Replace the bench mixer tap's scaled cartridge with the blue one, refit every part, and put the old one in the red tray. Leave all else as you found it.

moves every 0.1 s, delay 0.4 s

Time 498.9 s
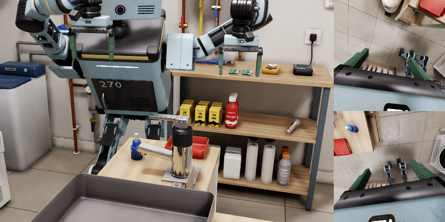C520 R443567554500600499401500515110e384540596 L564585569499600500401499514110e590544641

hold
B500501500
B501503499
B503507499
B505511498
B506514498
B508517497
B509520496
B510523495
B511525495
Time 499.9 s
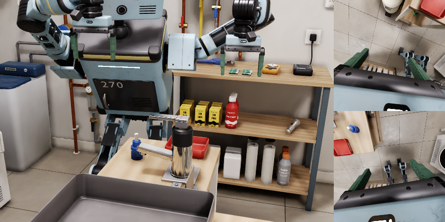C520 R445567552500600499401500515110e388540594 L566585567499600500401499514110e594544638

B512528495
B513530495
B514532494
B515534494
B516536494
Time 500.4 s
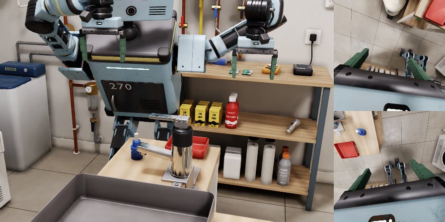C520 R455567546500600499401500517110e399540588 L576585558499600500401499516110e605544628

B517537493
B517537493
B517538493
B517538493
B517539493
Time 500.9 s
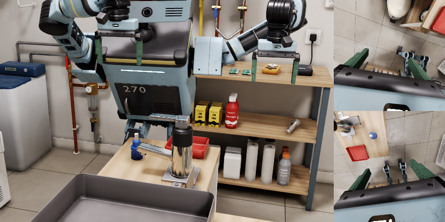C520 R469567535500600499402500519110e414540578 L590585545499600500402499518110e621544613

B516538493
B516537493
B516536493
B516535494
B515534494
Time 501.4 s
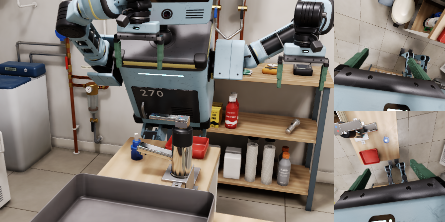C520 R484567522500600499402500521110e431540567 L606585529499600500402499521110e639544596

B514533494
B513530494
B512527495
B511525496
B510522496
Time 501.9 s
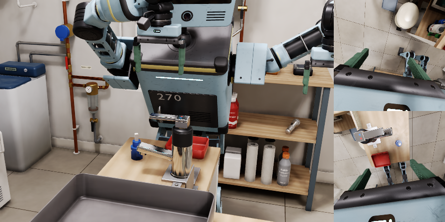C520 R499567510499600499403500524110e446540557 L620585514499600500403499523110e655544581

B509520496
B507517497
B505513498
B504509498
B503506499
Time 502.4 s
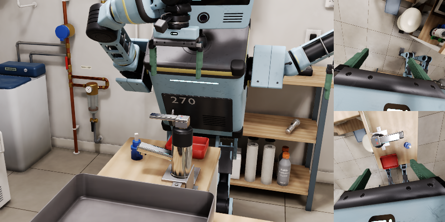C520 R509567502499600499403500526110e456540549 L631585503499600500403499525110e665544570

hold
hold
hold
hold
hold
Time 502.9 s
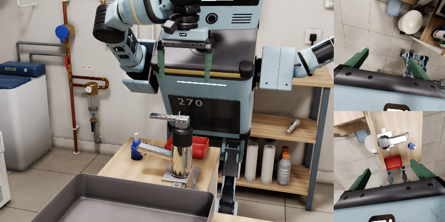C520 R513567498499600499404500526110e460540547 L634585498499600500403499525110e669544566

R487502504500501500462 L504512503500498500460
R472504509500502500500 L508525507500496500460
R456506514500503500500 L511540511500493500460
R445507518500504500500e448506521 L514551513500490500500e514522518
R440508519501505500500e446508526 L513557514500489500500e508512521
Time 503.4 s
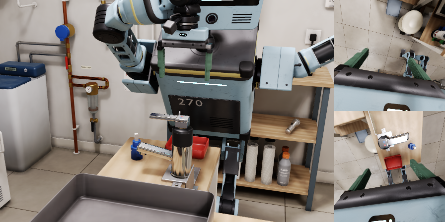C520 R512567498499600499404499526110e457540547 L635586499499600500403499525110e670546567

R439508520501505500500e450511528 L511557516500488500500
R438509520501505500500e453513531 L505559516500487500460
R439509520501505500500e457515533 L497557515500487500467
R443508518500505500500e463515532 L482545512500487500500
R449507516500504500500 L468530508500487500500
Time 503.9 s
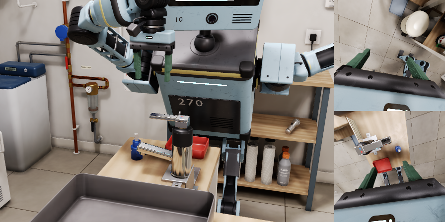C520 R485571507500600499406500533072e431544559 L641612505499600500400499509089e676555575

R464505511 L459510502500487500500
R478503507501501501500 L455494497500488500500
R489501503 L462489495500490500500
R496500501 L476491496500492500500e503535474
L484492497500495500500
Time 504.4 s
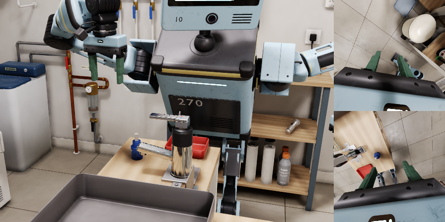C520 R455576517501600500409501541072e412552575 L632635511499600500401499484048e677559569

L488492498500495500500e500545479
R500500500 L488493498500495500500e496561474
L487493496500496500500e490559471
L486493496500496500500e486541472
L486493497500496500500e486526476
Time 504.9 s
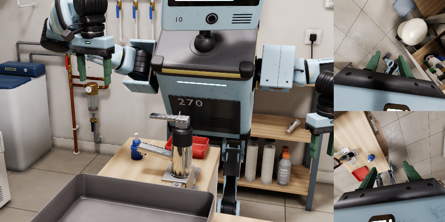C520 R450576519500600500409500542072e411553576 L616630509499600500405499469048e678580555

L484491497500495500500e482520473
L480488496500493500500e482511471
L477486495500492500500e482497471
L476485495500492500500e483488473
L473484494500491500500e482485472
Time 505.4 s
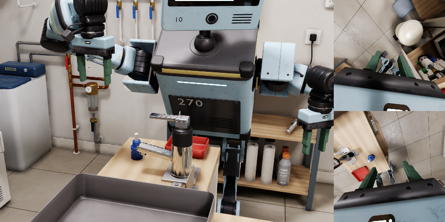C520 R450576519500600500409499542072e411553576 L608626508499600500408499461048e671601540

L467480493500490501500e477481469
L462476491500488501500e470478466
L457473490500486501500e463474465
L452470489500484501500e459468467
L449468487500484501500e457457473
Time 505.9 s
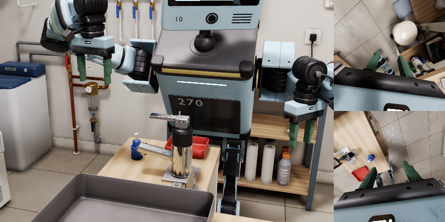C520 R450576519499600500409499542072e411553576 L594618505500600500415500447048e659595523

Re500500500 L448468487500485500500e458448481
L447469487500485501500e458444489
L446470487500485501500e455451493
L446471486500485501500e450465493
L446474485500486501500e445477493
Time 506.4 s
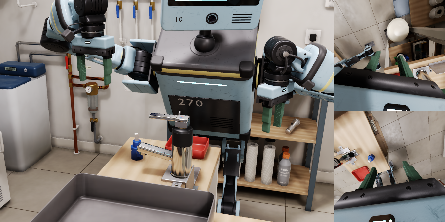C520 R450576519500600500409499542072e411553576 L569602499500600500433500426048e637575507

L444476485500487501500e442479497
L443479486500488501500
L445485486500490501500
L449490487500492501500
L460496490500494501500
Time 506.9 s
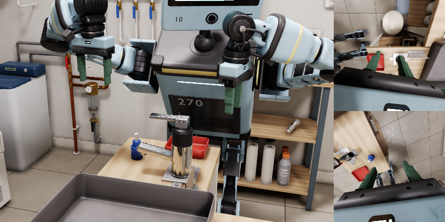C520 R450576519500600500409499542072e411553576 L539586491500600500456500410048e608555504

L473499493499496501500
L486501496
L495501498500500500500
hold
hold
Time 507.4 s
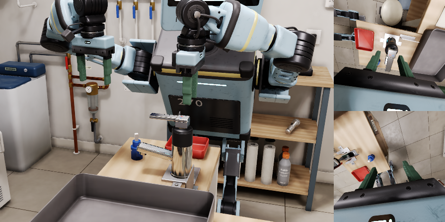C520 R450576519500600500409499542072e411553576 L513580485500600500472500404048e582551507

hold
hold
hold
L502510499
L503520499
L503527499
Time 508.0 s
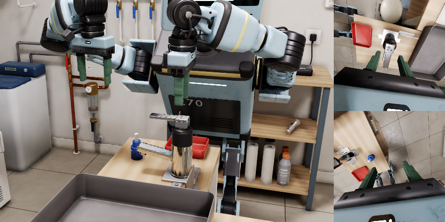C520 R450576519500600500409499542072e411553576 L511580485500600500473500404048e580552508

L502529499e510512493
L500525500e507509495
L500517500500499501500
L500508500
L500502500500500500500
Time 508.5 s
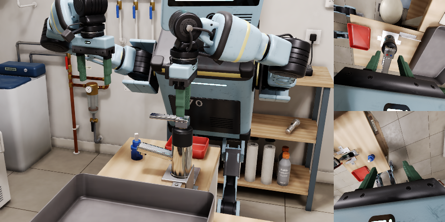C520 R450576519500600500409500542072e411553576 L512591484500600500473500404048e584557505

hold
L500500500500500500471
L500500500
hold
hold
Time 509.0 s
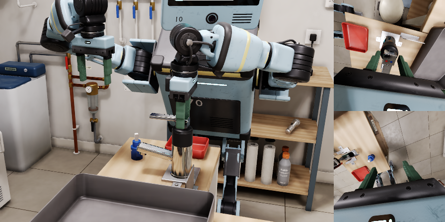C520 R450576519500600500409499542072e411553576 L512595484500600500473500404048e585559503

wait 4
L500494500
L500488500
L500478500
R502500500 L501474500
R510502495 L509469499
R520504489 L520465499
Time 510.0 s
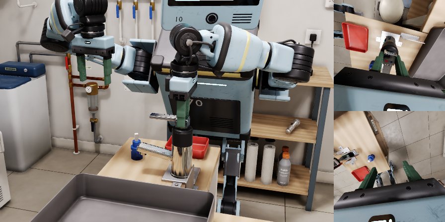C520 R450576518500600500409499542072e411553576 L512594484499600500473500404032e585558504

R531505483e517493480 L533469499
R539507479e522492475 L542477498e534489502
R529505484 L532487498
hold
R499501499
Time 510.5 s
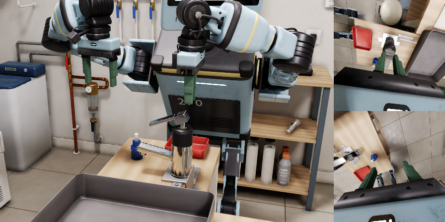C520 R458578514500600500409499542072e415551570 L520577484499600500473500404019e589551506

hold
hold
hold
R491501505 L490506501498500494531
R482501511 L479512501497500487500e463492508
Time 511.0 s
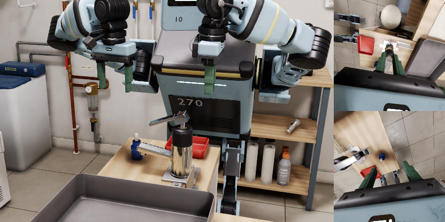C520 R465579510500600500409499542072e420550565 L528573483500600500473500404019e596549507

R474502515 L469516501495500480500e444488517
R472502516 L467517501494500476500e431489526
R477502514 L473515501494500480500e439493527
R484501510 L482510501496500487500e458498522
R493500505500500500500 L491505500498500494500e477500513
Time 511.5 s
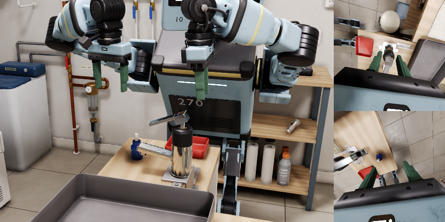C520 R459580514500600500409500542072e415552570 L521578484517598496473501404050e581546510

hold
hold
R500500499
hold
hold
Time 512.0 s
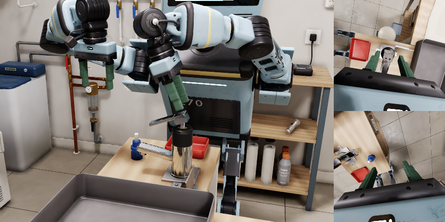C520 R452580519500600500409500542072e410554576 L512582484538592490474500404050e561545520

hold
L501506500
L501513500
R500500500 L501518500
L500519501
L500516500
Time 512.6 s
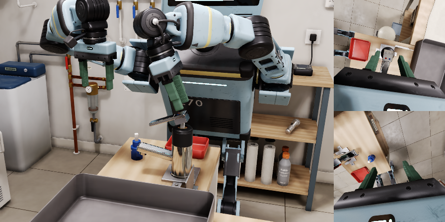C520 R452580518500600500409500542072e410554576 L512583484538592490473500404050e562545519

L500511500
L500506500
hold
hold
L500500500500500500469
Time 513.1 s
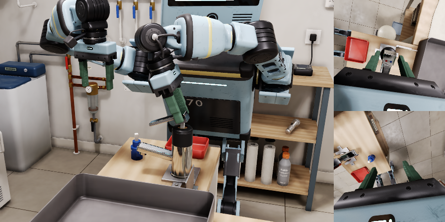C520 R452580518500600500409500542072e410554576 L512592484538592490473500404050e564548516

hold
hold
hold
hold
hold
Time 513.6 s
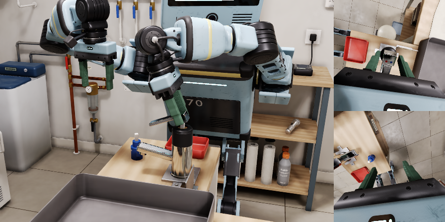C520 R452580518500600500409500542072e410554576 L512593484538592490473500404035e564548516

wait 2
L500497500501500506500
L500494500503500512500
L501492500504500515500
L501493500504500514500
L500493501504500513500e523496494
R502500499 L500493501503500512500
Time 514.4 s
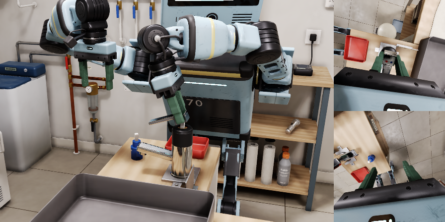C520 R452580518500600500409500542072e410554576 L512591484530595492473500404032e569547514

R512501494 L501492500503500512500
R524503487 L504492499503500511500
R536505480 L518493499502500506500
R544505475e528491470 L534495499501500502500
R547505474e532491469 L546495498
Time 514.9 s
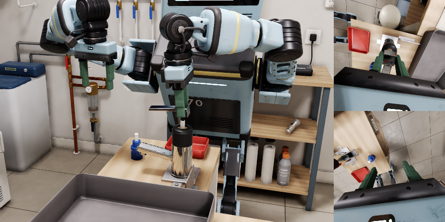C520 R454580517500600500409500542072e411554574 L512587484505600498473499404032e582546510

R547505474e534494469 L552494498
R547506474e536496470 L552493498
R547506475e539497472 L551494498
R547505474e541498474 L552495498e545502509
R546505474e544500475 L553494498e544503511
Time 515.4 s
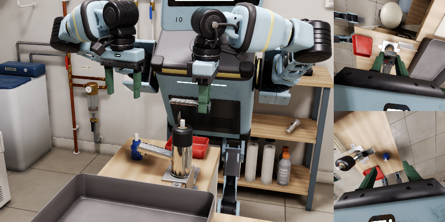C520 R477583504500600500409499542072e427550558 L531584483499600500473500404032e603545509

R545506475e545502478 L552494498e542505512
R542506477e545503482 L552495497e539508513
R533504482 L552494497e537509514
R521502488 L551493498e535510515
R510501494 L549494498e532509516
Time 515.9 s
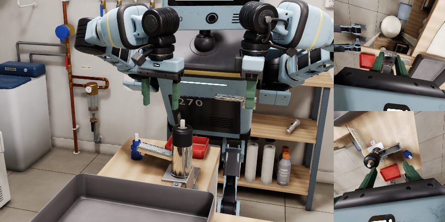C520 R502586490499600500409499542072e451550544 L560581482499600500473500404032e628547514

L546495498e528514513
L535495498e520516507
L523497499
L510499499
hold
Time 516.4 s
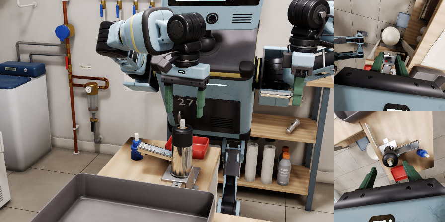C520 R512587484499600500409500542072e463551540 L588578481499600500473500404032e647553521

L500500500
L500500500499500500500
hold
hold
R498511501
R497524501500500499500
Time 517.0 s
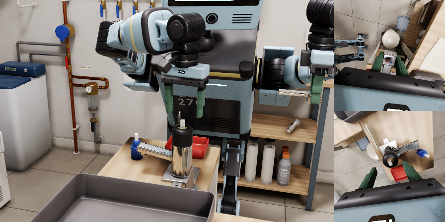C520 R512587484500600500409500542072e463551540 L594577480500600500473500404032e650556523

R497531501
R499531501
R500527500
R500520500
R500510500
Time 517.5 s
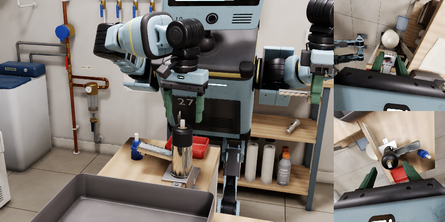C520 R511594484500600500409500542072e458555539 L594577480500600500473500404032e650556523

hold
hold
R500500501500500500470
hold
hold
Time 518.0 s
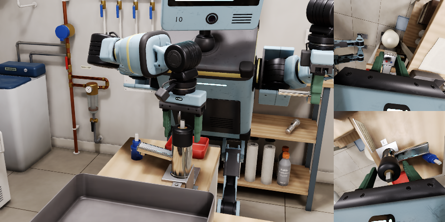C520 R511605484500600500409500542072e456559538 L594577480500600500473500404032e650556523

hold
hold
hold
R500495500
R500489500
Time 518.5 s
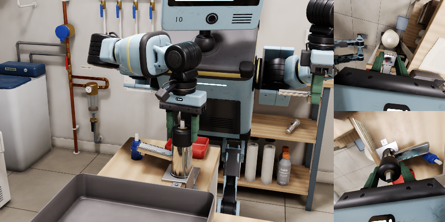C520 R511605484500600500409500542053e456559538 L594577480500600500473500404032e650556523

R500483500
R500483500
R500476499
R500469499
R500467500
R499470502
R493477513e494484509
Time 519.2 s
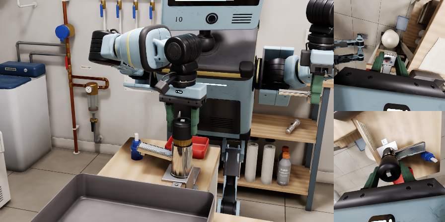C520 R511598484500600500409500542053e458555539 L594577480500600500473500404032e650556523

R486485525
R480494537
R477501544
R476508545
R477514545
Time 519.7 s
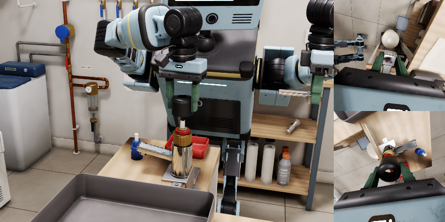C520 R509582488500600500409500542053e456547543 L594578480500600500473500404032e650556523

R478521543e462505522
R479527541
R480533537
R483538533
R486542527
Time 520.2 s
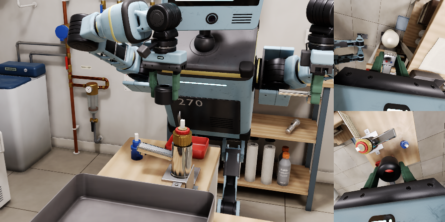C520 R497586511500600499409501542053e433548555 L594577480500600500473500404032e650556523

R489545521e483519508
R492548515e488519504
R495547510e491521500
R497539506e496519497
R499528502e499514496
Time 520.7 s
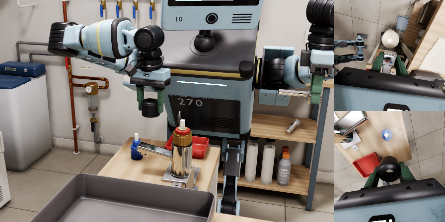C520 R488606529500600500409501542053e418558563 L594577480500600500473500404032e650556523

R500519500e500508497
R500513500e501507497
R500506501e500504499
hold
R500500500
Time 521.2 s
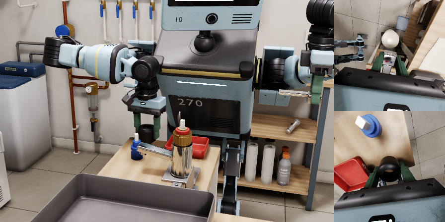C520 R486627533500600500409500542053e415566562 L594577480500600500473500404032e650556523

hold
hold
R500500500500500500519
hold
hold
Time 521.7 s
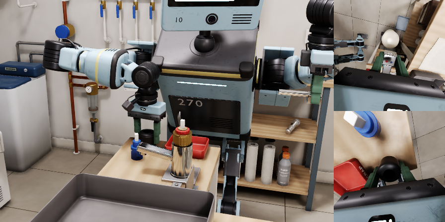C520 R486630533500600500409500542053e415567561 L594577480500600500473500404032e650556523

hold
R500499500
R500494500
R500486500
R500477500
R500469499500500500482
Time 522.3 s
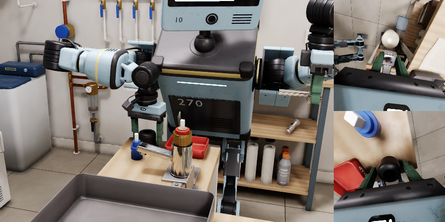C520 R486630533500600500409500542072e415567561 L594577480500600500473500404032e650556523

R501457497e505478505
R503448493e509473504
R507445487e515473499
R511448480e521478491
R515455470e529479484
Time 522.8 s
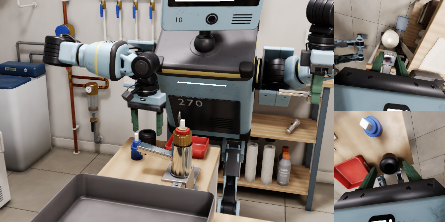C520 R486618533500600500409500542058e416561564 L594577480500600500473500404032e650556523

R519463462
R523473456
R525482452
R526491449
R527499449e548500474
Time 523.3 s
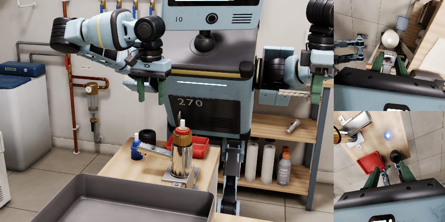C520 R492590522501600500409500542054e428548558 L594577480500600500473500404032e650556523

R524506453
R520508460
R514509471
R509507482
R504504491
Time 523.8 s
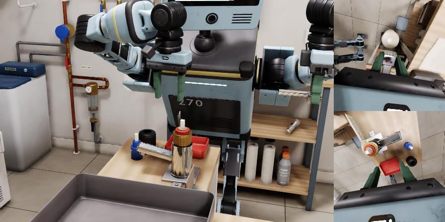C520 R506583496501600501409500542054e452548544 L594577480500600500473500404032e650556523

R501502497
hold
hold
hold
hold
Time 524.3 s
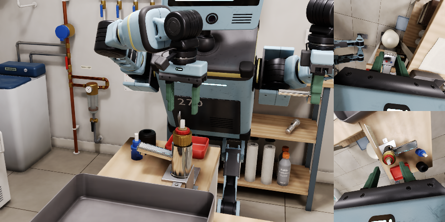C520 R511586485500600500409500542054e462550540 L594577480500600500473500404032e650556523

hold
R500508500
R501517500
R500524500
R500526500
R500521501
R500513500
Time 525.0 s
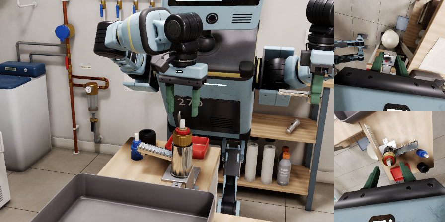C520 R511590484500600500409500542054e460552539 L594577480500600500473500404032e650556523

R500506500
hold
hold
R500500500500500500479
hold
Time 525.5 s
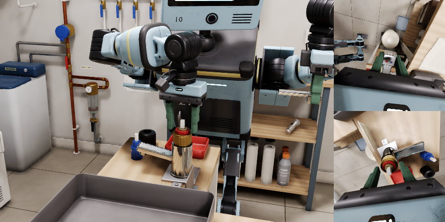C520 R511599484500600500409500542054e458556538 L594577480500600500473500404032e650556523

hold
hold
hold
R500500500500500500495
hold
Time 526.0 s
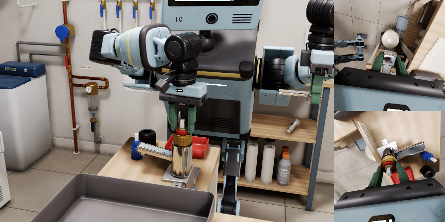C520 R511599484500600500409500542036e458556538 L594577480500600500473500404032e650556523

hold
R500491500
R500481500
R500474500
R498473500500501501500
R486476498500508501500e501485507
R472483495500518500500
R455494493500530500500
R445505492501539500500
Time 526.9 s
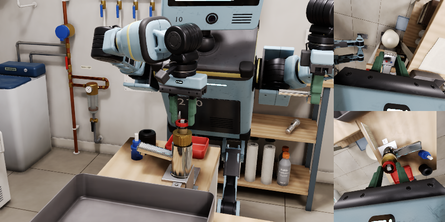C520 R511590484500600500409500542036e460552539 L594577480500600500473500404032e650556523

R444517491500545500500
R448525492500547500500
R455533494500547501500
R461540494500548501500e476512507
R468547495500548500500e480512505
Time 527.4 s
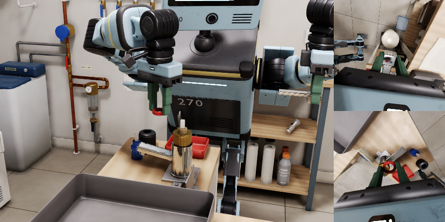C520 R490586481500600500442500581036e448551544 L594577480500600500473500404032e650556523

R475552497500547500500
R483554498500542500500
R489552499500535500500
R495540499500524500500
R499528500500514500500
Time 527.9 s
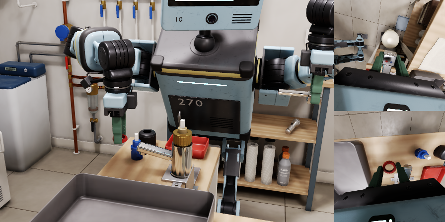C520 R468608478500600500528500596036e435558547 L594577480500600500473500404032e650556523

R500518500500507500500
R500512500
R500506500
hold
hold
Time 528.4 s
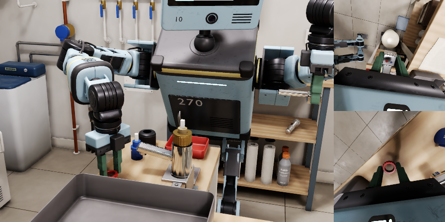C520 R464630478500600500570500572036e432567546 L594577480500600500473500404032e650556523

R500501499500500500500
hold
hold
hold
R500500500
hold
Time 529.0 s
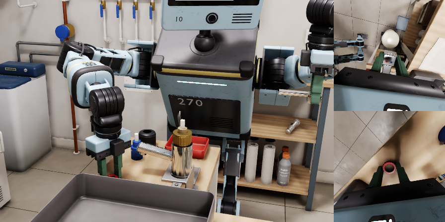C520 R464631477500600500571500571036e432567546 L594577480500600500473500404032e650556523

hold
hold
R500500500500500500518
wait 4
R500497500
R500492501500499500509
R501477501500510500500
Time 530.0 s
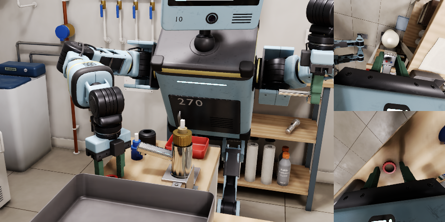C520 R464631477500600500571500571054e432567546 L594577480500600500473500404032e650556523

R502458501501527500500
R505447501501540500500
R509448501500546500500
R513452501500548501500e518471503
R516457502501549501500e521473502
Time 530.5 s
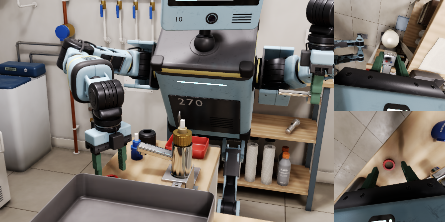C520 R464621478500600500583500556063e433562547 L594577480500600500473500404032e650556523

R521462503501549500500e522475502
R525466504500549500500
R530470505500549501500
R535475505501549500500
R541482505500549500500
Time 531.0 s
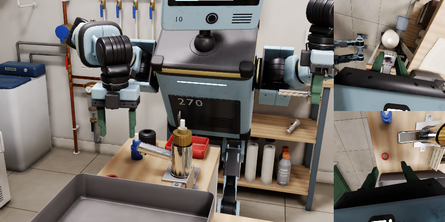C520 R472596479500600500595500470063e442547549 L594577480500600500473500404032e650556523

R545489506500549500500
R547496508501547500500
R548502508501543500500e524502492
R540505506500533500500e514511489
R527506504500522500500e509509492
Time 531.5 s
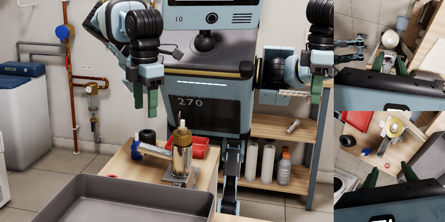C520 R493584482500600500533500406063e457538549 L594577480500600500473500404032e650556523

R515504502500512500500
hold
hold
hold
hold
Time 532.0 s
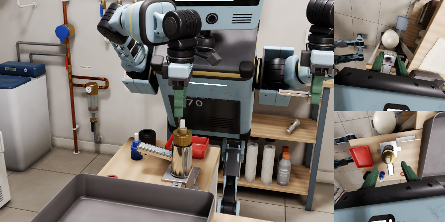C520 R511585484499600500480500402063e466540546 L594577480500600500473500404032e650556523

hold
hold
R500513500e493509495
R500526500e488515492
R500535500
R500537501
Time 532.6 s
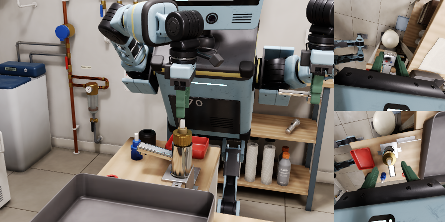C520 R511586484500600500480500402063e466540546 L594577480500600500473500404032e650556523

R500531501
R500521500
R500510500
hold
R500500501
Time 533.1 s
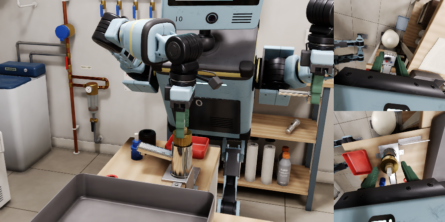C520 R511602484500600500480500402063e461547542 L594577480500600500473500404032e650556523

R500500501500500500473
R500500500
hold
hold
hold
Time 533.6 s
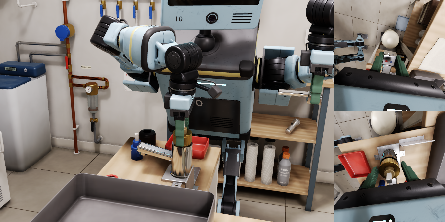C520 R511605484500600500480500402056e460548542 L594577480500600500473500404032e650556523

hold
R500499500500475500500
R500498500500450499500
R500497500500442499500
R500497501500442499500
R500497501500441499500
R500497501500441499500e497507498
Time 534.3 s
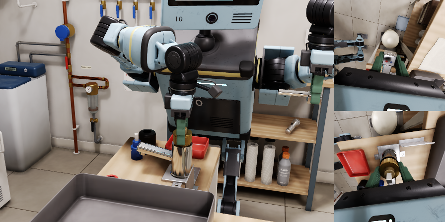C520 R511605484500600500505500400049e459550541 L594577480500600500473500404032e650556523

R500497501500441499500
R500497501499441499500
R500497501499441499500
R500497501500442499500
R500497501500441499500
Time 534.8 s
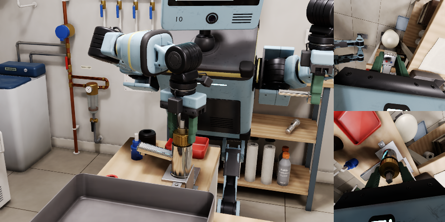C520 R511605484499600500592501460049e458555539 L594578480500600500473500404032e650556523

R500497501500441498500e497505499
R500497501500441498500
R500497501500441499500
R500497501500441499500
R500497501500441499500
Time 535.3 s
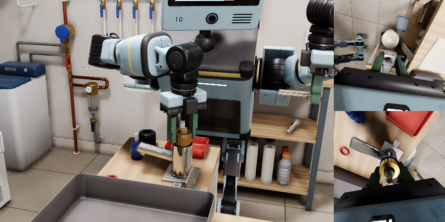C520 R511605484499600500576501565049e457560537 L594577480500600500473500404032e650556523

R499497500500441499500
R499497500500442499500
R499497500500442499500e499502500
R500497500500441500500
R500497500499441500500
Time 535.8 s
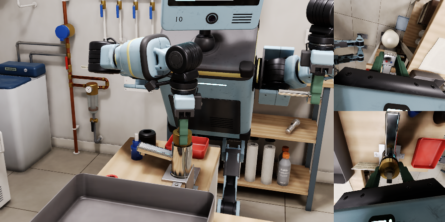C520 R511605484499600500475500597049e456564536 L594578480500600500473500404032e650556523

R500497500499445499500
R500497500499466499500
R500497500500488499500
hold
hold
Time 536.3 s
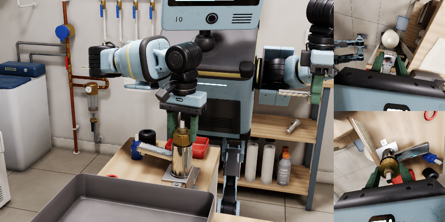C520 R511605484499600500402499522049e456567535 L594577480500600500473500404032e650556523

R500500500500500500500
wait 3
R500500500500500500510
R500500500500500500509
R500500500500502500500
R500500500500520499500e498491503
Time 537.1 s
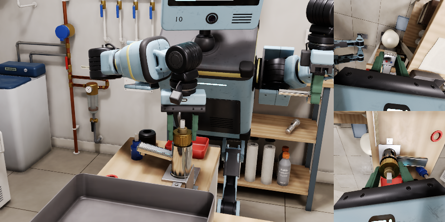C520 R511605484499600500400499502049e456567535 L594577480500600500473500404032e650556523

R500500500500542500500
R500500500500554500500e500489503
R500501500500557500500
R500500500500558500500
R500499501501557500500
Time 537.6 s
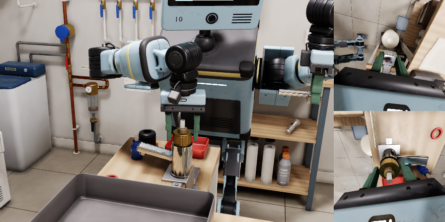C520 R511605484500600500403500523058e456564536 L594577480500600500473500404032e650556523

R500500500501557500500e502490503
R500500500500557500500
R500499500500556501500
R500500500501554500500e502499499
R500500500500554500500
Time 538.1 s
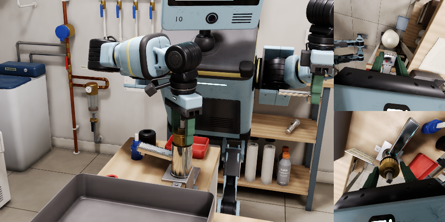C520 R511605484500600500474500596058e456560537 L594577480500600500473500404032e650556523

R499501500500556500500
R500500500500557500500
R500500500501557500500
R500499500501557501500
R500500500501558501500e504488505
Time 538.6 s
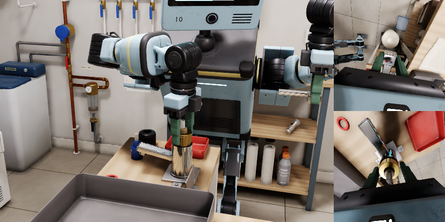C520 R511605484500600500571500571058e457557538 L594577480500600500473500404032e650556523

R501500500500558500500
R500500500500557500500
R500500500500557501500
R500500500501557501500
R500500500501558500500
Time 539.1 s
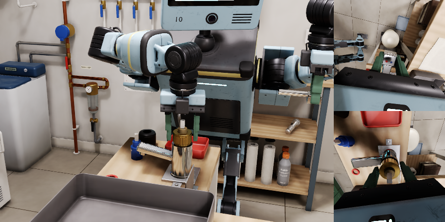C520 R511605484500600500596500470058e458552540 L594577480500600500473500404032e650556523

R499500501500557500479e506487505
R500500500500542500500
R500500500500519500500
hold
hold
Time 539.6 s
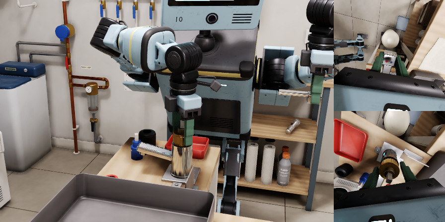C520 R511605484500600500519500402057e461547542 L594577480500600500473500404032e650556523

R501499500500484500500
R501497500500460500500e493515493
R501497500500446500500
R501497501500442499500
R501497501500441499500
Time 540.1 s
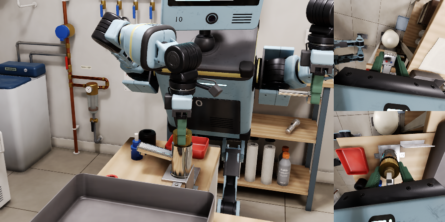C520 R511605484500600500494500400048e461546542 L594577480500600500473500404032e650556523

R501497501500440499500
R501497501500440499500
R500496501500441499500
R500496501500441499500
R500496501500441499500e497506499
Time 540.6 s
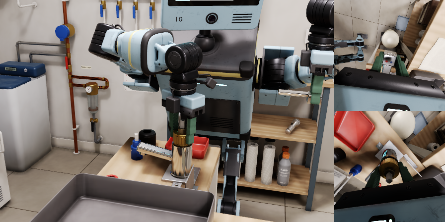C520 R511605484499600500582501443048e458554539 L594578480500600500473500404032e650556523

R500496501500442498500e497503500
R500496501500445498500e498501500
R500496501500446498500e498503499
R500496501500443498500e497507498
R500496501501441499500e499507498
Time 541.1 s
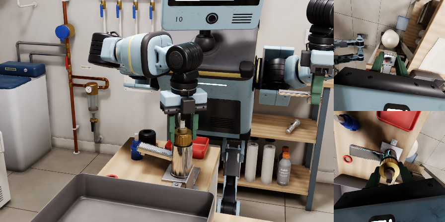C520 R511605484499600500587501548048e457558537 L594578480500600500473500404032e650556523

R499496501501441499500e499507498
R499496500501442499500e500506498
R499496500501441499500e500504499
R499496500501441499500e501505498
R499496500500441499500
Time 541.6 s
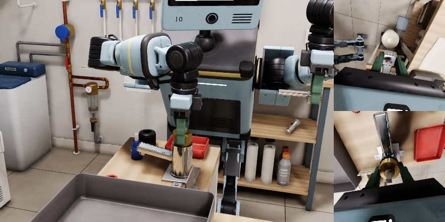C520 R511605484499600499499501600048e456562537 L594578480500600500473500404032e650556523

R499496500500442500500
R500496500500442500500
R500496500500453499500
R500496499500475499500
hold
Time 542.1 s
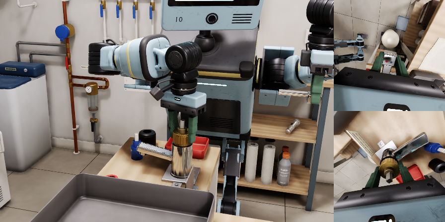C520 R511605484500600500410500543048e456565535 L594577480500600500473500404032e650556523

hold
hold
R500500500500500500500
hold
hold
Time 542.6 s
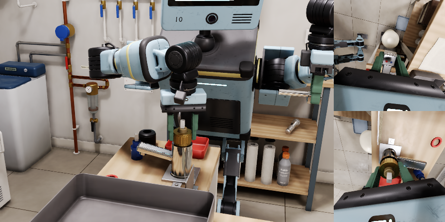C520 R511605485499600500401499490048e456567535 L594577480500600500473500404032e650556523

hold
R500499500500500500510
R500498500
R500497500500501499500
hold
R500500500500507500500e499495502
R500502500500529501500e500487504
R500502501500550501500
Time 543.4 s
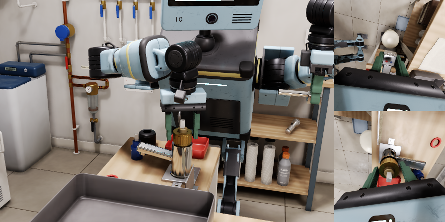C520 R511604484500600500400500490058e456567535 L594577480500600500473500404032e650556523

R500501501501558500500
R500500500501559500500
R500500499500559500500e502491502
R500500500500558500500
R500500501500556500500
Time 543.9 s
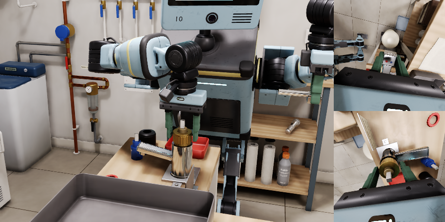C520 R511605485500600500414500551058e456563536 L594577480500600500473500404032e650556523

R500500500500555500500
R500500500500556500500
R500500500501557500500
R500500500501558500500
R500500500501559501500
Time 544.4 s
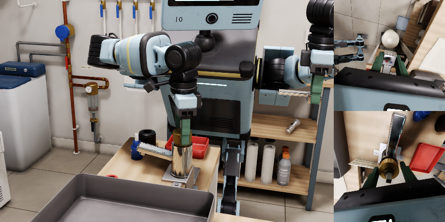C520 R511605485500600500504500600058e456559538 L594577480500600500473500404032e650556523

R500500500500559501500
R500500500500559501500
R500500500500559500500
R500500500500559500500e504487505
R500500501501559500500
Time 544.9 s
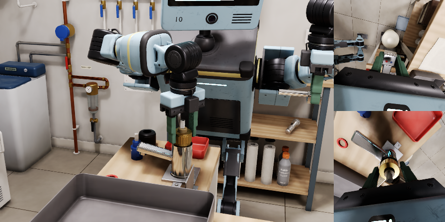C520 R511605484500600500591500541058e457555539 L594577480500600500473500404032e650556523

R501499500500559500500
R500500500500559501500
R499500500501558501500
R500500500500559500500
R500500500500555500478
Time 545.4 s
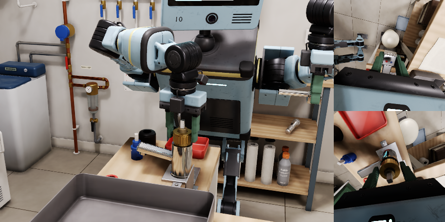C520 R511605484500600500577500436058e459549541 L594577480500600500473500404032e650556523

R500500500500534500500e506491504
R500500500500512500500
hold
R500500501501496500500
R500498501500475500500e492513494
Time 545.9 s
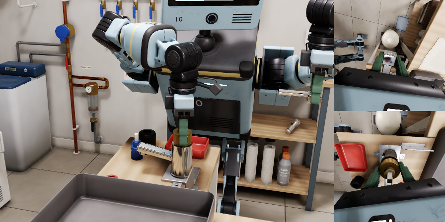C520 R511605484500600499493499400049e462544543 L594578480500600500473500404032e650556523

R500497501500452500500
R500497501500442499500
R500497501500441499500
R500497501500442500500
R500497501500441499500
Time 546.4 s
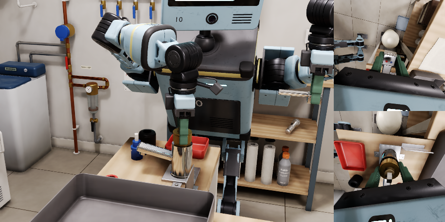C520 R511605484500600500527500404049e460548542 L594578480500600500473500404032e650556523

R500497501500441499500
R500497501500442499500e497506498
R500497501500441499500
R500497501500441499500
R500497501500441499500
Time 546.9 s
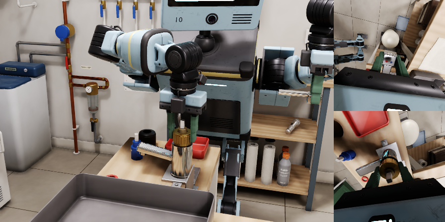C520 R511605484499600500598501481049e458555539 L594577480500600500473500404032e650556523

R500496501500442499500
R500497501500443498500e498501500
R500496501500445498500
R500496501500445499500
R500496501500443499500
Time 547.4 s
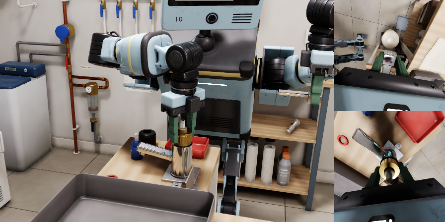C520 R511605484499600500560501580049e457559537 L594578480500600500473500404032e650556523

R500496501500441499500
R500496501500441499500
R500496501500441499500e501504498
R500496501500441499500e502502498
R500496501499441500500e500503499
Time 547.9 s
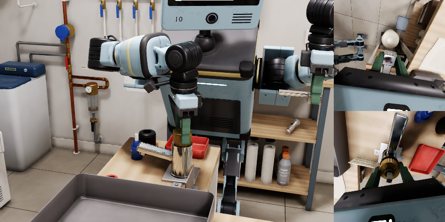C520 R511605484500600500459500591049e456562536 L594578480500600500473500404032e650556523

R500496501499443499500e500504498
R500496501500461499500e500503499
R500496501500485499500e499499501
R500496501500497499500
hold
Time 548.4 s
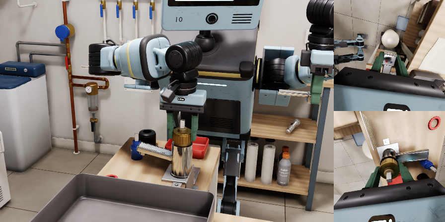C520 R511605484499600500400499504049e456565535 L594577480500600500473500404032e650556523

hold
hold
R500499501500500500500
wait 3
R500500500
hold
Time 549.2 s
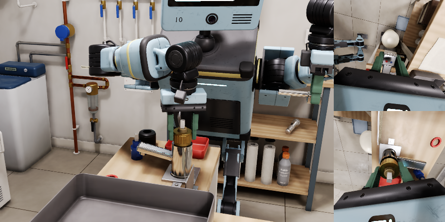C520 R511605484499600500400499490049e456565535 L594578480500600500473500404032e650556523

hold
hold
R500500500500500500510
R500500500500500500509
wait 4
R500500501500503500500
R500500501500523499500e498489504
R500499500500545500500
R500498500500556500500e501487504
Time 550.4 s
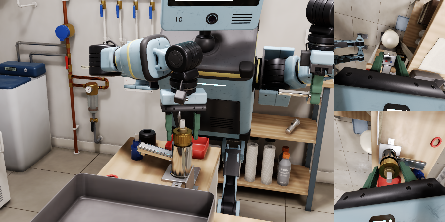C520 R511605484499600500400499490058e456565535 L594577480500600500473500404032e650556523

R500500500500558500500
R500500500501557500500
R500500500501555500500
R500500500500555500500
R500500501500557500500
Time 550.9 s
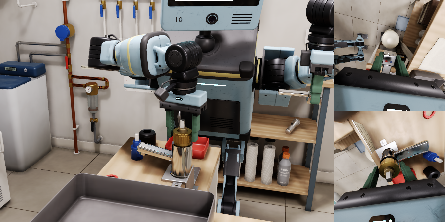C520 R511604484500600500423500564058e456560537 L594577480500600500473500404032e650556523

R500500501501559500500
R500500500501559501500
R500500500500559501500
R500500500500559501500
R500500500500558500500
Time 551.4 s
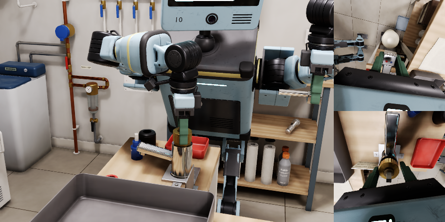C520 R511604485500600500519500598058e457557538 L594577480500600500473500404032e650556523

R500500500500558500500e504487505
R500500500500559500500
R500499500500559500500
R500500500501559500500
R500500500501559501500
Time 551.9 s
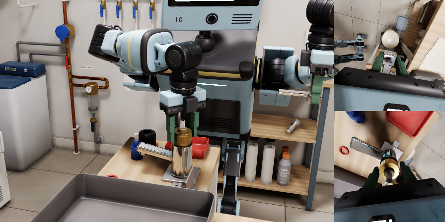C520 R511605485500600500596500526058e458552540 L594577480500600500473500404032e650556523

R500500500500559501500
R500500500500559500500e508487506
R500500500500558500500
R500500500501558501479
R500500500501541500500
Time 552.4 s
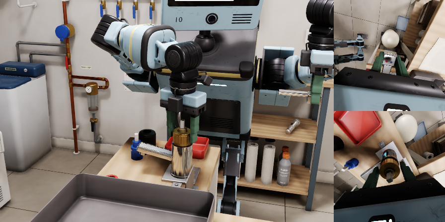C520 R511604485500600500566500425058e461546543 L594577480500600500473500404032e650556523

R500500500500517500500
hold
R499500501500499500500
R500499501500482500500e491511494
R500497501500458500500e480528487
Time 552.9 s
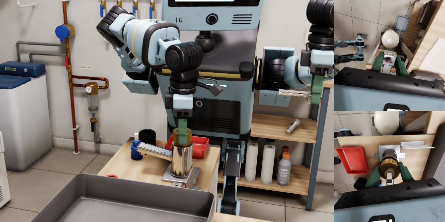C520 R511604484500600500490500400049e465541545 L594577480500600500473500404032e650556523

R500497501500444499500
R499496501500440499500
R499496501500440499500
R500496500500441499500
R500496500500442499500
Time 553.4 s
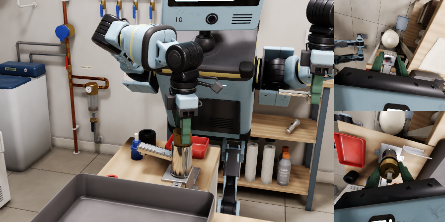C520 R511605484499600500540500409049e460549541 L594578480500600500473500404032e650556523

R500496500499441499500
R500496500499441499500
R500496500500441498500
R500496500500443498500
R500496500500445499500e499501500
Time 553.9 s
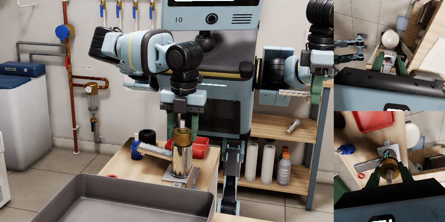C520 R511605484499600500600501497049e458556538 L594577480500600500473500404032e650556523

R501496500500445499500e499498502
R501496500500443499500
R501496501500441499500
R501496501500441498500
R501496501500441499500
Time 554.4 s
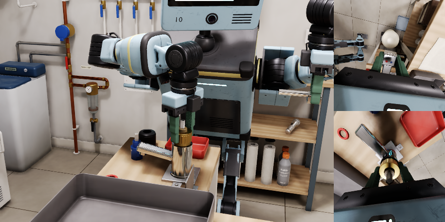C520 R511604484499600500551501586049e457559537 L594577480500600500473500404032e650556523

R501496501500441499500
R501496501500441499500
R501496501500441499500e501502499
R500496501500441499500
R500496501500441499500
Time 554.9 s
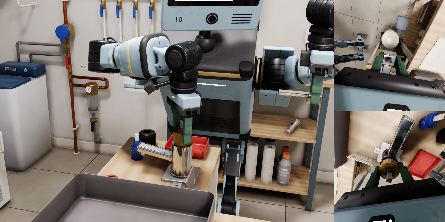C520 R511604484500600500446500584049e456564536 L594578480500600500473500404032e650556523

R500496501500441499500
R500500501500442500500
R500502501500454500500
R500502501500478500500
hold
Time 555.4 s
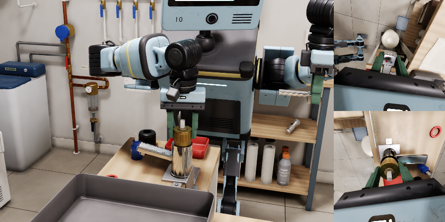C520 R511603484500600500401500488049e456566535 L594577480500600500473500404032e650556523

hold
R500487500
R500473500
R500463500
R498460499500502501500
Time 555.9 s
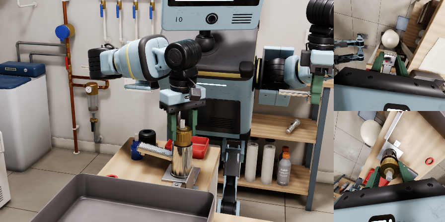C520 R511603484500600500414500449049e456567535 L594577480500600500473500404032e650556523

R491461494500514501500
R481468488500528500500
R471485483500538500500
R465503479500544500500
R467518480500546501500e488505502
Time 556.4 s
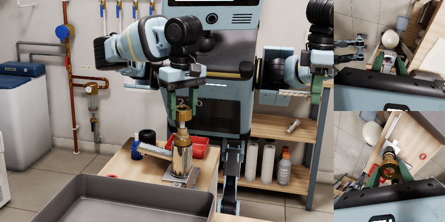C520 R510585484500600500410500457049e462558537 L594577480500600500473500404032e650556523

R472527484500546501500
R478531488500546500500
R483534490500547500500
R487537492500547500500
R489538494500547500500
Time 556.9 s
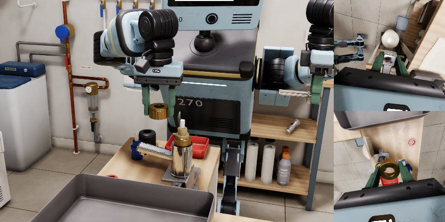C520 R493587474500600500407500536049e458558537 L594578480500600500473500404032e650556523

R491540495500547500500
R493542496500547500500
R496544497500544500500
R497544498500540500500
R498536500500529500500
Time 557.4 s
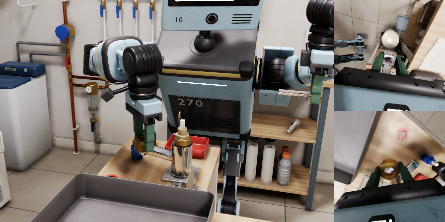C520 R486608470500600500470500595049e451567537 L594577480500600500473500404032e650556523

R499525500500517500500
R500517500500508500500
R500512500
R500506500
hold
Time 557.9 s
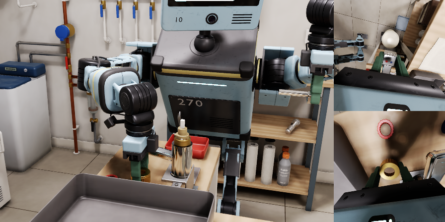C520 R484629469500600500531500595049e447577536 L594577480500600500473500404032e650556523

hold
R500500500500500500500
hold
hold
hold
R500500500500500500514
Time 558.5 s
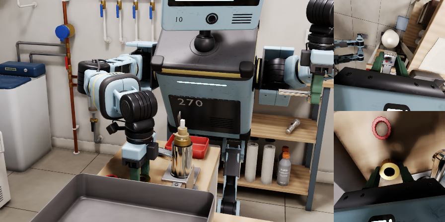C520 R484631469500600500533500594049e447578536 L594577480500600500473500404032e650556523

hold
hold
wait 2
R500497500
R500493500
R500486500
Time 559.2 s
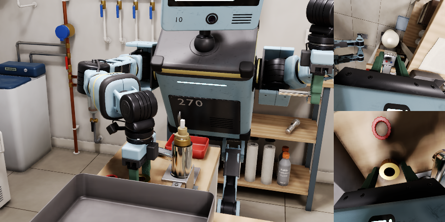C520 R484631469500600500533501594063e447579536 L594577480500600500473500404032e650556523

R500479500500500500461
R500465500500499500500
R502453501
R505446503500498500500
R508445505
R514447507501498500500
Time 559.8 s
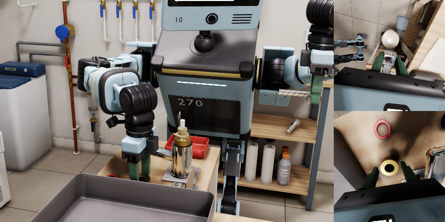C520 R484624469500600500533500594047e448574536 L594577480500600500473500404032e650556523

R520450511501497500500
R529458517500497500500
R536469521500498500500
R538485523500498500500
R536498521
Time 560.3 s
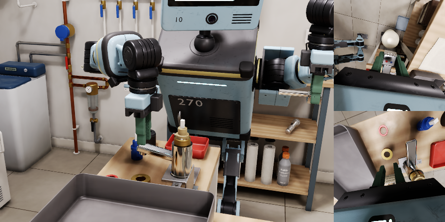C520 R489595472500600500530500595024e456559537 L594577480500600500473500404032e650556523

R527505516500499500500
R517506510
R508504505
R503502502
hold
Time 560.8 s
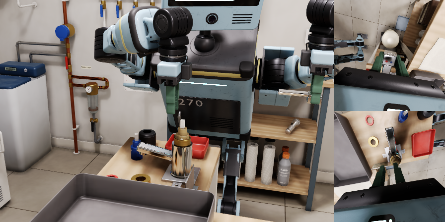C520 R508584483500600500526500596024e461554538 L594577480500600500473500404032e650556523

hold
hold
hold
hold
R500511500
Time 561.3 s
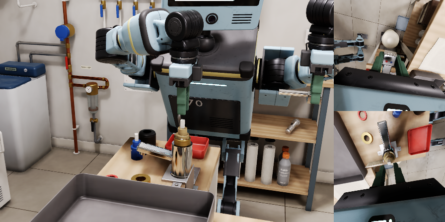C520 R511586484500600500526500597024e461555538 L594577480500600500473500404032e650556523

R500522500e493507498
R500524500
R500519501
R500511501
hold
R500500500
R500500500500500500476
hold
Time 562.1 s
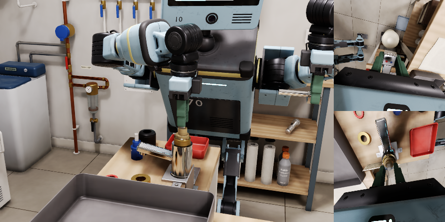C520 R511596485500600500526500597024e458559537 L594577480500600500473500404032e650556523

hold
R500500500
hold
hold
R500492500
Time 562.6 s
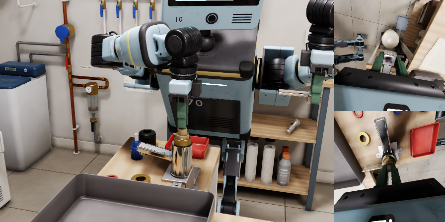C520 R511596485500600500526500597009e458559537 L594577480500600500473500404032e650556523

R500483500
R500476500
R500474502
R502477514
R504483530
R505493546
R506504556501500500500
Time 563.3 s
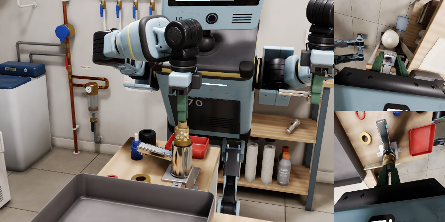C520 R511588485500600500526500597009e461555538 L594577480500600500473500404032e650556523

R507518558e475500509
R507530555e477505507
R505540543e482512502
R503545530e488516498
R502538516
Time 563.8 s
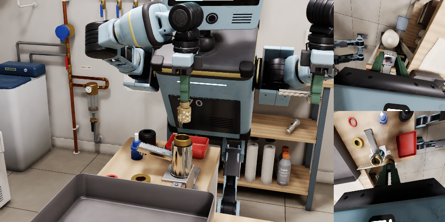C520 R514584506500600499526501597009e449551543 L594577480500600500473500404032e650556523

R501525506
R501512502
hold
R500501500
hold
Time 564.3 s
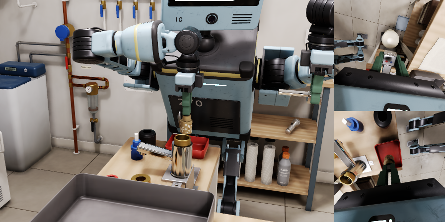C520 R516604523500600500526500597009e443558543 L594577480500600500473500404032e650556523

hold
hold
R500508500
R500517500
R500519500
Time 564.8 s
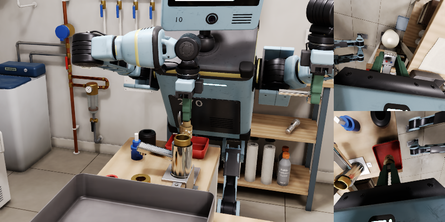C520 R516607523500600500526500597009e442559543 L594577480500600500473500404032e650556523

R500516500
R501512500
R501509500
R500505500
hold
hold
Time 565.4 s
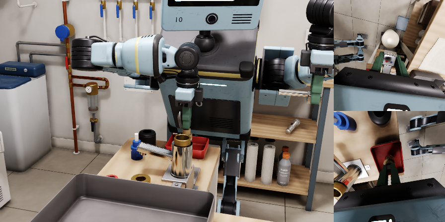C520 R516615523500600500526500597009e442563541 L594577480500600500473500404032e650556523

R500501500500500500515
hold
hold
hold
R500497500
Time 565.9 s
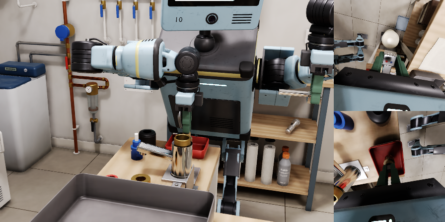C520 R517616523500600500526500597011e442564541 L594577480500600500473500404032e650556523

R500493500
R500487500
R500483500
R494481498500498500500
R485479495500494500500
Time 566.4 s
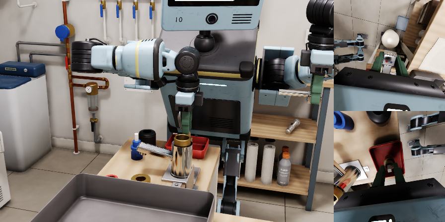C520 R517615523500600500526500597024e442564541 L594577480500600500473500404032e650556523

R472480490500489500500e481496512
R459485485500484500500e472502516
R451491483500481500500e468508518
R449496482500479500500e468513518
R453500484500481500500e474512516
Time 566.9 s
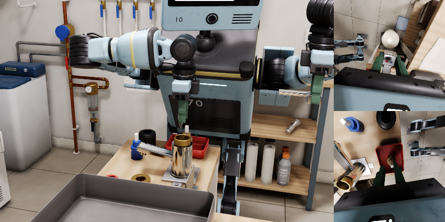C520 R510605521500600500517500599024e438560545 L594577480500600500473500404032e650556523

R458504486499485501500
R468507489499489501500
R481507493500493500500
R491506496
hold
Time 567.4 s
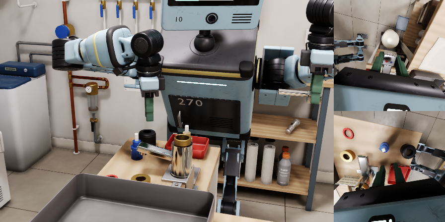C520 R484603512500600500483500599024e422566554 L594577480500600500473500404032e650556523

hold
hold
hold
hold
hold
hold
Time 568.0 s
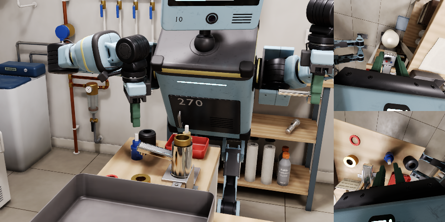C520 R479605510500600500477500597024e420569556 L594577480500600500473500404032e650556523

R500508500500499500500
R501516500500498500500
R500523500
R500524500
R500520501
R500513500
R500507500
hold
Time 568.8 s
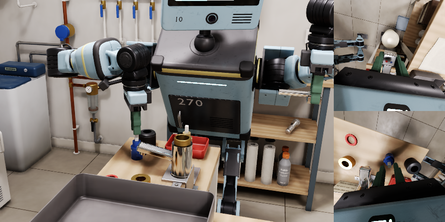C520 R479614510500600500475500597024e419573555 L594577480500600500473500404032e650556523

hold
R500499500500500500476
hold
hold
hold
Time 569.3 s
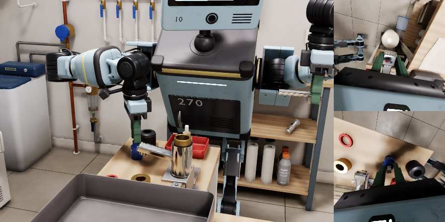C520 R479618510500600500475500597024e418575556 L594577480500600500473500404032e650556523

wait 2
R500489500500504500500
R501476499500510500500e504484500 Le500501500
R504463497500523500500e508476499
R507455494500535501500e514471496
R512456490500542501500e519469494
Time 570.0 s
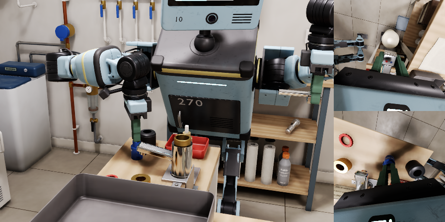C520 R479616510500600500478500597009e418574556 L594577480500600500473500404032e650556523

R516461488500544500500
R519468485500545500500
R521473482500545500500
R525478480500544500500
R528482478500544500500
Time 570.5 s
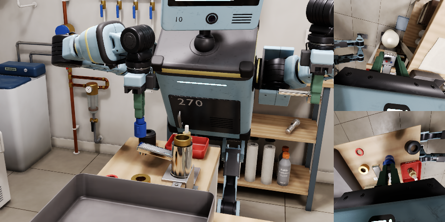C520 R484594506500600500540500591009e427559553 L594577480500600500473500404032e650556523

R531487476500545501500
R533492474500544501500e544486488
R533500474500540500500e543492488
R530507476499534500500e538499489
R520511484499524500500
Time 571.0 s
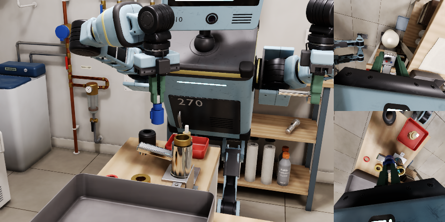C520 R498582495500600500595500530009e445549546 L594577480500600500473500404032e650556523

R510511492500514500500
R503508497500506500500
hold
hold
hold
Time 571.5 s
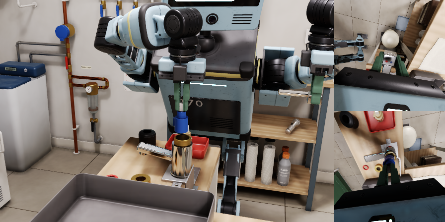C520 R511586485500600500597500476009e462548541 L594577480500600500473500404032e650556522

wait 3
R500501501
R500503501500501500500
R500504501
R500505501
R500505500
R500505500
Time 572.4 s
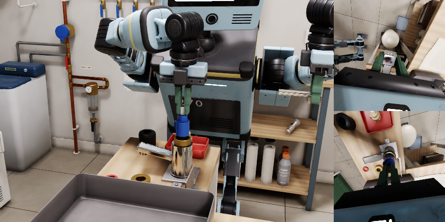C520 R511587485500600500597500474009e462549541 L594577480500600500473500404032e650556523

R500506500
R500506501
R500506501
R500505501
R500505500
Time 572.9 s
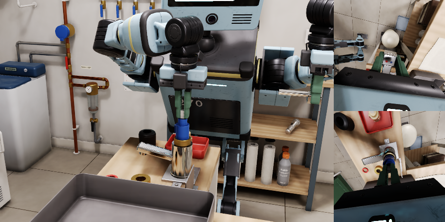C520 R511590485500600500597500474009e461550540 L594577480500600500473500404032e650556523

R500506500
R500506501
R500506501
R500505501
R500505500
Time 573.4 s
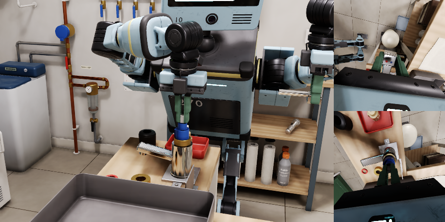C520 R511593485500600500597500474009e460551540 L594577480500600500473500404032e650556523

R500505500
R500505501
R500504501
hold
R500500500500500500500
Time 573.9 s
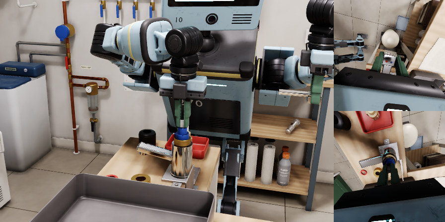C520 R511596485500600500597500474009e459553539 L594577480500600500473500404032e650556523

R500500500501500500500
hold
hold
hold
hold
R500500500500500500515
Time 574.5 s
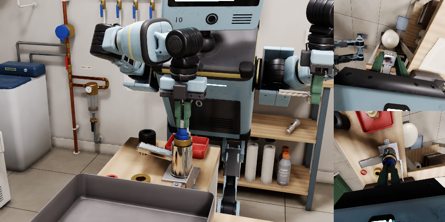C520 R511596485500600500596500474009e459553540 L594577480500600500473500404032e650556523

hold
hold
hold
hold
R500492500
R500479500500500499539
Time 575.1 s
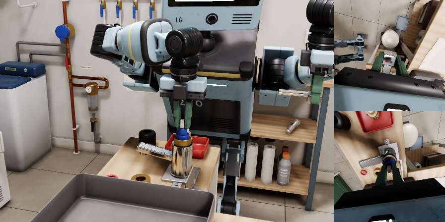C520 R511596485499600500597500474024e459553540 L594577480500600500473500404032e650556523

R494469497500494500500
R484466491500483500500
R473477483500472500500
R462496476500463500500
R459516475500458500500
R463531478500456500500
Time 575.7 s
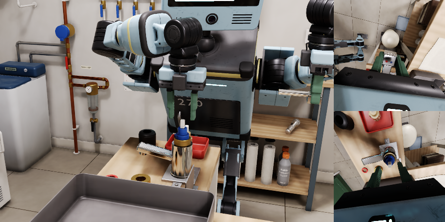C520 R509586484500600500598500481059e461549541 L594577480500600500473500404032e650556523

R472541483499455500500
R479548488499454500500
R486551492499457500500
R491549495500464500500
R496540497500474500500
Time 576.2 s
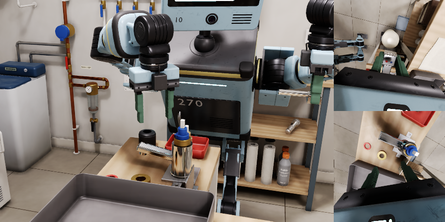C520 R490591472500600501586500551063e456559538 L594577480500600500473500404032e650556523

R499527499499484500500
R500515500499492500500
hold
R500501500
hold
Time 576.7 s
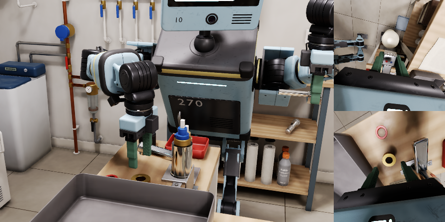C520 R484616469500600500536500593063e449571536 L594577480500600500473500404032e650556523

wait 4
R500508500
R500517500e497505501
R500524500
R500525501
R500521501
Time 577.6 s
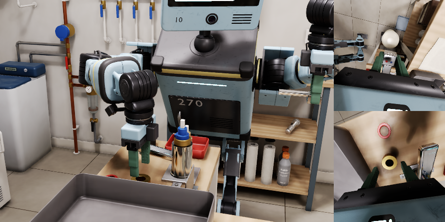C520 R484619469500600500532500595063e448573536 L594577480500600500473500404032e650556523

R500513500
R500507500
hold
hold
R499499500500500500474
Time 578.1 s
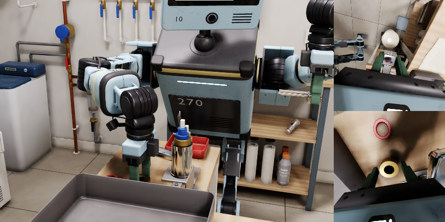C520 R484630469500600500532500595063e447577536 L594578480500600500473500404032e650556523

hold
R500500500
hold
hold
hold
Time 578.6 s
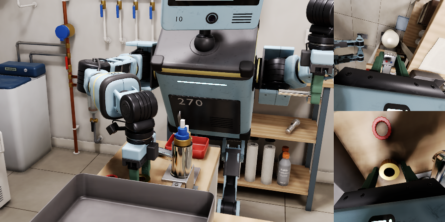C520 R484631469500600500532500595049e447578536 L594577480500600500473500404032e650556523

R500488500500495500500
R501473500500488500500
R502458501500475500500
R503450502500463500500
R505449503500456500500
R508452504500453500500
R511456506500452500500
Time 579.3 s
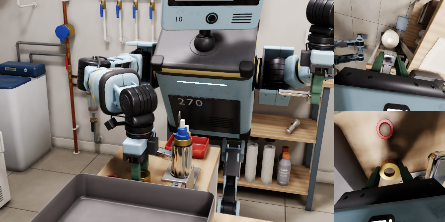C520 R484623469500600500519500598049e448573536 L594577480500600500473500404032e650556523

R514459508500453500500
R517461510500453500500
R521464512500453500500
R528470516500453500500
R533478520500453500500
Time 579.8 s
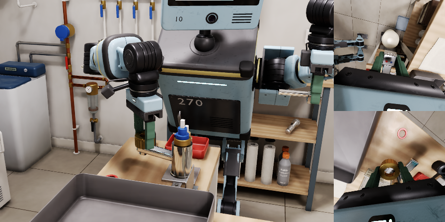C520 R489597472500600500439500579049e454562537 L594577480500600500473500404032e650556523

R535494521500457500500
R533509520500464499500e502502499
R521517513500475499500
R509516506500485500500
R502510501500493500500
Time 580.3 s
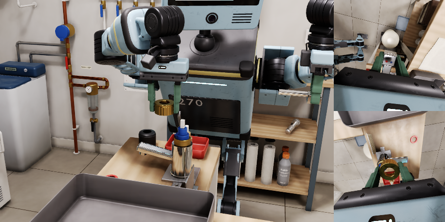C520 R503581480500600500400500503049e462556537 L594577480500600500473500404032e650556523

hold
hold
hold
hold
hold
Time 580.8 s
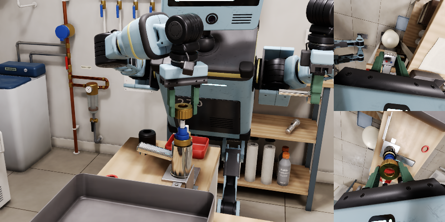C520 R511588485500600500405500469049e460558537 L594577480500600500473500404032e650556523

hold
R500507499
R500514498
R500518499
R500519500
R501519500
R500518500
R500516500
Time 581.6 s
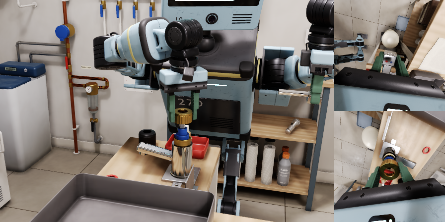C520 R511593484500600500405500469049e459561536 L594577480500600500473500404032e650556523

R500515501
R500512501
R500508500
hold
R500501500501500499500
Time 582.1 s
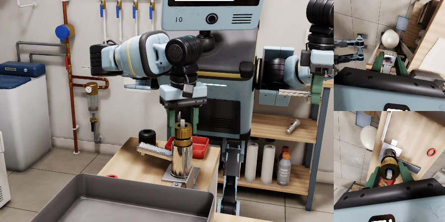C520 R511603484500600500405500469049e457566535 L594577480500600500473500404032e650556523

hold
hold
R500501500501525499500
R500501500501550499500
R500501500501558500500
R500501500501558500500e499493503
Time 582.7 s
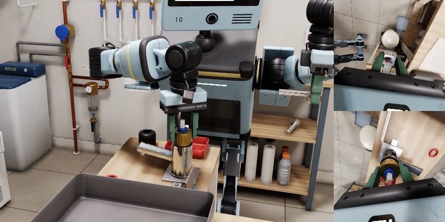C520 R511605484500600500405500469049e456567535 L594577480500600500473500404032e650556523

R501501500501559499500
R501501500501559500500
R501501500501559500500
R501501500501559500500
R501501499501559500500
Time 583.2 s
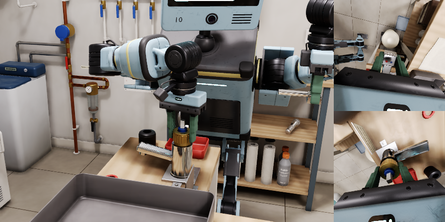C520 R511605484500600500425500566049e456564536 L594577480500600500473500404032e650556522

R501501499501558500500e503491502
R501501499502559500500
R501501499502559500500
R501501499501559500500
R501501498501559500500
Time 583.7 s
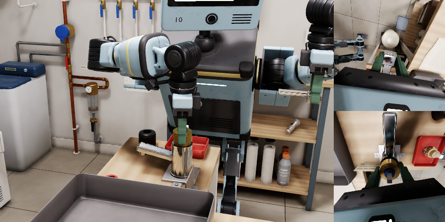C520 R511605484500600499525501597049e456561537 L594577481500600500473500404032e650556523

R501501498501559499500e504491502
R501501498501559499500
R501502498501559500500
R500502498501559500500
R500502498501559500500
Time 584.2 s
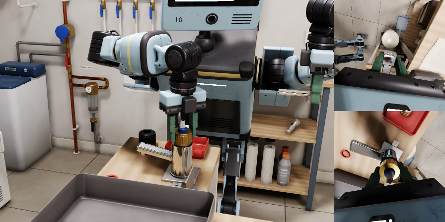C520 R511605485500600500598500520049e457556538 L594577481500600500473500404032e650556523

R500502498501559500500e506488504
R500502498501559500500
R499502498501555501500
R499502498501534501500
R499502499501512501500
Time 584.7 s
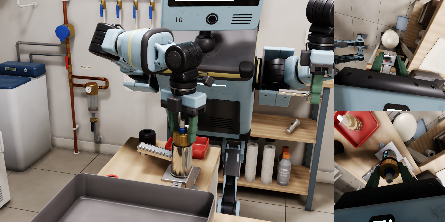C520 R512605484500600500561500421049e459551540 L594577481500600500473500404032e650556523

hold
hold
R500500499500500500500
hold
hold
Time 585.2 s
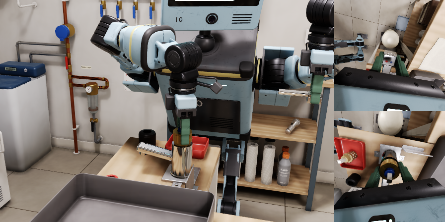C520 R512605484501600499513499401049e460548542 L594577480500600500473500404032e650556523

hold
R500500500500500500500
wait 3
R500500500500500500510
R500501500500499500509
hold
R499501500501499501500
hold
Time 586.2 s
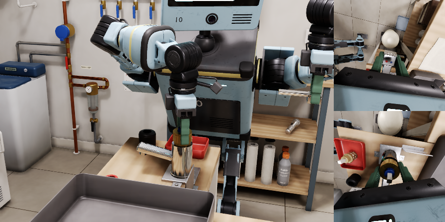C520 R512605484501600499511499401053e460548542 L594577480500600500473500404032e650556523

R500501500500485500500
R500500500500461499500
R500500500500446499500
R500500499499442500500
R500500500499442500500
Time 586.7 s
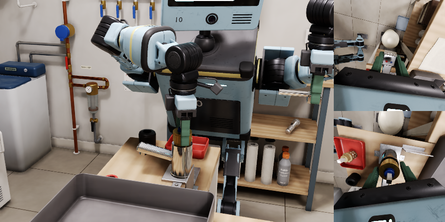C520 R511605484500600500521500402058e460548541 L594577480500600500473500404032e650556523

R500500500499442500500
R500500500500442499500e497507498
R500500500500442499500
R500499500499442499500
R500500500499441500500
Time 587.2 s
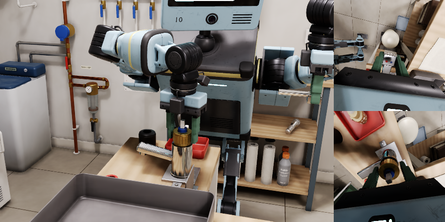C520 R511605484500600500596500471058e458555539 L594577480500600500473500404032e650556523

R500501500499441500500
R500500500500442500500
R500500500500442500500e500506498
R500500500499442499500
R500500500499442499500
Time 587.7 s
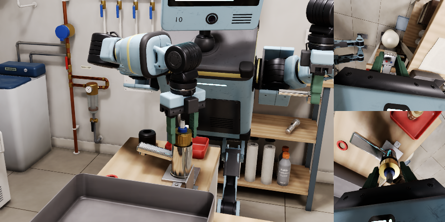C520 R511605484500600500569500573058e456559537 L594577480500600500473500404032e650556523

R500500500500442500500
R500500500500442500500
R500500500499442500500e499505499
R500500500499442500500
R500500500500441500500
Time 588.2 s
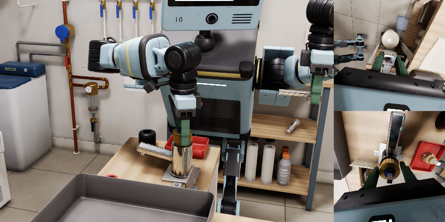C520 R511605484500600500466500594058e456563536 L594577480500600500473500404032e650556523

R500500500500441500500
R500500500500442499479e500503499
R500500500500457500500
R500500500499481500500
hold
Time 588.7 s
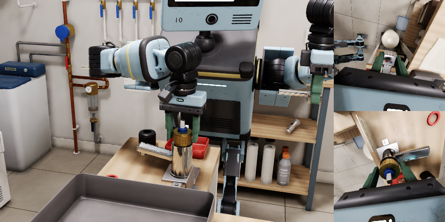C520 R511605484500600500401500512058e456567535 L594577480500600500473500404032e650556522

hold
R500501500500516500500
R500501500501540500500
R500501500501554500500
R500501500501558500500
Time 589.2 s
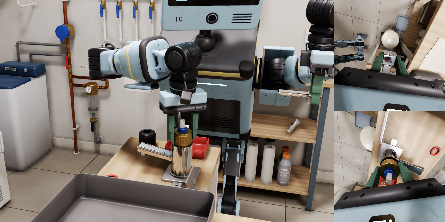C520 R511605484500600500404500474049e456567535 L594578480500600500473500404032e650556523

R501501500501559500500e501492502
R501501500501559500500
R501501500501559501500
R501501500501559501500
R501501500501559500500
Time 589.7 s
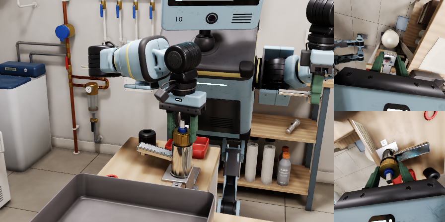C520 R511605484500600500422501562049e456565536 L594577480500600500473500404032e650556523

R501501500501559500500
R501501500502559500500e503492502
R501501500502559500500
R501501499502559500500
R501501499501559500500
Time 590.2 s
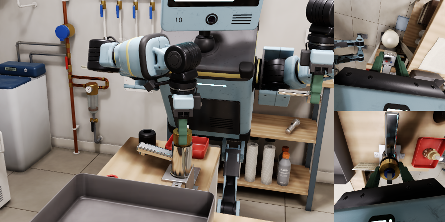C520 R511605484500600499521501598049e456561537 L594577480500600500473500404032e650556522

R501501499501558499500
R501501499501559499500e503490503
R501501499501559500500
R501501499501559500500
R500501499501559500500
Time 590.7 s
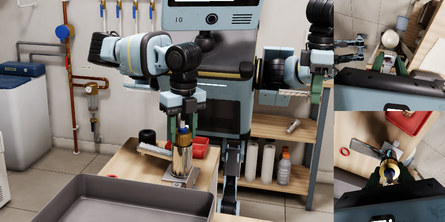C520 R511605484499600500597501524049e457557538 L594577480500600500473500404032e650556523

R500501499501559500500
R500501499501559500500e505488505
R500501499501559500500
R500501499501543500500
R500501499501520500500
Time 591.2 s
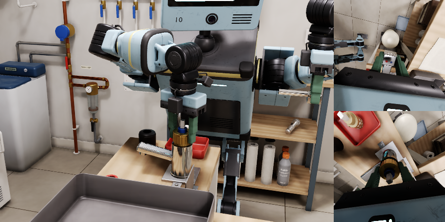C520 R511605484500600500565500424049e459552540 L594577480500600500473500404032e650556523

hold
hold
R500500500500500500500
hold
hold
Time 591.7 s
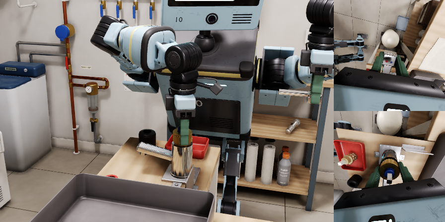C520 R512605484500600499508499400049e460548542 L594577480500600500473500404032e650556523

hold
R500500499500500500510
R500501500500499500509
R500501500501499500500
hold
R500500500500497500500
R500500500500478500500
R500500500500455500500
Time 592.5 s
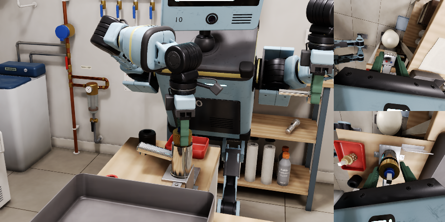C520 R511605484500600500508499400058e460548542 L594577480500600500473500404032e650556523

R500500500499443500500
R499500500499441499500
R500500500500441499500
R500500500500442500500e498508497
R500500500499441500500
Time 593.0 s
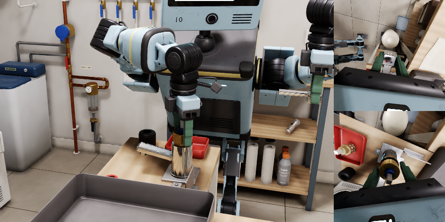C520 R512605484500600500551500414058e459552540 L594577480500600500473500404032e650556523

R500500500499441499500
R500500500500441499500
R500500500500441500500
R500500500499441500500e499506498
R500500500499442499500
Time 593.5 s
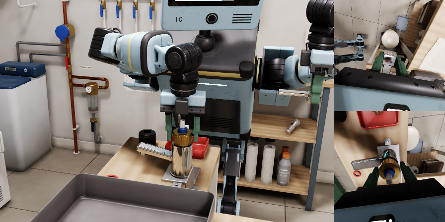C520 R511605484500600500600500508058e457557538 L594577480500600500473500404032e650556523

R500500500499442499500
R500500500500441500500
R500500500500441500500
R500500500499441500500e499504499
R500500501499441499500
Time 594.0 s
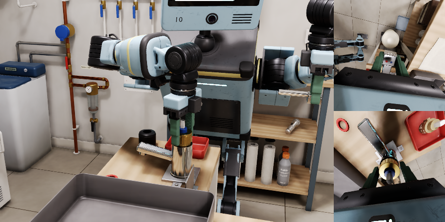C520 R511605484500600500537500593058e456562537 L594577480500600500473500404032e650556523

R500500500500441499500
R500501500500442500500
R500500500499441500500
R500499500499441500500
R500500500500444500479
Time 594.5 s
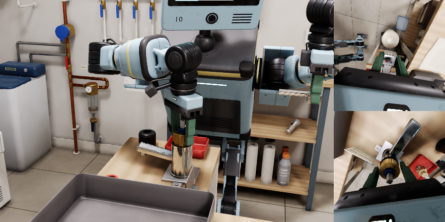C520 R511605484500600500433500574058e456565536 L594577480500600500473500404032e650556523

R501500500500463500500
hold
R500500500
R500500500500503500500
R500500500500522500500e500495501
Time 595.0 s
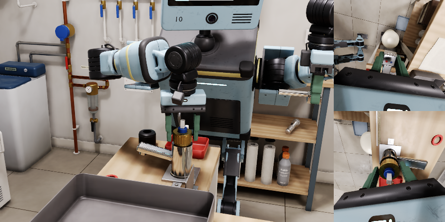C520 R511605484500600500402500478050e456568535 L594577480500600500473500404032e650556523

R500500500500545500500
R500500500500556500500
R500500500501558500500
R500500500501559500500
R500500500501559500500e501491502
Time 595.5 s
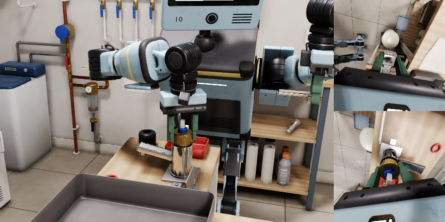C520 R511605484500600500400500496048e456567535 L594578480500600500473500404032e650556523

R501500500501559500500
R501500500502559500500
R501500500502559500500
R501500500502559500500
R501500500502559500500
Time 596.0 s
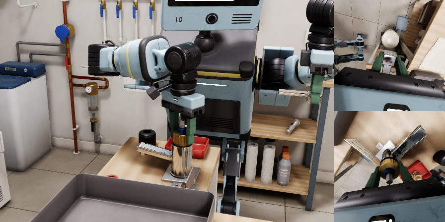C520 R511605484500600499452501588048e456563536 L594577480500600500473500404032e650556523

R501500500502559500500e503491503
R501500500502559499500
R501501500502559499500
R501501500502559499500
R501501500502559499500
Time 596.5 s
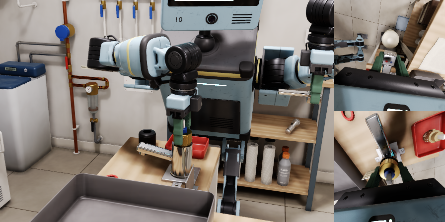C520 R511606484499600498557502582048e456559537 L594577480500600500473500404032e650556523

R501501500501559499500e503490504
R501501500501559499500
R501501500501559499500
R500501500501558499500
R500501500501558499500
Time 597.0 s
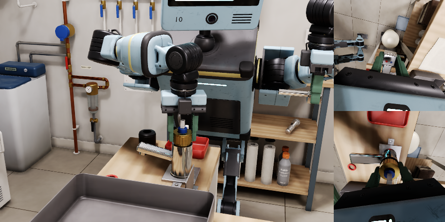C520 R511606484499600499599501485048e458555539 L594577480500600500473500404032e650556523

R500501500501556499500
R500501500501537499500
R500501500500514499500
hold
hold
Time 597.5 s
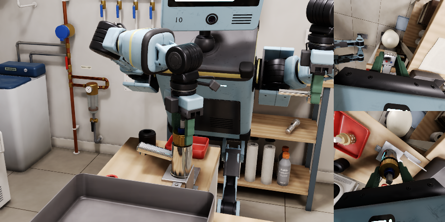C520 R511606484499600500531500405048e460550541 L594577480500600500473500404032e650556523

R500501500500500499510
hold
hold
hold
R500499500500497500500
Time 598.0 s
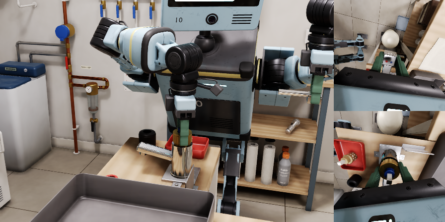C520 R511606484500600500508500400048e460549541 L594577480500600500473500404032e650556522

R500499500500477500500e500501499
R500500500500454500500
R500500500500444500500
R500500500500442499500
R500500500499441499500
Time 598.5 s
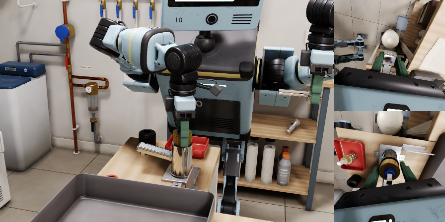C520 R511606484500600500515500401058e460550541 L594577480500600500473500404032e650556523

R500500500499441499500
R500500500499441500500e499508496
R500500500499441500500
R500500500500441500500
R500500500500441500500
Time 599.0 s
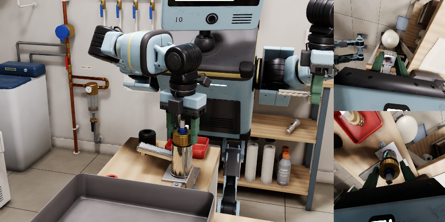C520 R511606484500600500594500465058e457556539 L594577480500600500473500404032e650556523

R501500500500441499500e499507498
R500500500499441499500
R500500500499441499500
R500500500499441500500
R500500500500441500500
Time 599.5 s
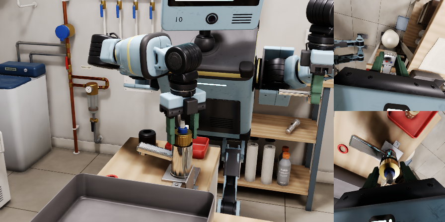C520 R511606484500600500573500568058e456560537 L594577480500600500473500404032e650556523

R500500500500442500500e499504500
R500500500499442500500
R500500500499441500500
R500500500500441500500
R500500500500441500500
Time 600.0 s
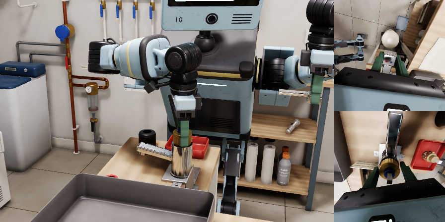C520 R511606484500600500471500596058e456564536 L594577480500600500473500404032e650556523

R500500500500441499500
R500500500500444499478
R500500500499463500500
R500500500499486500500
hold
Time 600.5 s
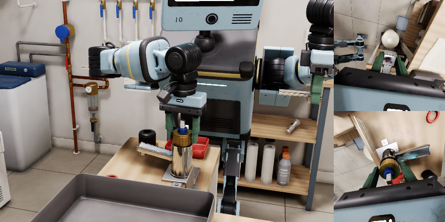C520 R511606484500600500401500516058e456568535 L594577480500600500473500404032e650556523

R500500500500503500500
R500500500500522500500e500495501
R500501500501545500500
R500501500501556500500
R500501500501557500500
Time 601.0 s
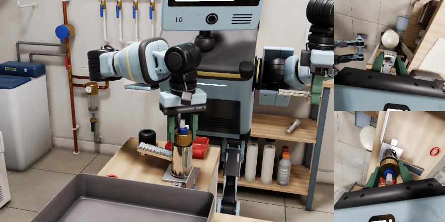C520 R511606484500600500404500472048e456569535 L594577480500600500473500404032e650556523

R500501500501557500500
R501501500501558500500e500492503
R501501500501558500500
R501501500501558500500
R501501500501558500500
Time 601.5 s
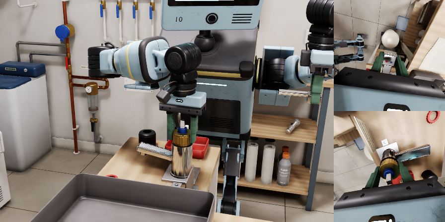C520 R511606484500600499417500556048e456566535 L594577480500600500473500404032e650556523

R501501500502558500500
R501501500502558500500
R501501500502558500500e503491502
R501501500502558500500
R501501500502558500500
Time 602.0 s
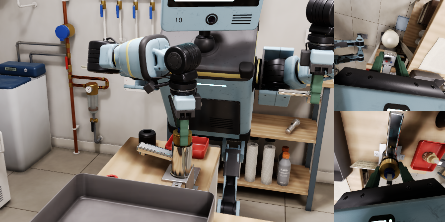C520 R511606484500600499513501599048e456562537 L594577480500600500473500404032e650556522

R501501500502558500500
R501501500501558500500
R501501500501558500500
R501501500501556500500e503490504
R500501500500543500500
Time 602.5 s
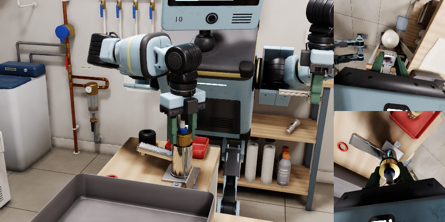C520 R511606484499600500594501534048e457558538 L594577480500600500473500404032e650556523

R500501500500528500500
R500501500500520500500
R500501500500518500500
R500501500500518500500
R500501500500518500500
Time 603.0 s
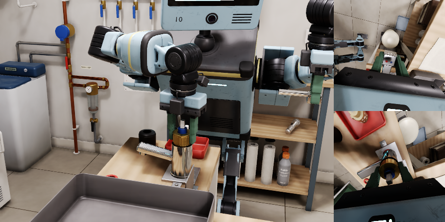C520 R511606484500600500583500444048e458553539 L594577480500600500473500404032e650556523

R500501500500518500500
R500501500501518500500
R500501500501519500500
R500501500500519500500
R500500500500498500500
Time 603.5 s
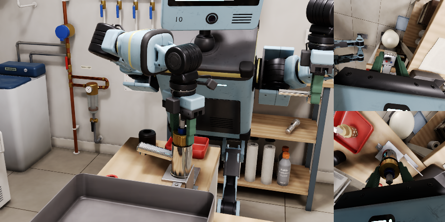C520 R511606484500600500559500419048e458552540 L594577480500600500473500404032e650556523

hold
hold
hold
hold
R500500500500497500515
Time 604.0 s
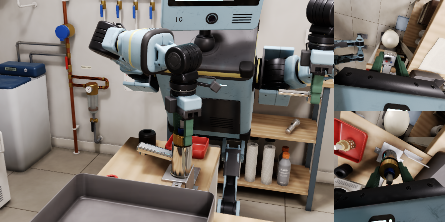C520 R511606484500600500545500410048e459552540 L594577480500600500473500404032e650556523

hold
hold
hold
R500498500
R500488500
R500474499
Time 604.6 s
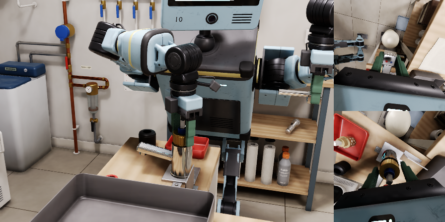C520 R512606484500600500547500412063e459552540 L594577480500600500473500404032e650556523

R500464499
R499460500500500500491
R489467498
R477478496
R461491493
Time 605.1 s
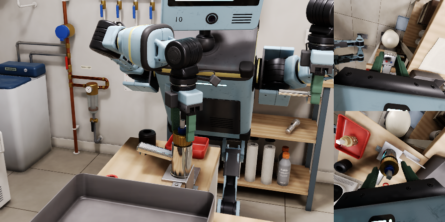C520 R511598484500600500547500412063e461548541 L594577480500600500473500404032e650556523

R449500491
R445510491
R447517491
R451527491e472512506
R456534492
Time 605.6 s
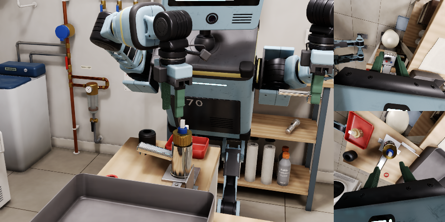C520 R499586482500600500547500412054e454546544 L594577480500600500473500404032e650556523

R464542494
R471548495
R480547497
R489543499
R496532500
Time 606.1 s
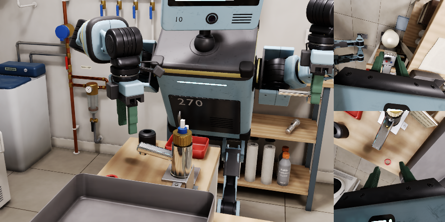C520 R472599478501600500547500412054e439554547 L594577480500600500473500404032e650556523

R498521500
R500509500
R500503500
hold
hold
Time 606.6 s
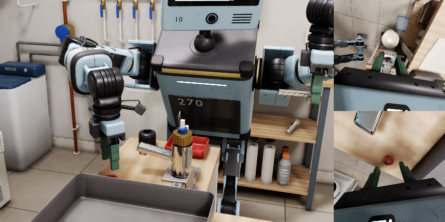C520 R464621477500600500547500412054e433564547 L594577480500600500473500404032e650556523

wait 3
R500510501
R501520503
R500522502
R500517500
R500510500
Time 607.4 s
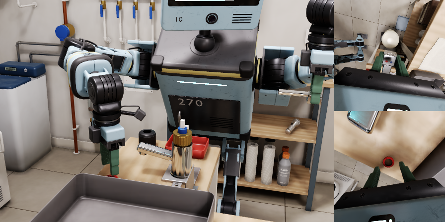C520 R464624477500600500547500412054e432565546 L594577480500600500473500404032e650556523

hold
hold
R500500500500500500479
hold
hold
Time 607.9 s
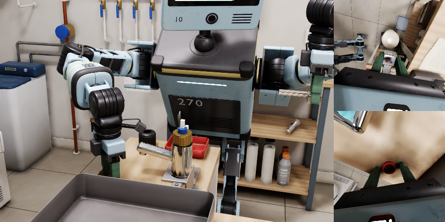C520 R464632477500600500547500412054e432568546 L594577480500600500473500404032e650556523

hold
hold
R500500500500500500495
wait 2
R501486500
R502470500
R505453501e507477503
R510443502e513471502
R519439503
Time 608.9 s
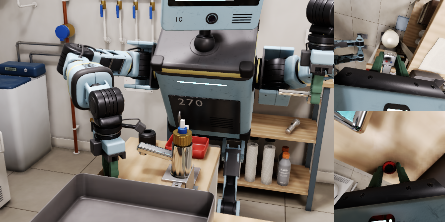C520 R464631477500600500547500412037e432567546 L594577480500600500473500404032e650556523

R527442504
R537449505
R545456507
R553466508
R558477509
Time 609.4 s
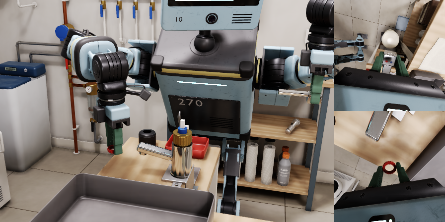C520 R471603478500600500547500412037e439553547 L594577480500600500473500404032e650556523

R558491509
R552502508500500500500
R535511506
R518514503
R506509501
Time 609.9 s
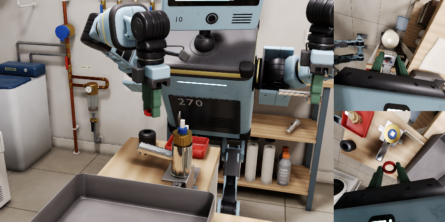C520 R498584482500600500547500412037e458545544 L594577480500600500473500404032e650556523

hold
R500500500
hold
hold
hold
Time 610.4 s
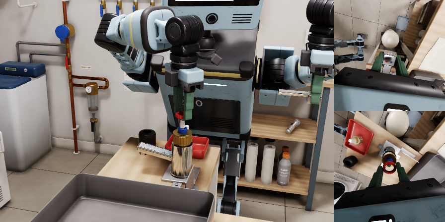C520 R511589484500600500547500412037e463546542 L594577480500600500473500404032e650556523

hold
R499507500
R498515500
R498520501e495504498
R500520500e496504499
R501516500
R500512500
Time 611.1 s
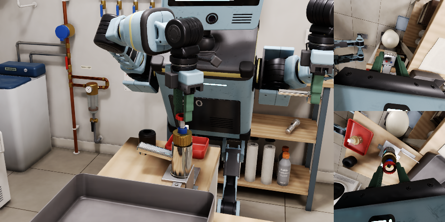C520 R511592484500600500547500412037e461547542 L594577480500600500473500404032e650556523

hold
R499502500
R499501500
hold
hold
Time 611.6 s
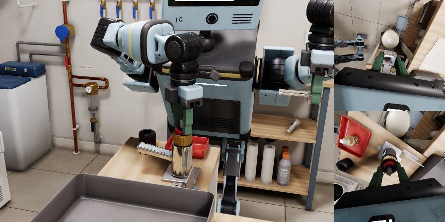C520 R511599484500600500547500412037e460549541 L594577480500600500473500404032e650556523

R499501500500500500517
hold
hold
hold
R500495500
R500488500
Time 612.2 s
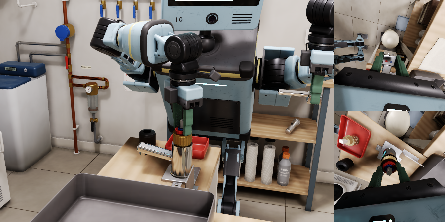C520 R511599484500600500547500412052e459549541 L594577480500600500473500404032e650556523

R500480500
R500475500
R497475506500500500518
R492478516500499500500
R485484529500498500500
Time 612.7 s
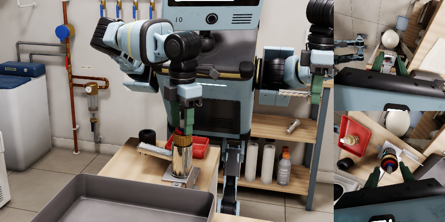C520 R511596484500600500547500412054e460547542 L594577480500600500473500404032e650556523

R478491542501497500500e458495518
R475499549501496500500e449508517
R473506551500496500500e449512519
R473513550500495500500e454511522
R475519549501495500500e457518520
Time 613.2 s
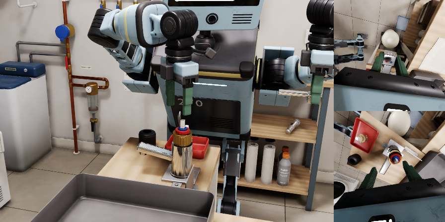C520 R506585494500600500549500413072e450542549 L594577480500600500473500404032e650556523

R477528545501495500500e461526516
R479537540501496500500e466524517
R484541531501496500500
R490542521501497500500
R495536512501498500500
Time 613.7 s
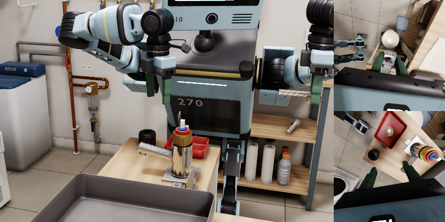C520 R493591521500600499557499418072e425551559 L594577480500600500473500404032e650556523

R498525505
R499514501500499500500
hold
hold
R500500500
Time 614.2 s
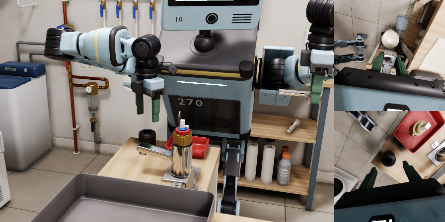C520 R486612533500600500561500421072e416561563 L594577480500600500473500404032e650556523

hold
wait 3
R500510500
R500520500
R500527500
R500528500
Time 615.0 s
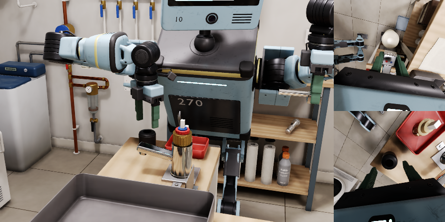C520 R486614533500600500562500421072e416562563 L594577480500600500473500404032e650556523

R500523500
R500516500
R500509500
hold
hold
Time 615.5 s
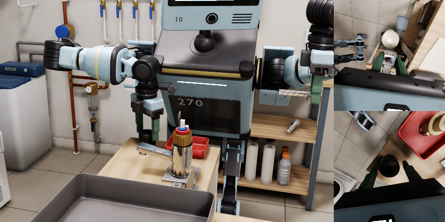C520 R486627533500600500562500421072e415569561 L594577480500600500473500404032e650556523

R500500500500500500470
hold
hold
hold
hold
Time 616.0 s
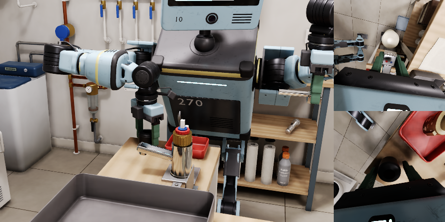C520 R486629533500600500562500421063e415570561 L594577480500600500473500404032e650556523

hold
R500488500e502490502
R500474499
R502459496500502500500
R504449491500503500500
R508445485500503500500
R512447478500504500500e521472493
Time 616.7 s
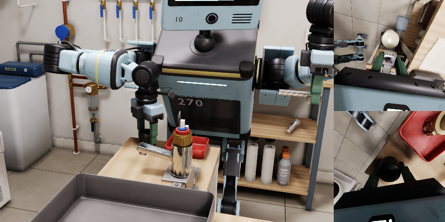C520 R486626533500600500562500421053e415566562 L594577480500600500473500404032e650556523

R516453470501504500500
R519458464500504500500
R522466458500504501500
R524473453499504501500
R526482450499504500500
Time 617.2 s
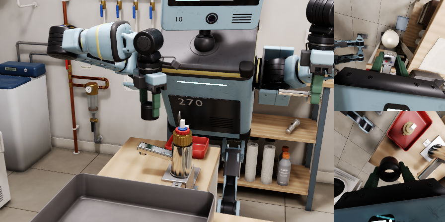C520 R490598525500600500557500418053e424553559 L594578480500600500473500404032e650556523

R526489449499504500500
R525499452499504500500
R522506458499503500500
R514511471
R507513484499501500500
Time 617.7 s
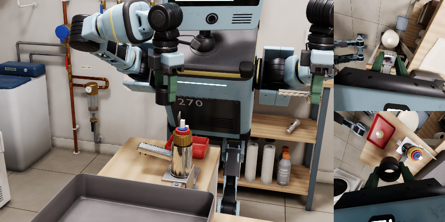C520 R503582501500600501551501414053e449547546 L594577480500600500473500404032e650556523

R502509494
hold
hold
hold
hold
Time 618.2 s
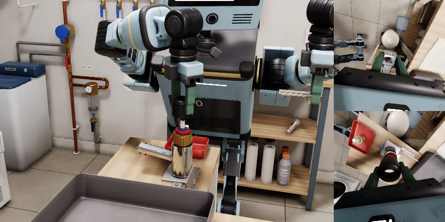C520 R512586485500600500547500412053e462551540 L594577480500600500473500404032e650556523

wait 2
R500507500
R500515500
R500519500
R500519500
R500520500
R500521500
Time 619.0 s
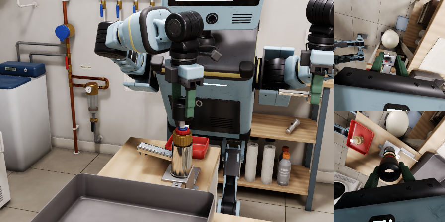C520 R511588485500600500547500412053e461552539 L594577480500600500473500404032e650556523

R500519500
R500517500
R500513500
R500509501
R500504500
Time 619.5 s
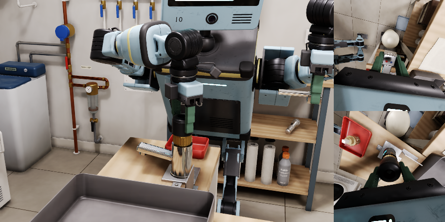C520 R511599484500600500547500412053e458557538 L594577480500600500473500404032e650556523

R500501500
hold
hold
R500503500
R500505500
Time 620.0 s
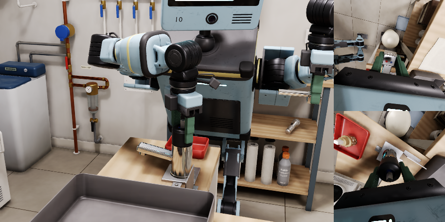C520 R511604484500600500547500412053e457559537 L594577480500600500473500404032e650556523

R500507500
R500510500
R500512500
R500514500
R500516500
R500519500
R500501499
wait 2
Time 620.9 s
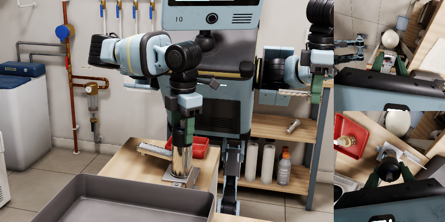C520 R511604484500600500547500412053e457559537 L594577481500600500473499404032e650556523

hold
hold
hold
R500501500
hold
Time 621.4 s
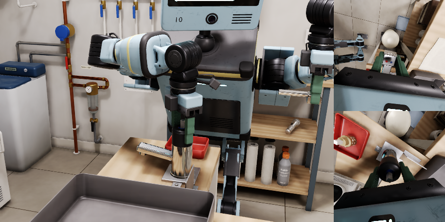C520 R511604484500600500547500412053e457559537 L594577480500600500473500404032e650556523

hold
R500499500
R500497500
hold
hold
hold
R500500500
hold
hold
hold
R500500500500500500519
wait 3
R500496501
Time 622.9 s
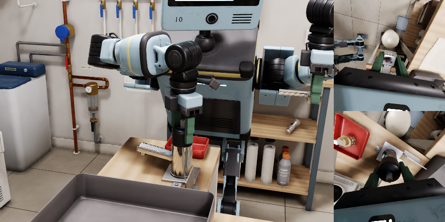C520 R511604484500600500547500412055e457559537 L594577480500600500473500404032e650556523

R500487500
R500475500
R500464500
R496456502
R487453506
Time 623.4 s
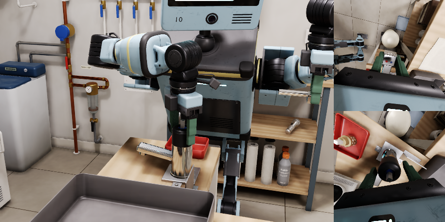C520 R511603484500600500547500412072e457558538 L594577480500600500473500404032e650556523

R476455512 L495498500
R463464520 L484495501
R454475525 L469491502
R449484527 L453489502
R448491528 L443489502
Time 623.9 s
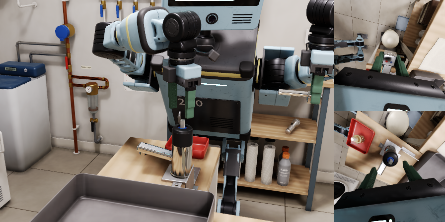C520 R508581486500600500547500412072e458548542 L594577480500600500473500404032e650556522

R449496529 L439491502e454480486
R449500529 L438494503e452482488
R449504529 L438496503e450486489
R451507527 L438500503e448490491
R455509525e468511531 L438504503e447494493
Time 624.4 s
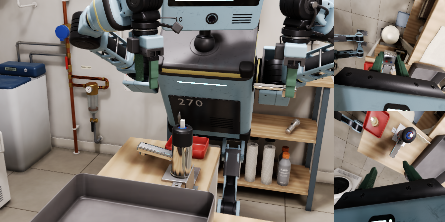C520 R482571501500600499547499412072e433546556 L571572481500600500473500404032e631547515

R463509520 L439509502e446497495
R475507514 L440514502
R486505508 L445521502
R495502503 L455529501
L469532501
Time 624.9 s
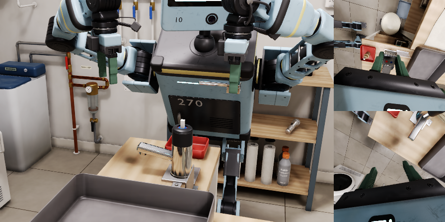C520 R456574516501600500547500412072e413552573 L537573483500600500473500404032e602543510

L484526501
L495517500
L500508500
L500502500501500500500
hold
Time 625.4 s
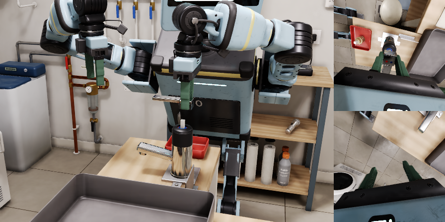C520 R451576519500600500547500412072e411554576 L513586484500600499473499404032e584549508

hold
hold
hold
hold
L501500499
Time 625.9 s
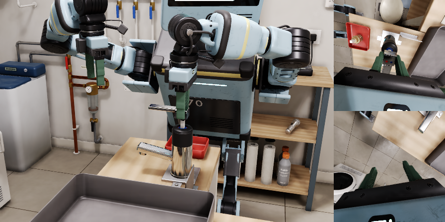C520 R451576519500600500547500412072e411554575 L512589484500600500473500404032e584550508

L501502499e502498501
L501504500
L501505500
L501506500
L500506500
L500505500
L500505500
L500505500
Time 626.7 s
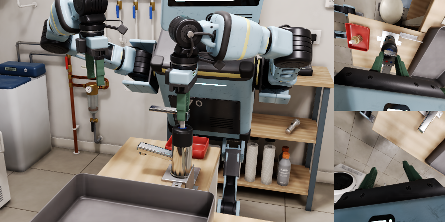C520 R451576519500600500547500412072e411554575 L512591484500600500473500404032e585550507

L500506500
L500506500
L500506500
L500504500
L500500500
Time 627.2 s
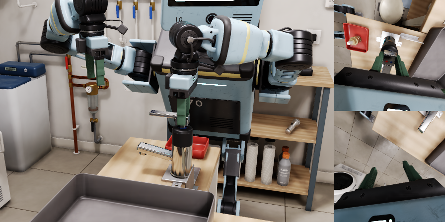C520 R451576519500600500547500412072e411554575 L512594484500600500473500404032e586551507

hold
hold
hold
hold
hold
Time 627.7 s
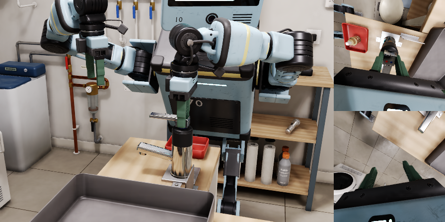C520 R451576519500600500547500412072e411554575 L512595484500600500473500404032e586552506

hold
L500502500
L500504500
L500506500
L500509500
L500511500
L500514500
L500516500
L500518500
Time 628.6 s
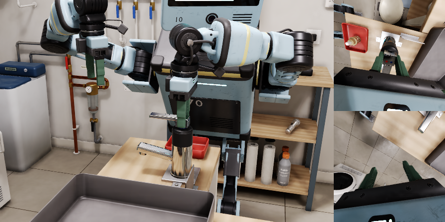C520 R451576519500600500547500412072e411554575 L512595484500600499473499404032e586552506

L500520500
L500500499
hold
L500500499500500500500
hold
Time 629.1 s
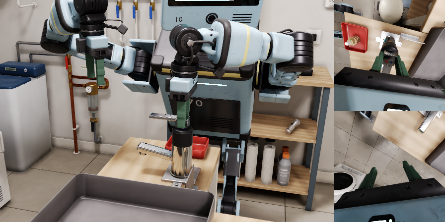C520 R451576519500600500547500412072e411554575 L512596484499600499473499404032e586552506

hold
hold
L500500500
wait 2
L500499500
hold
L500498500
hold
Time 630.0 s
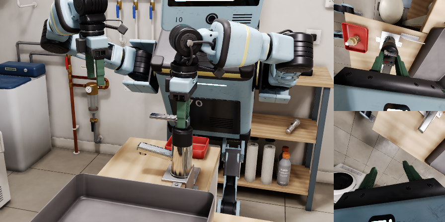C520 R451576519500600500547500412072e411554575 L512596484500600499473499404032e586552506

hold
L500500500
hold
hold
hold
L500500500500500500516
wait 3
L500495500
L500483500
L502470501
L506459502
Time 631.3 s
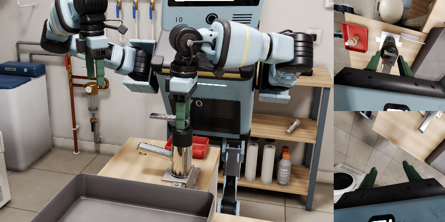C520 R451576519500600500547500412072e411554575 L512596484500600499473499404048e586552506

L515455505
L527460509e520480509
L539469512e534483506
L547481515e545490503
L547492516e548497502
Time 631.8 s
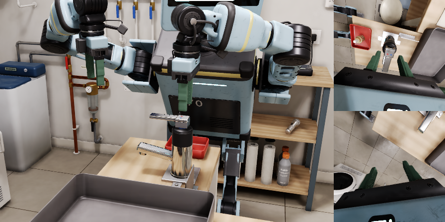C520 R451576519500600500547500412072e411554575 L515578485500600500473499404048e586546510

L543501514e544502502
L534505511501500499500e535504502
L523505508
L513504505
L506503502
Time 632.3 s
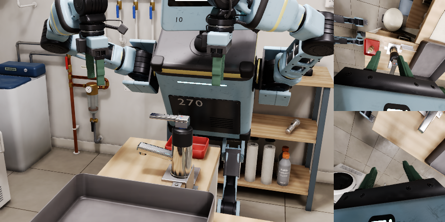C520 R451576519500600500547500412072e411554575 L539569492499600499473499404048e609541512

hold
hold
hold
hold
hold
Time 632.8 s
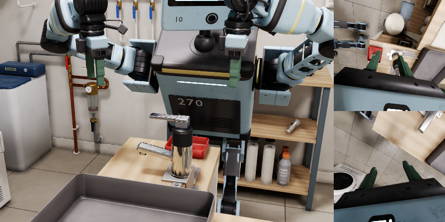C520 R451576519500600500547500412072e411554576 L546571495500600500473500404048e617543512

hold
hold
hold
hold
hold
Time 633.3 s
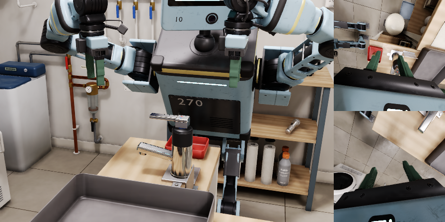C520 R451576519500600500547500412072e411554576 L546571495500600500474500404048e616543512

hold
hold
hold
hold
hold
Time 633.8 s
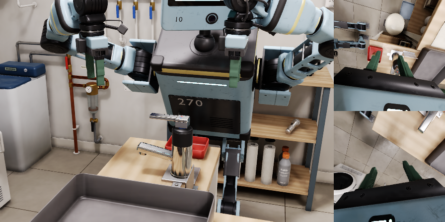C520 R451576519500600500547500412072e411554576 L546571495500600500474500404048e616543512

done
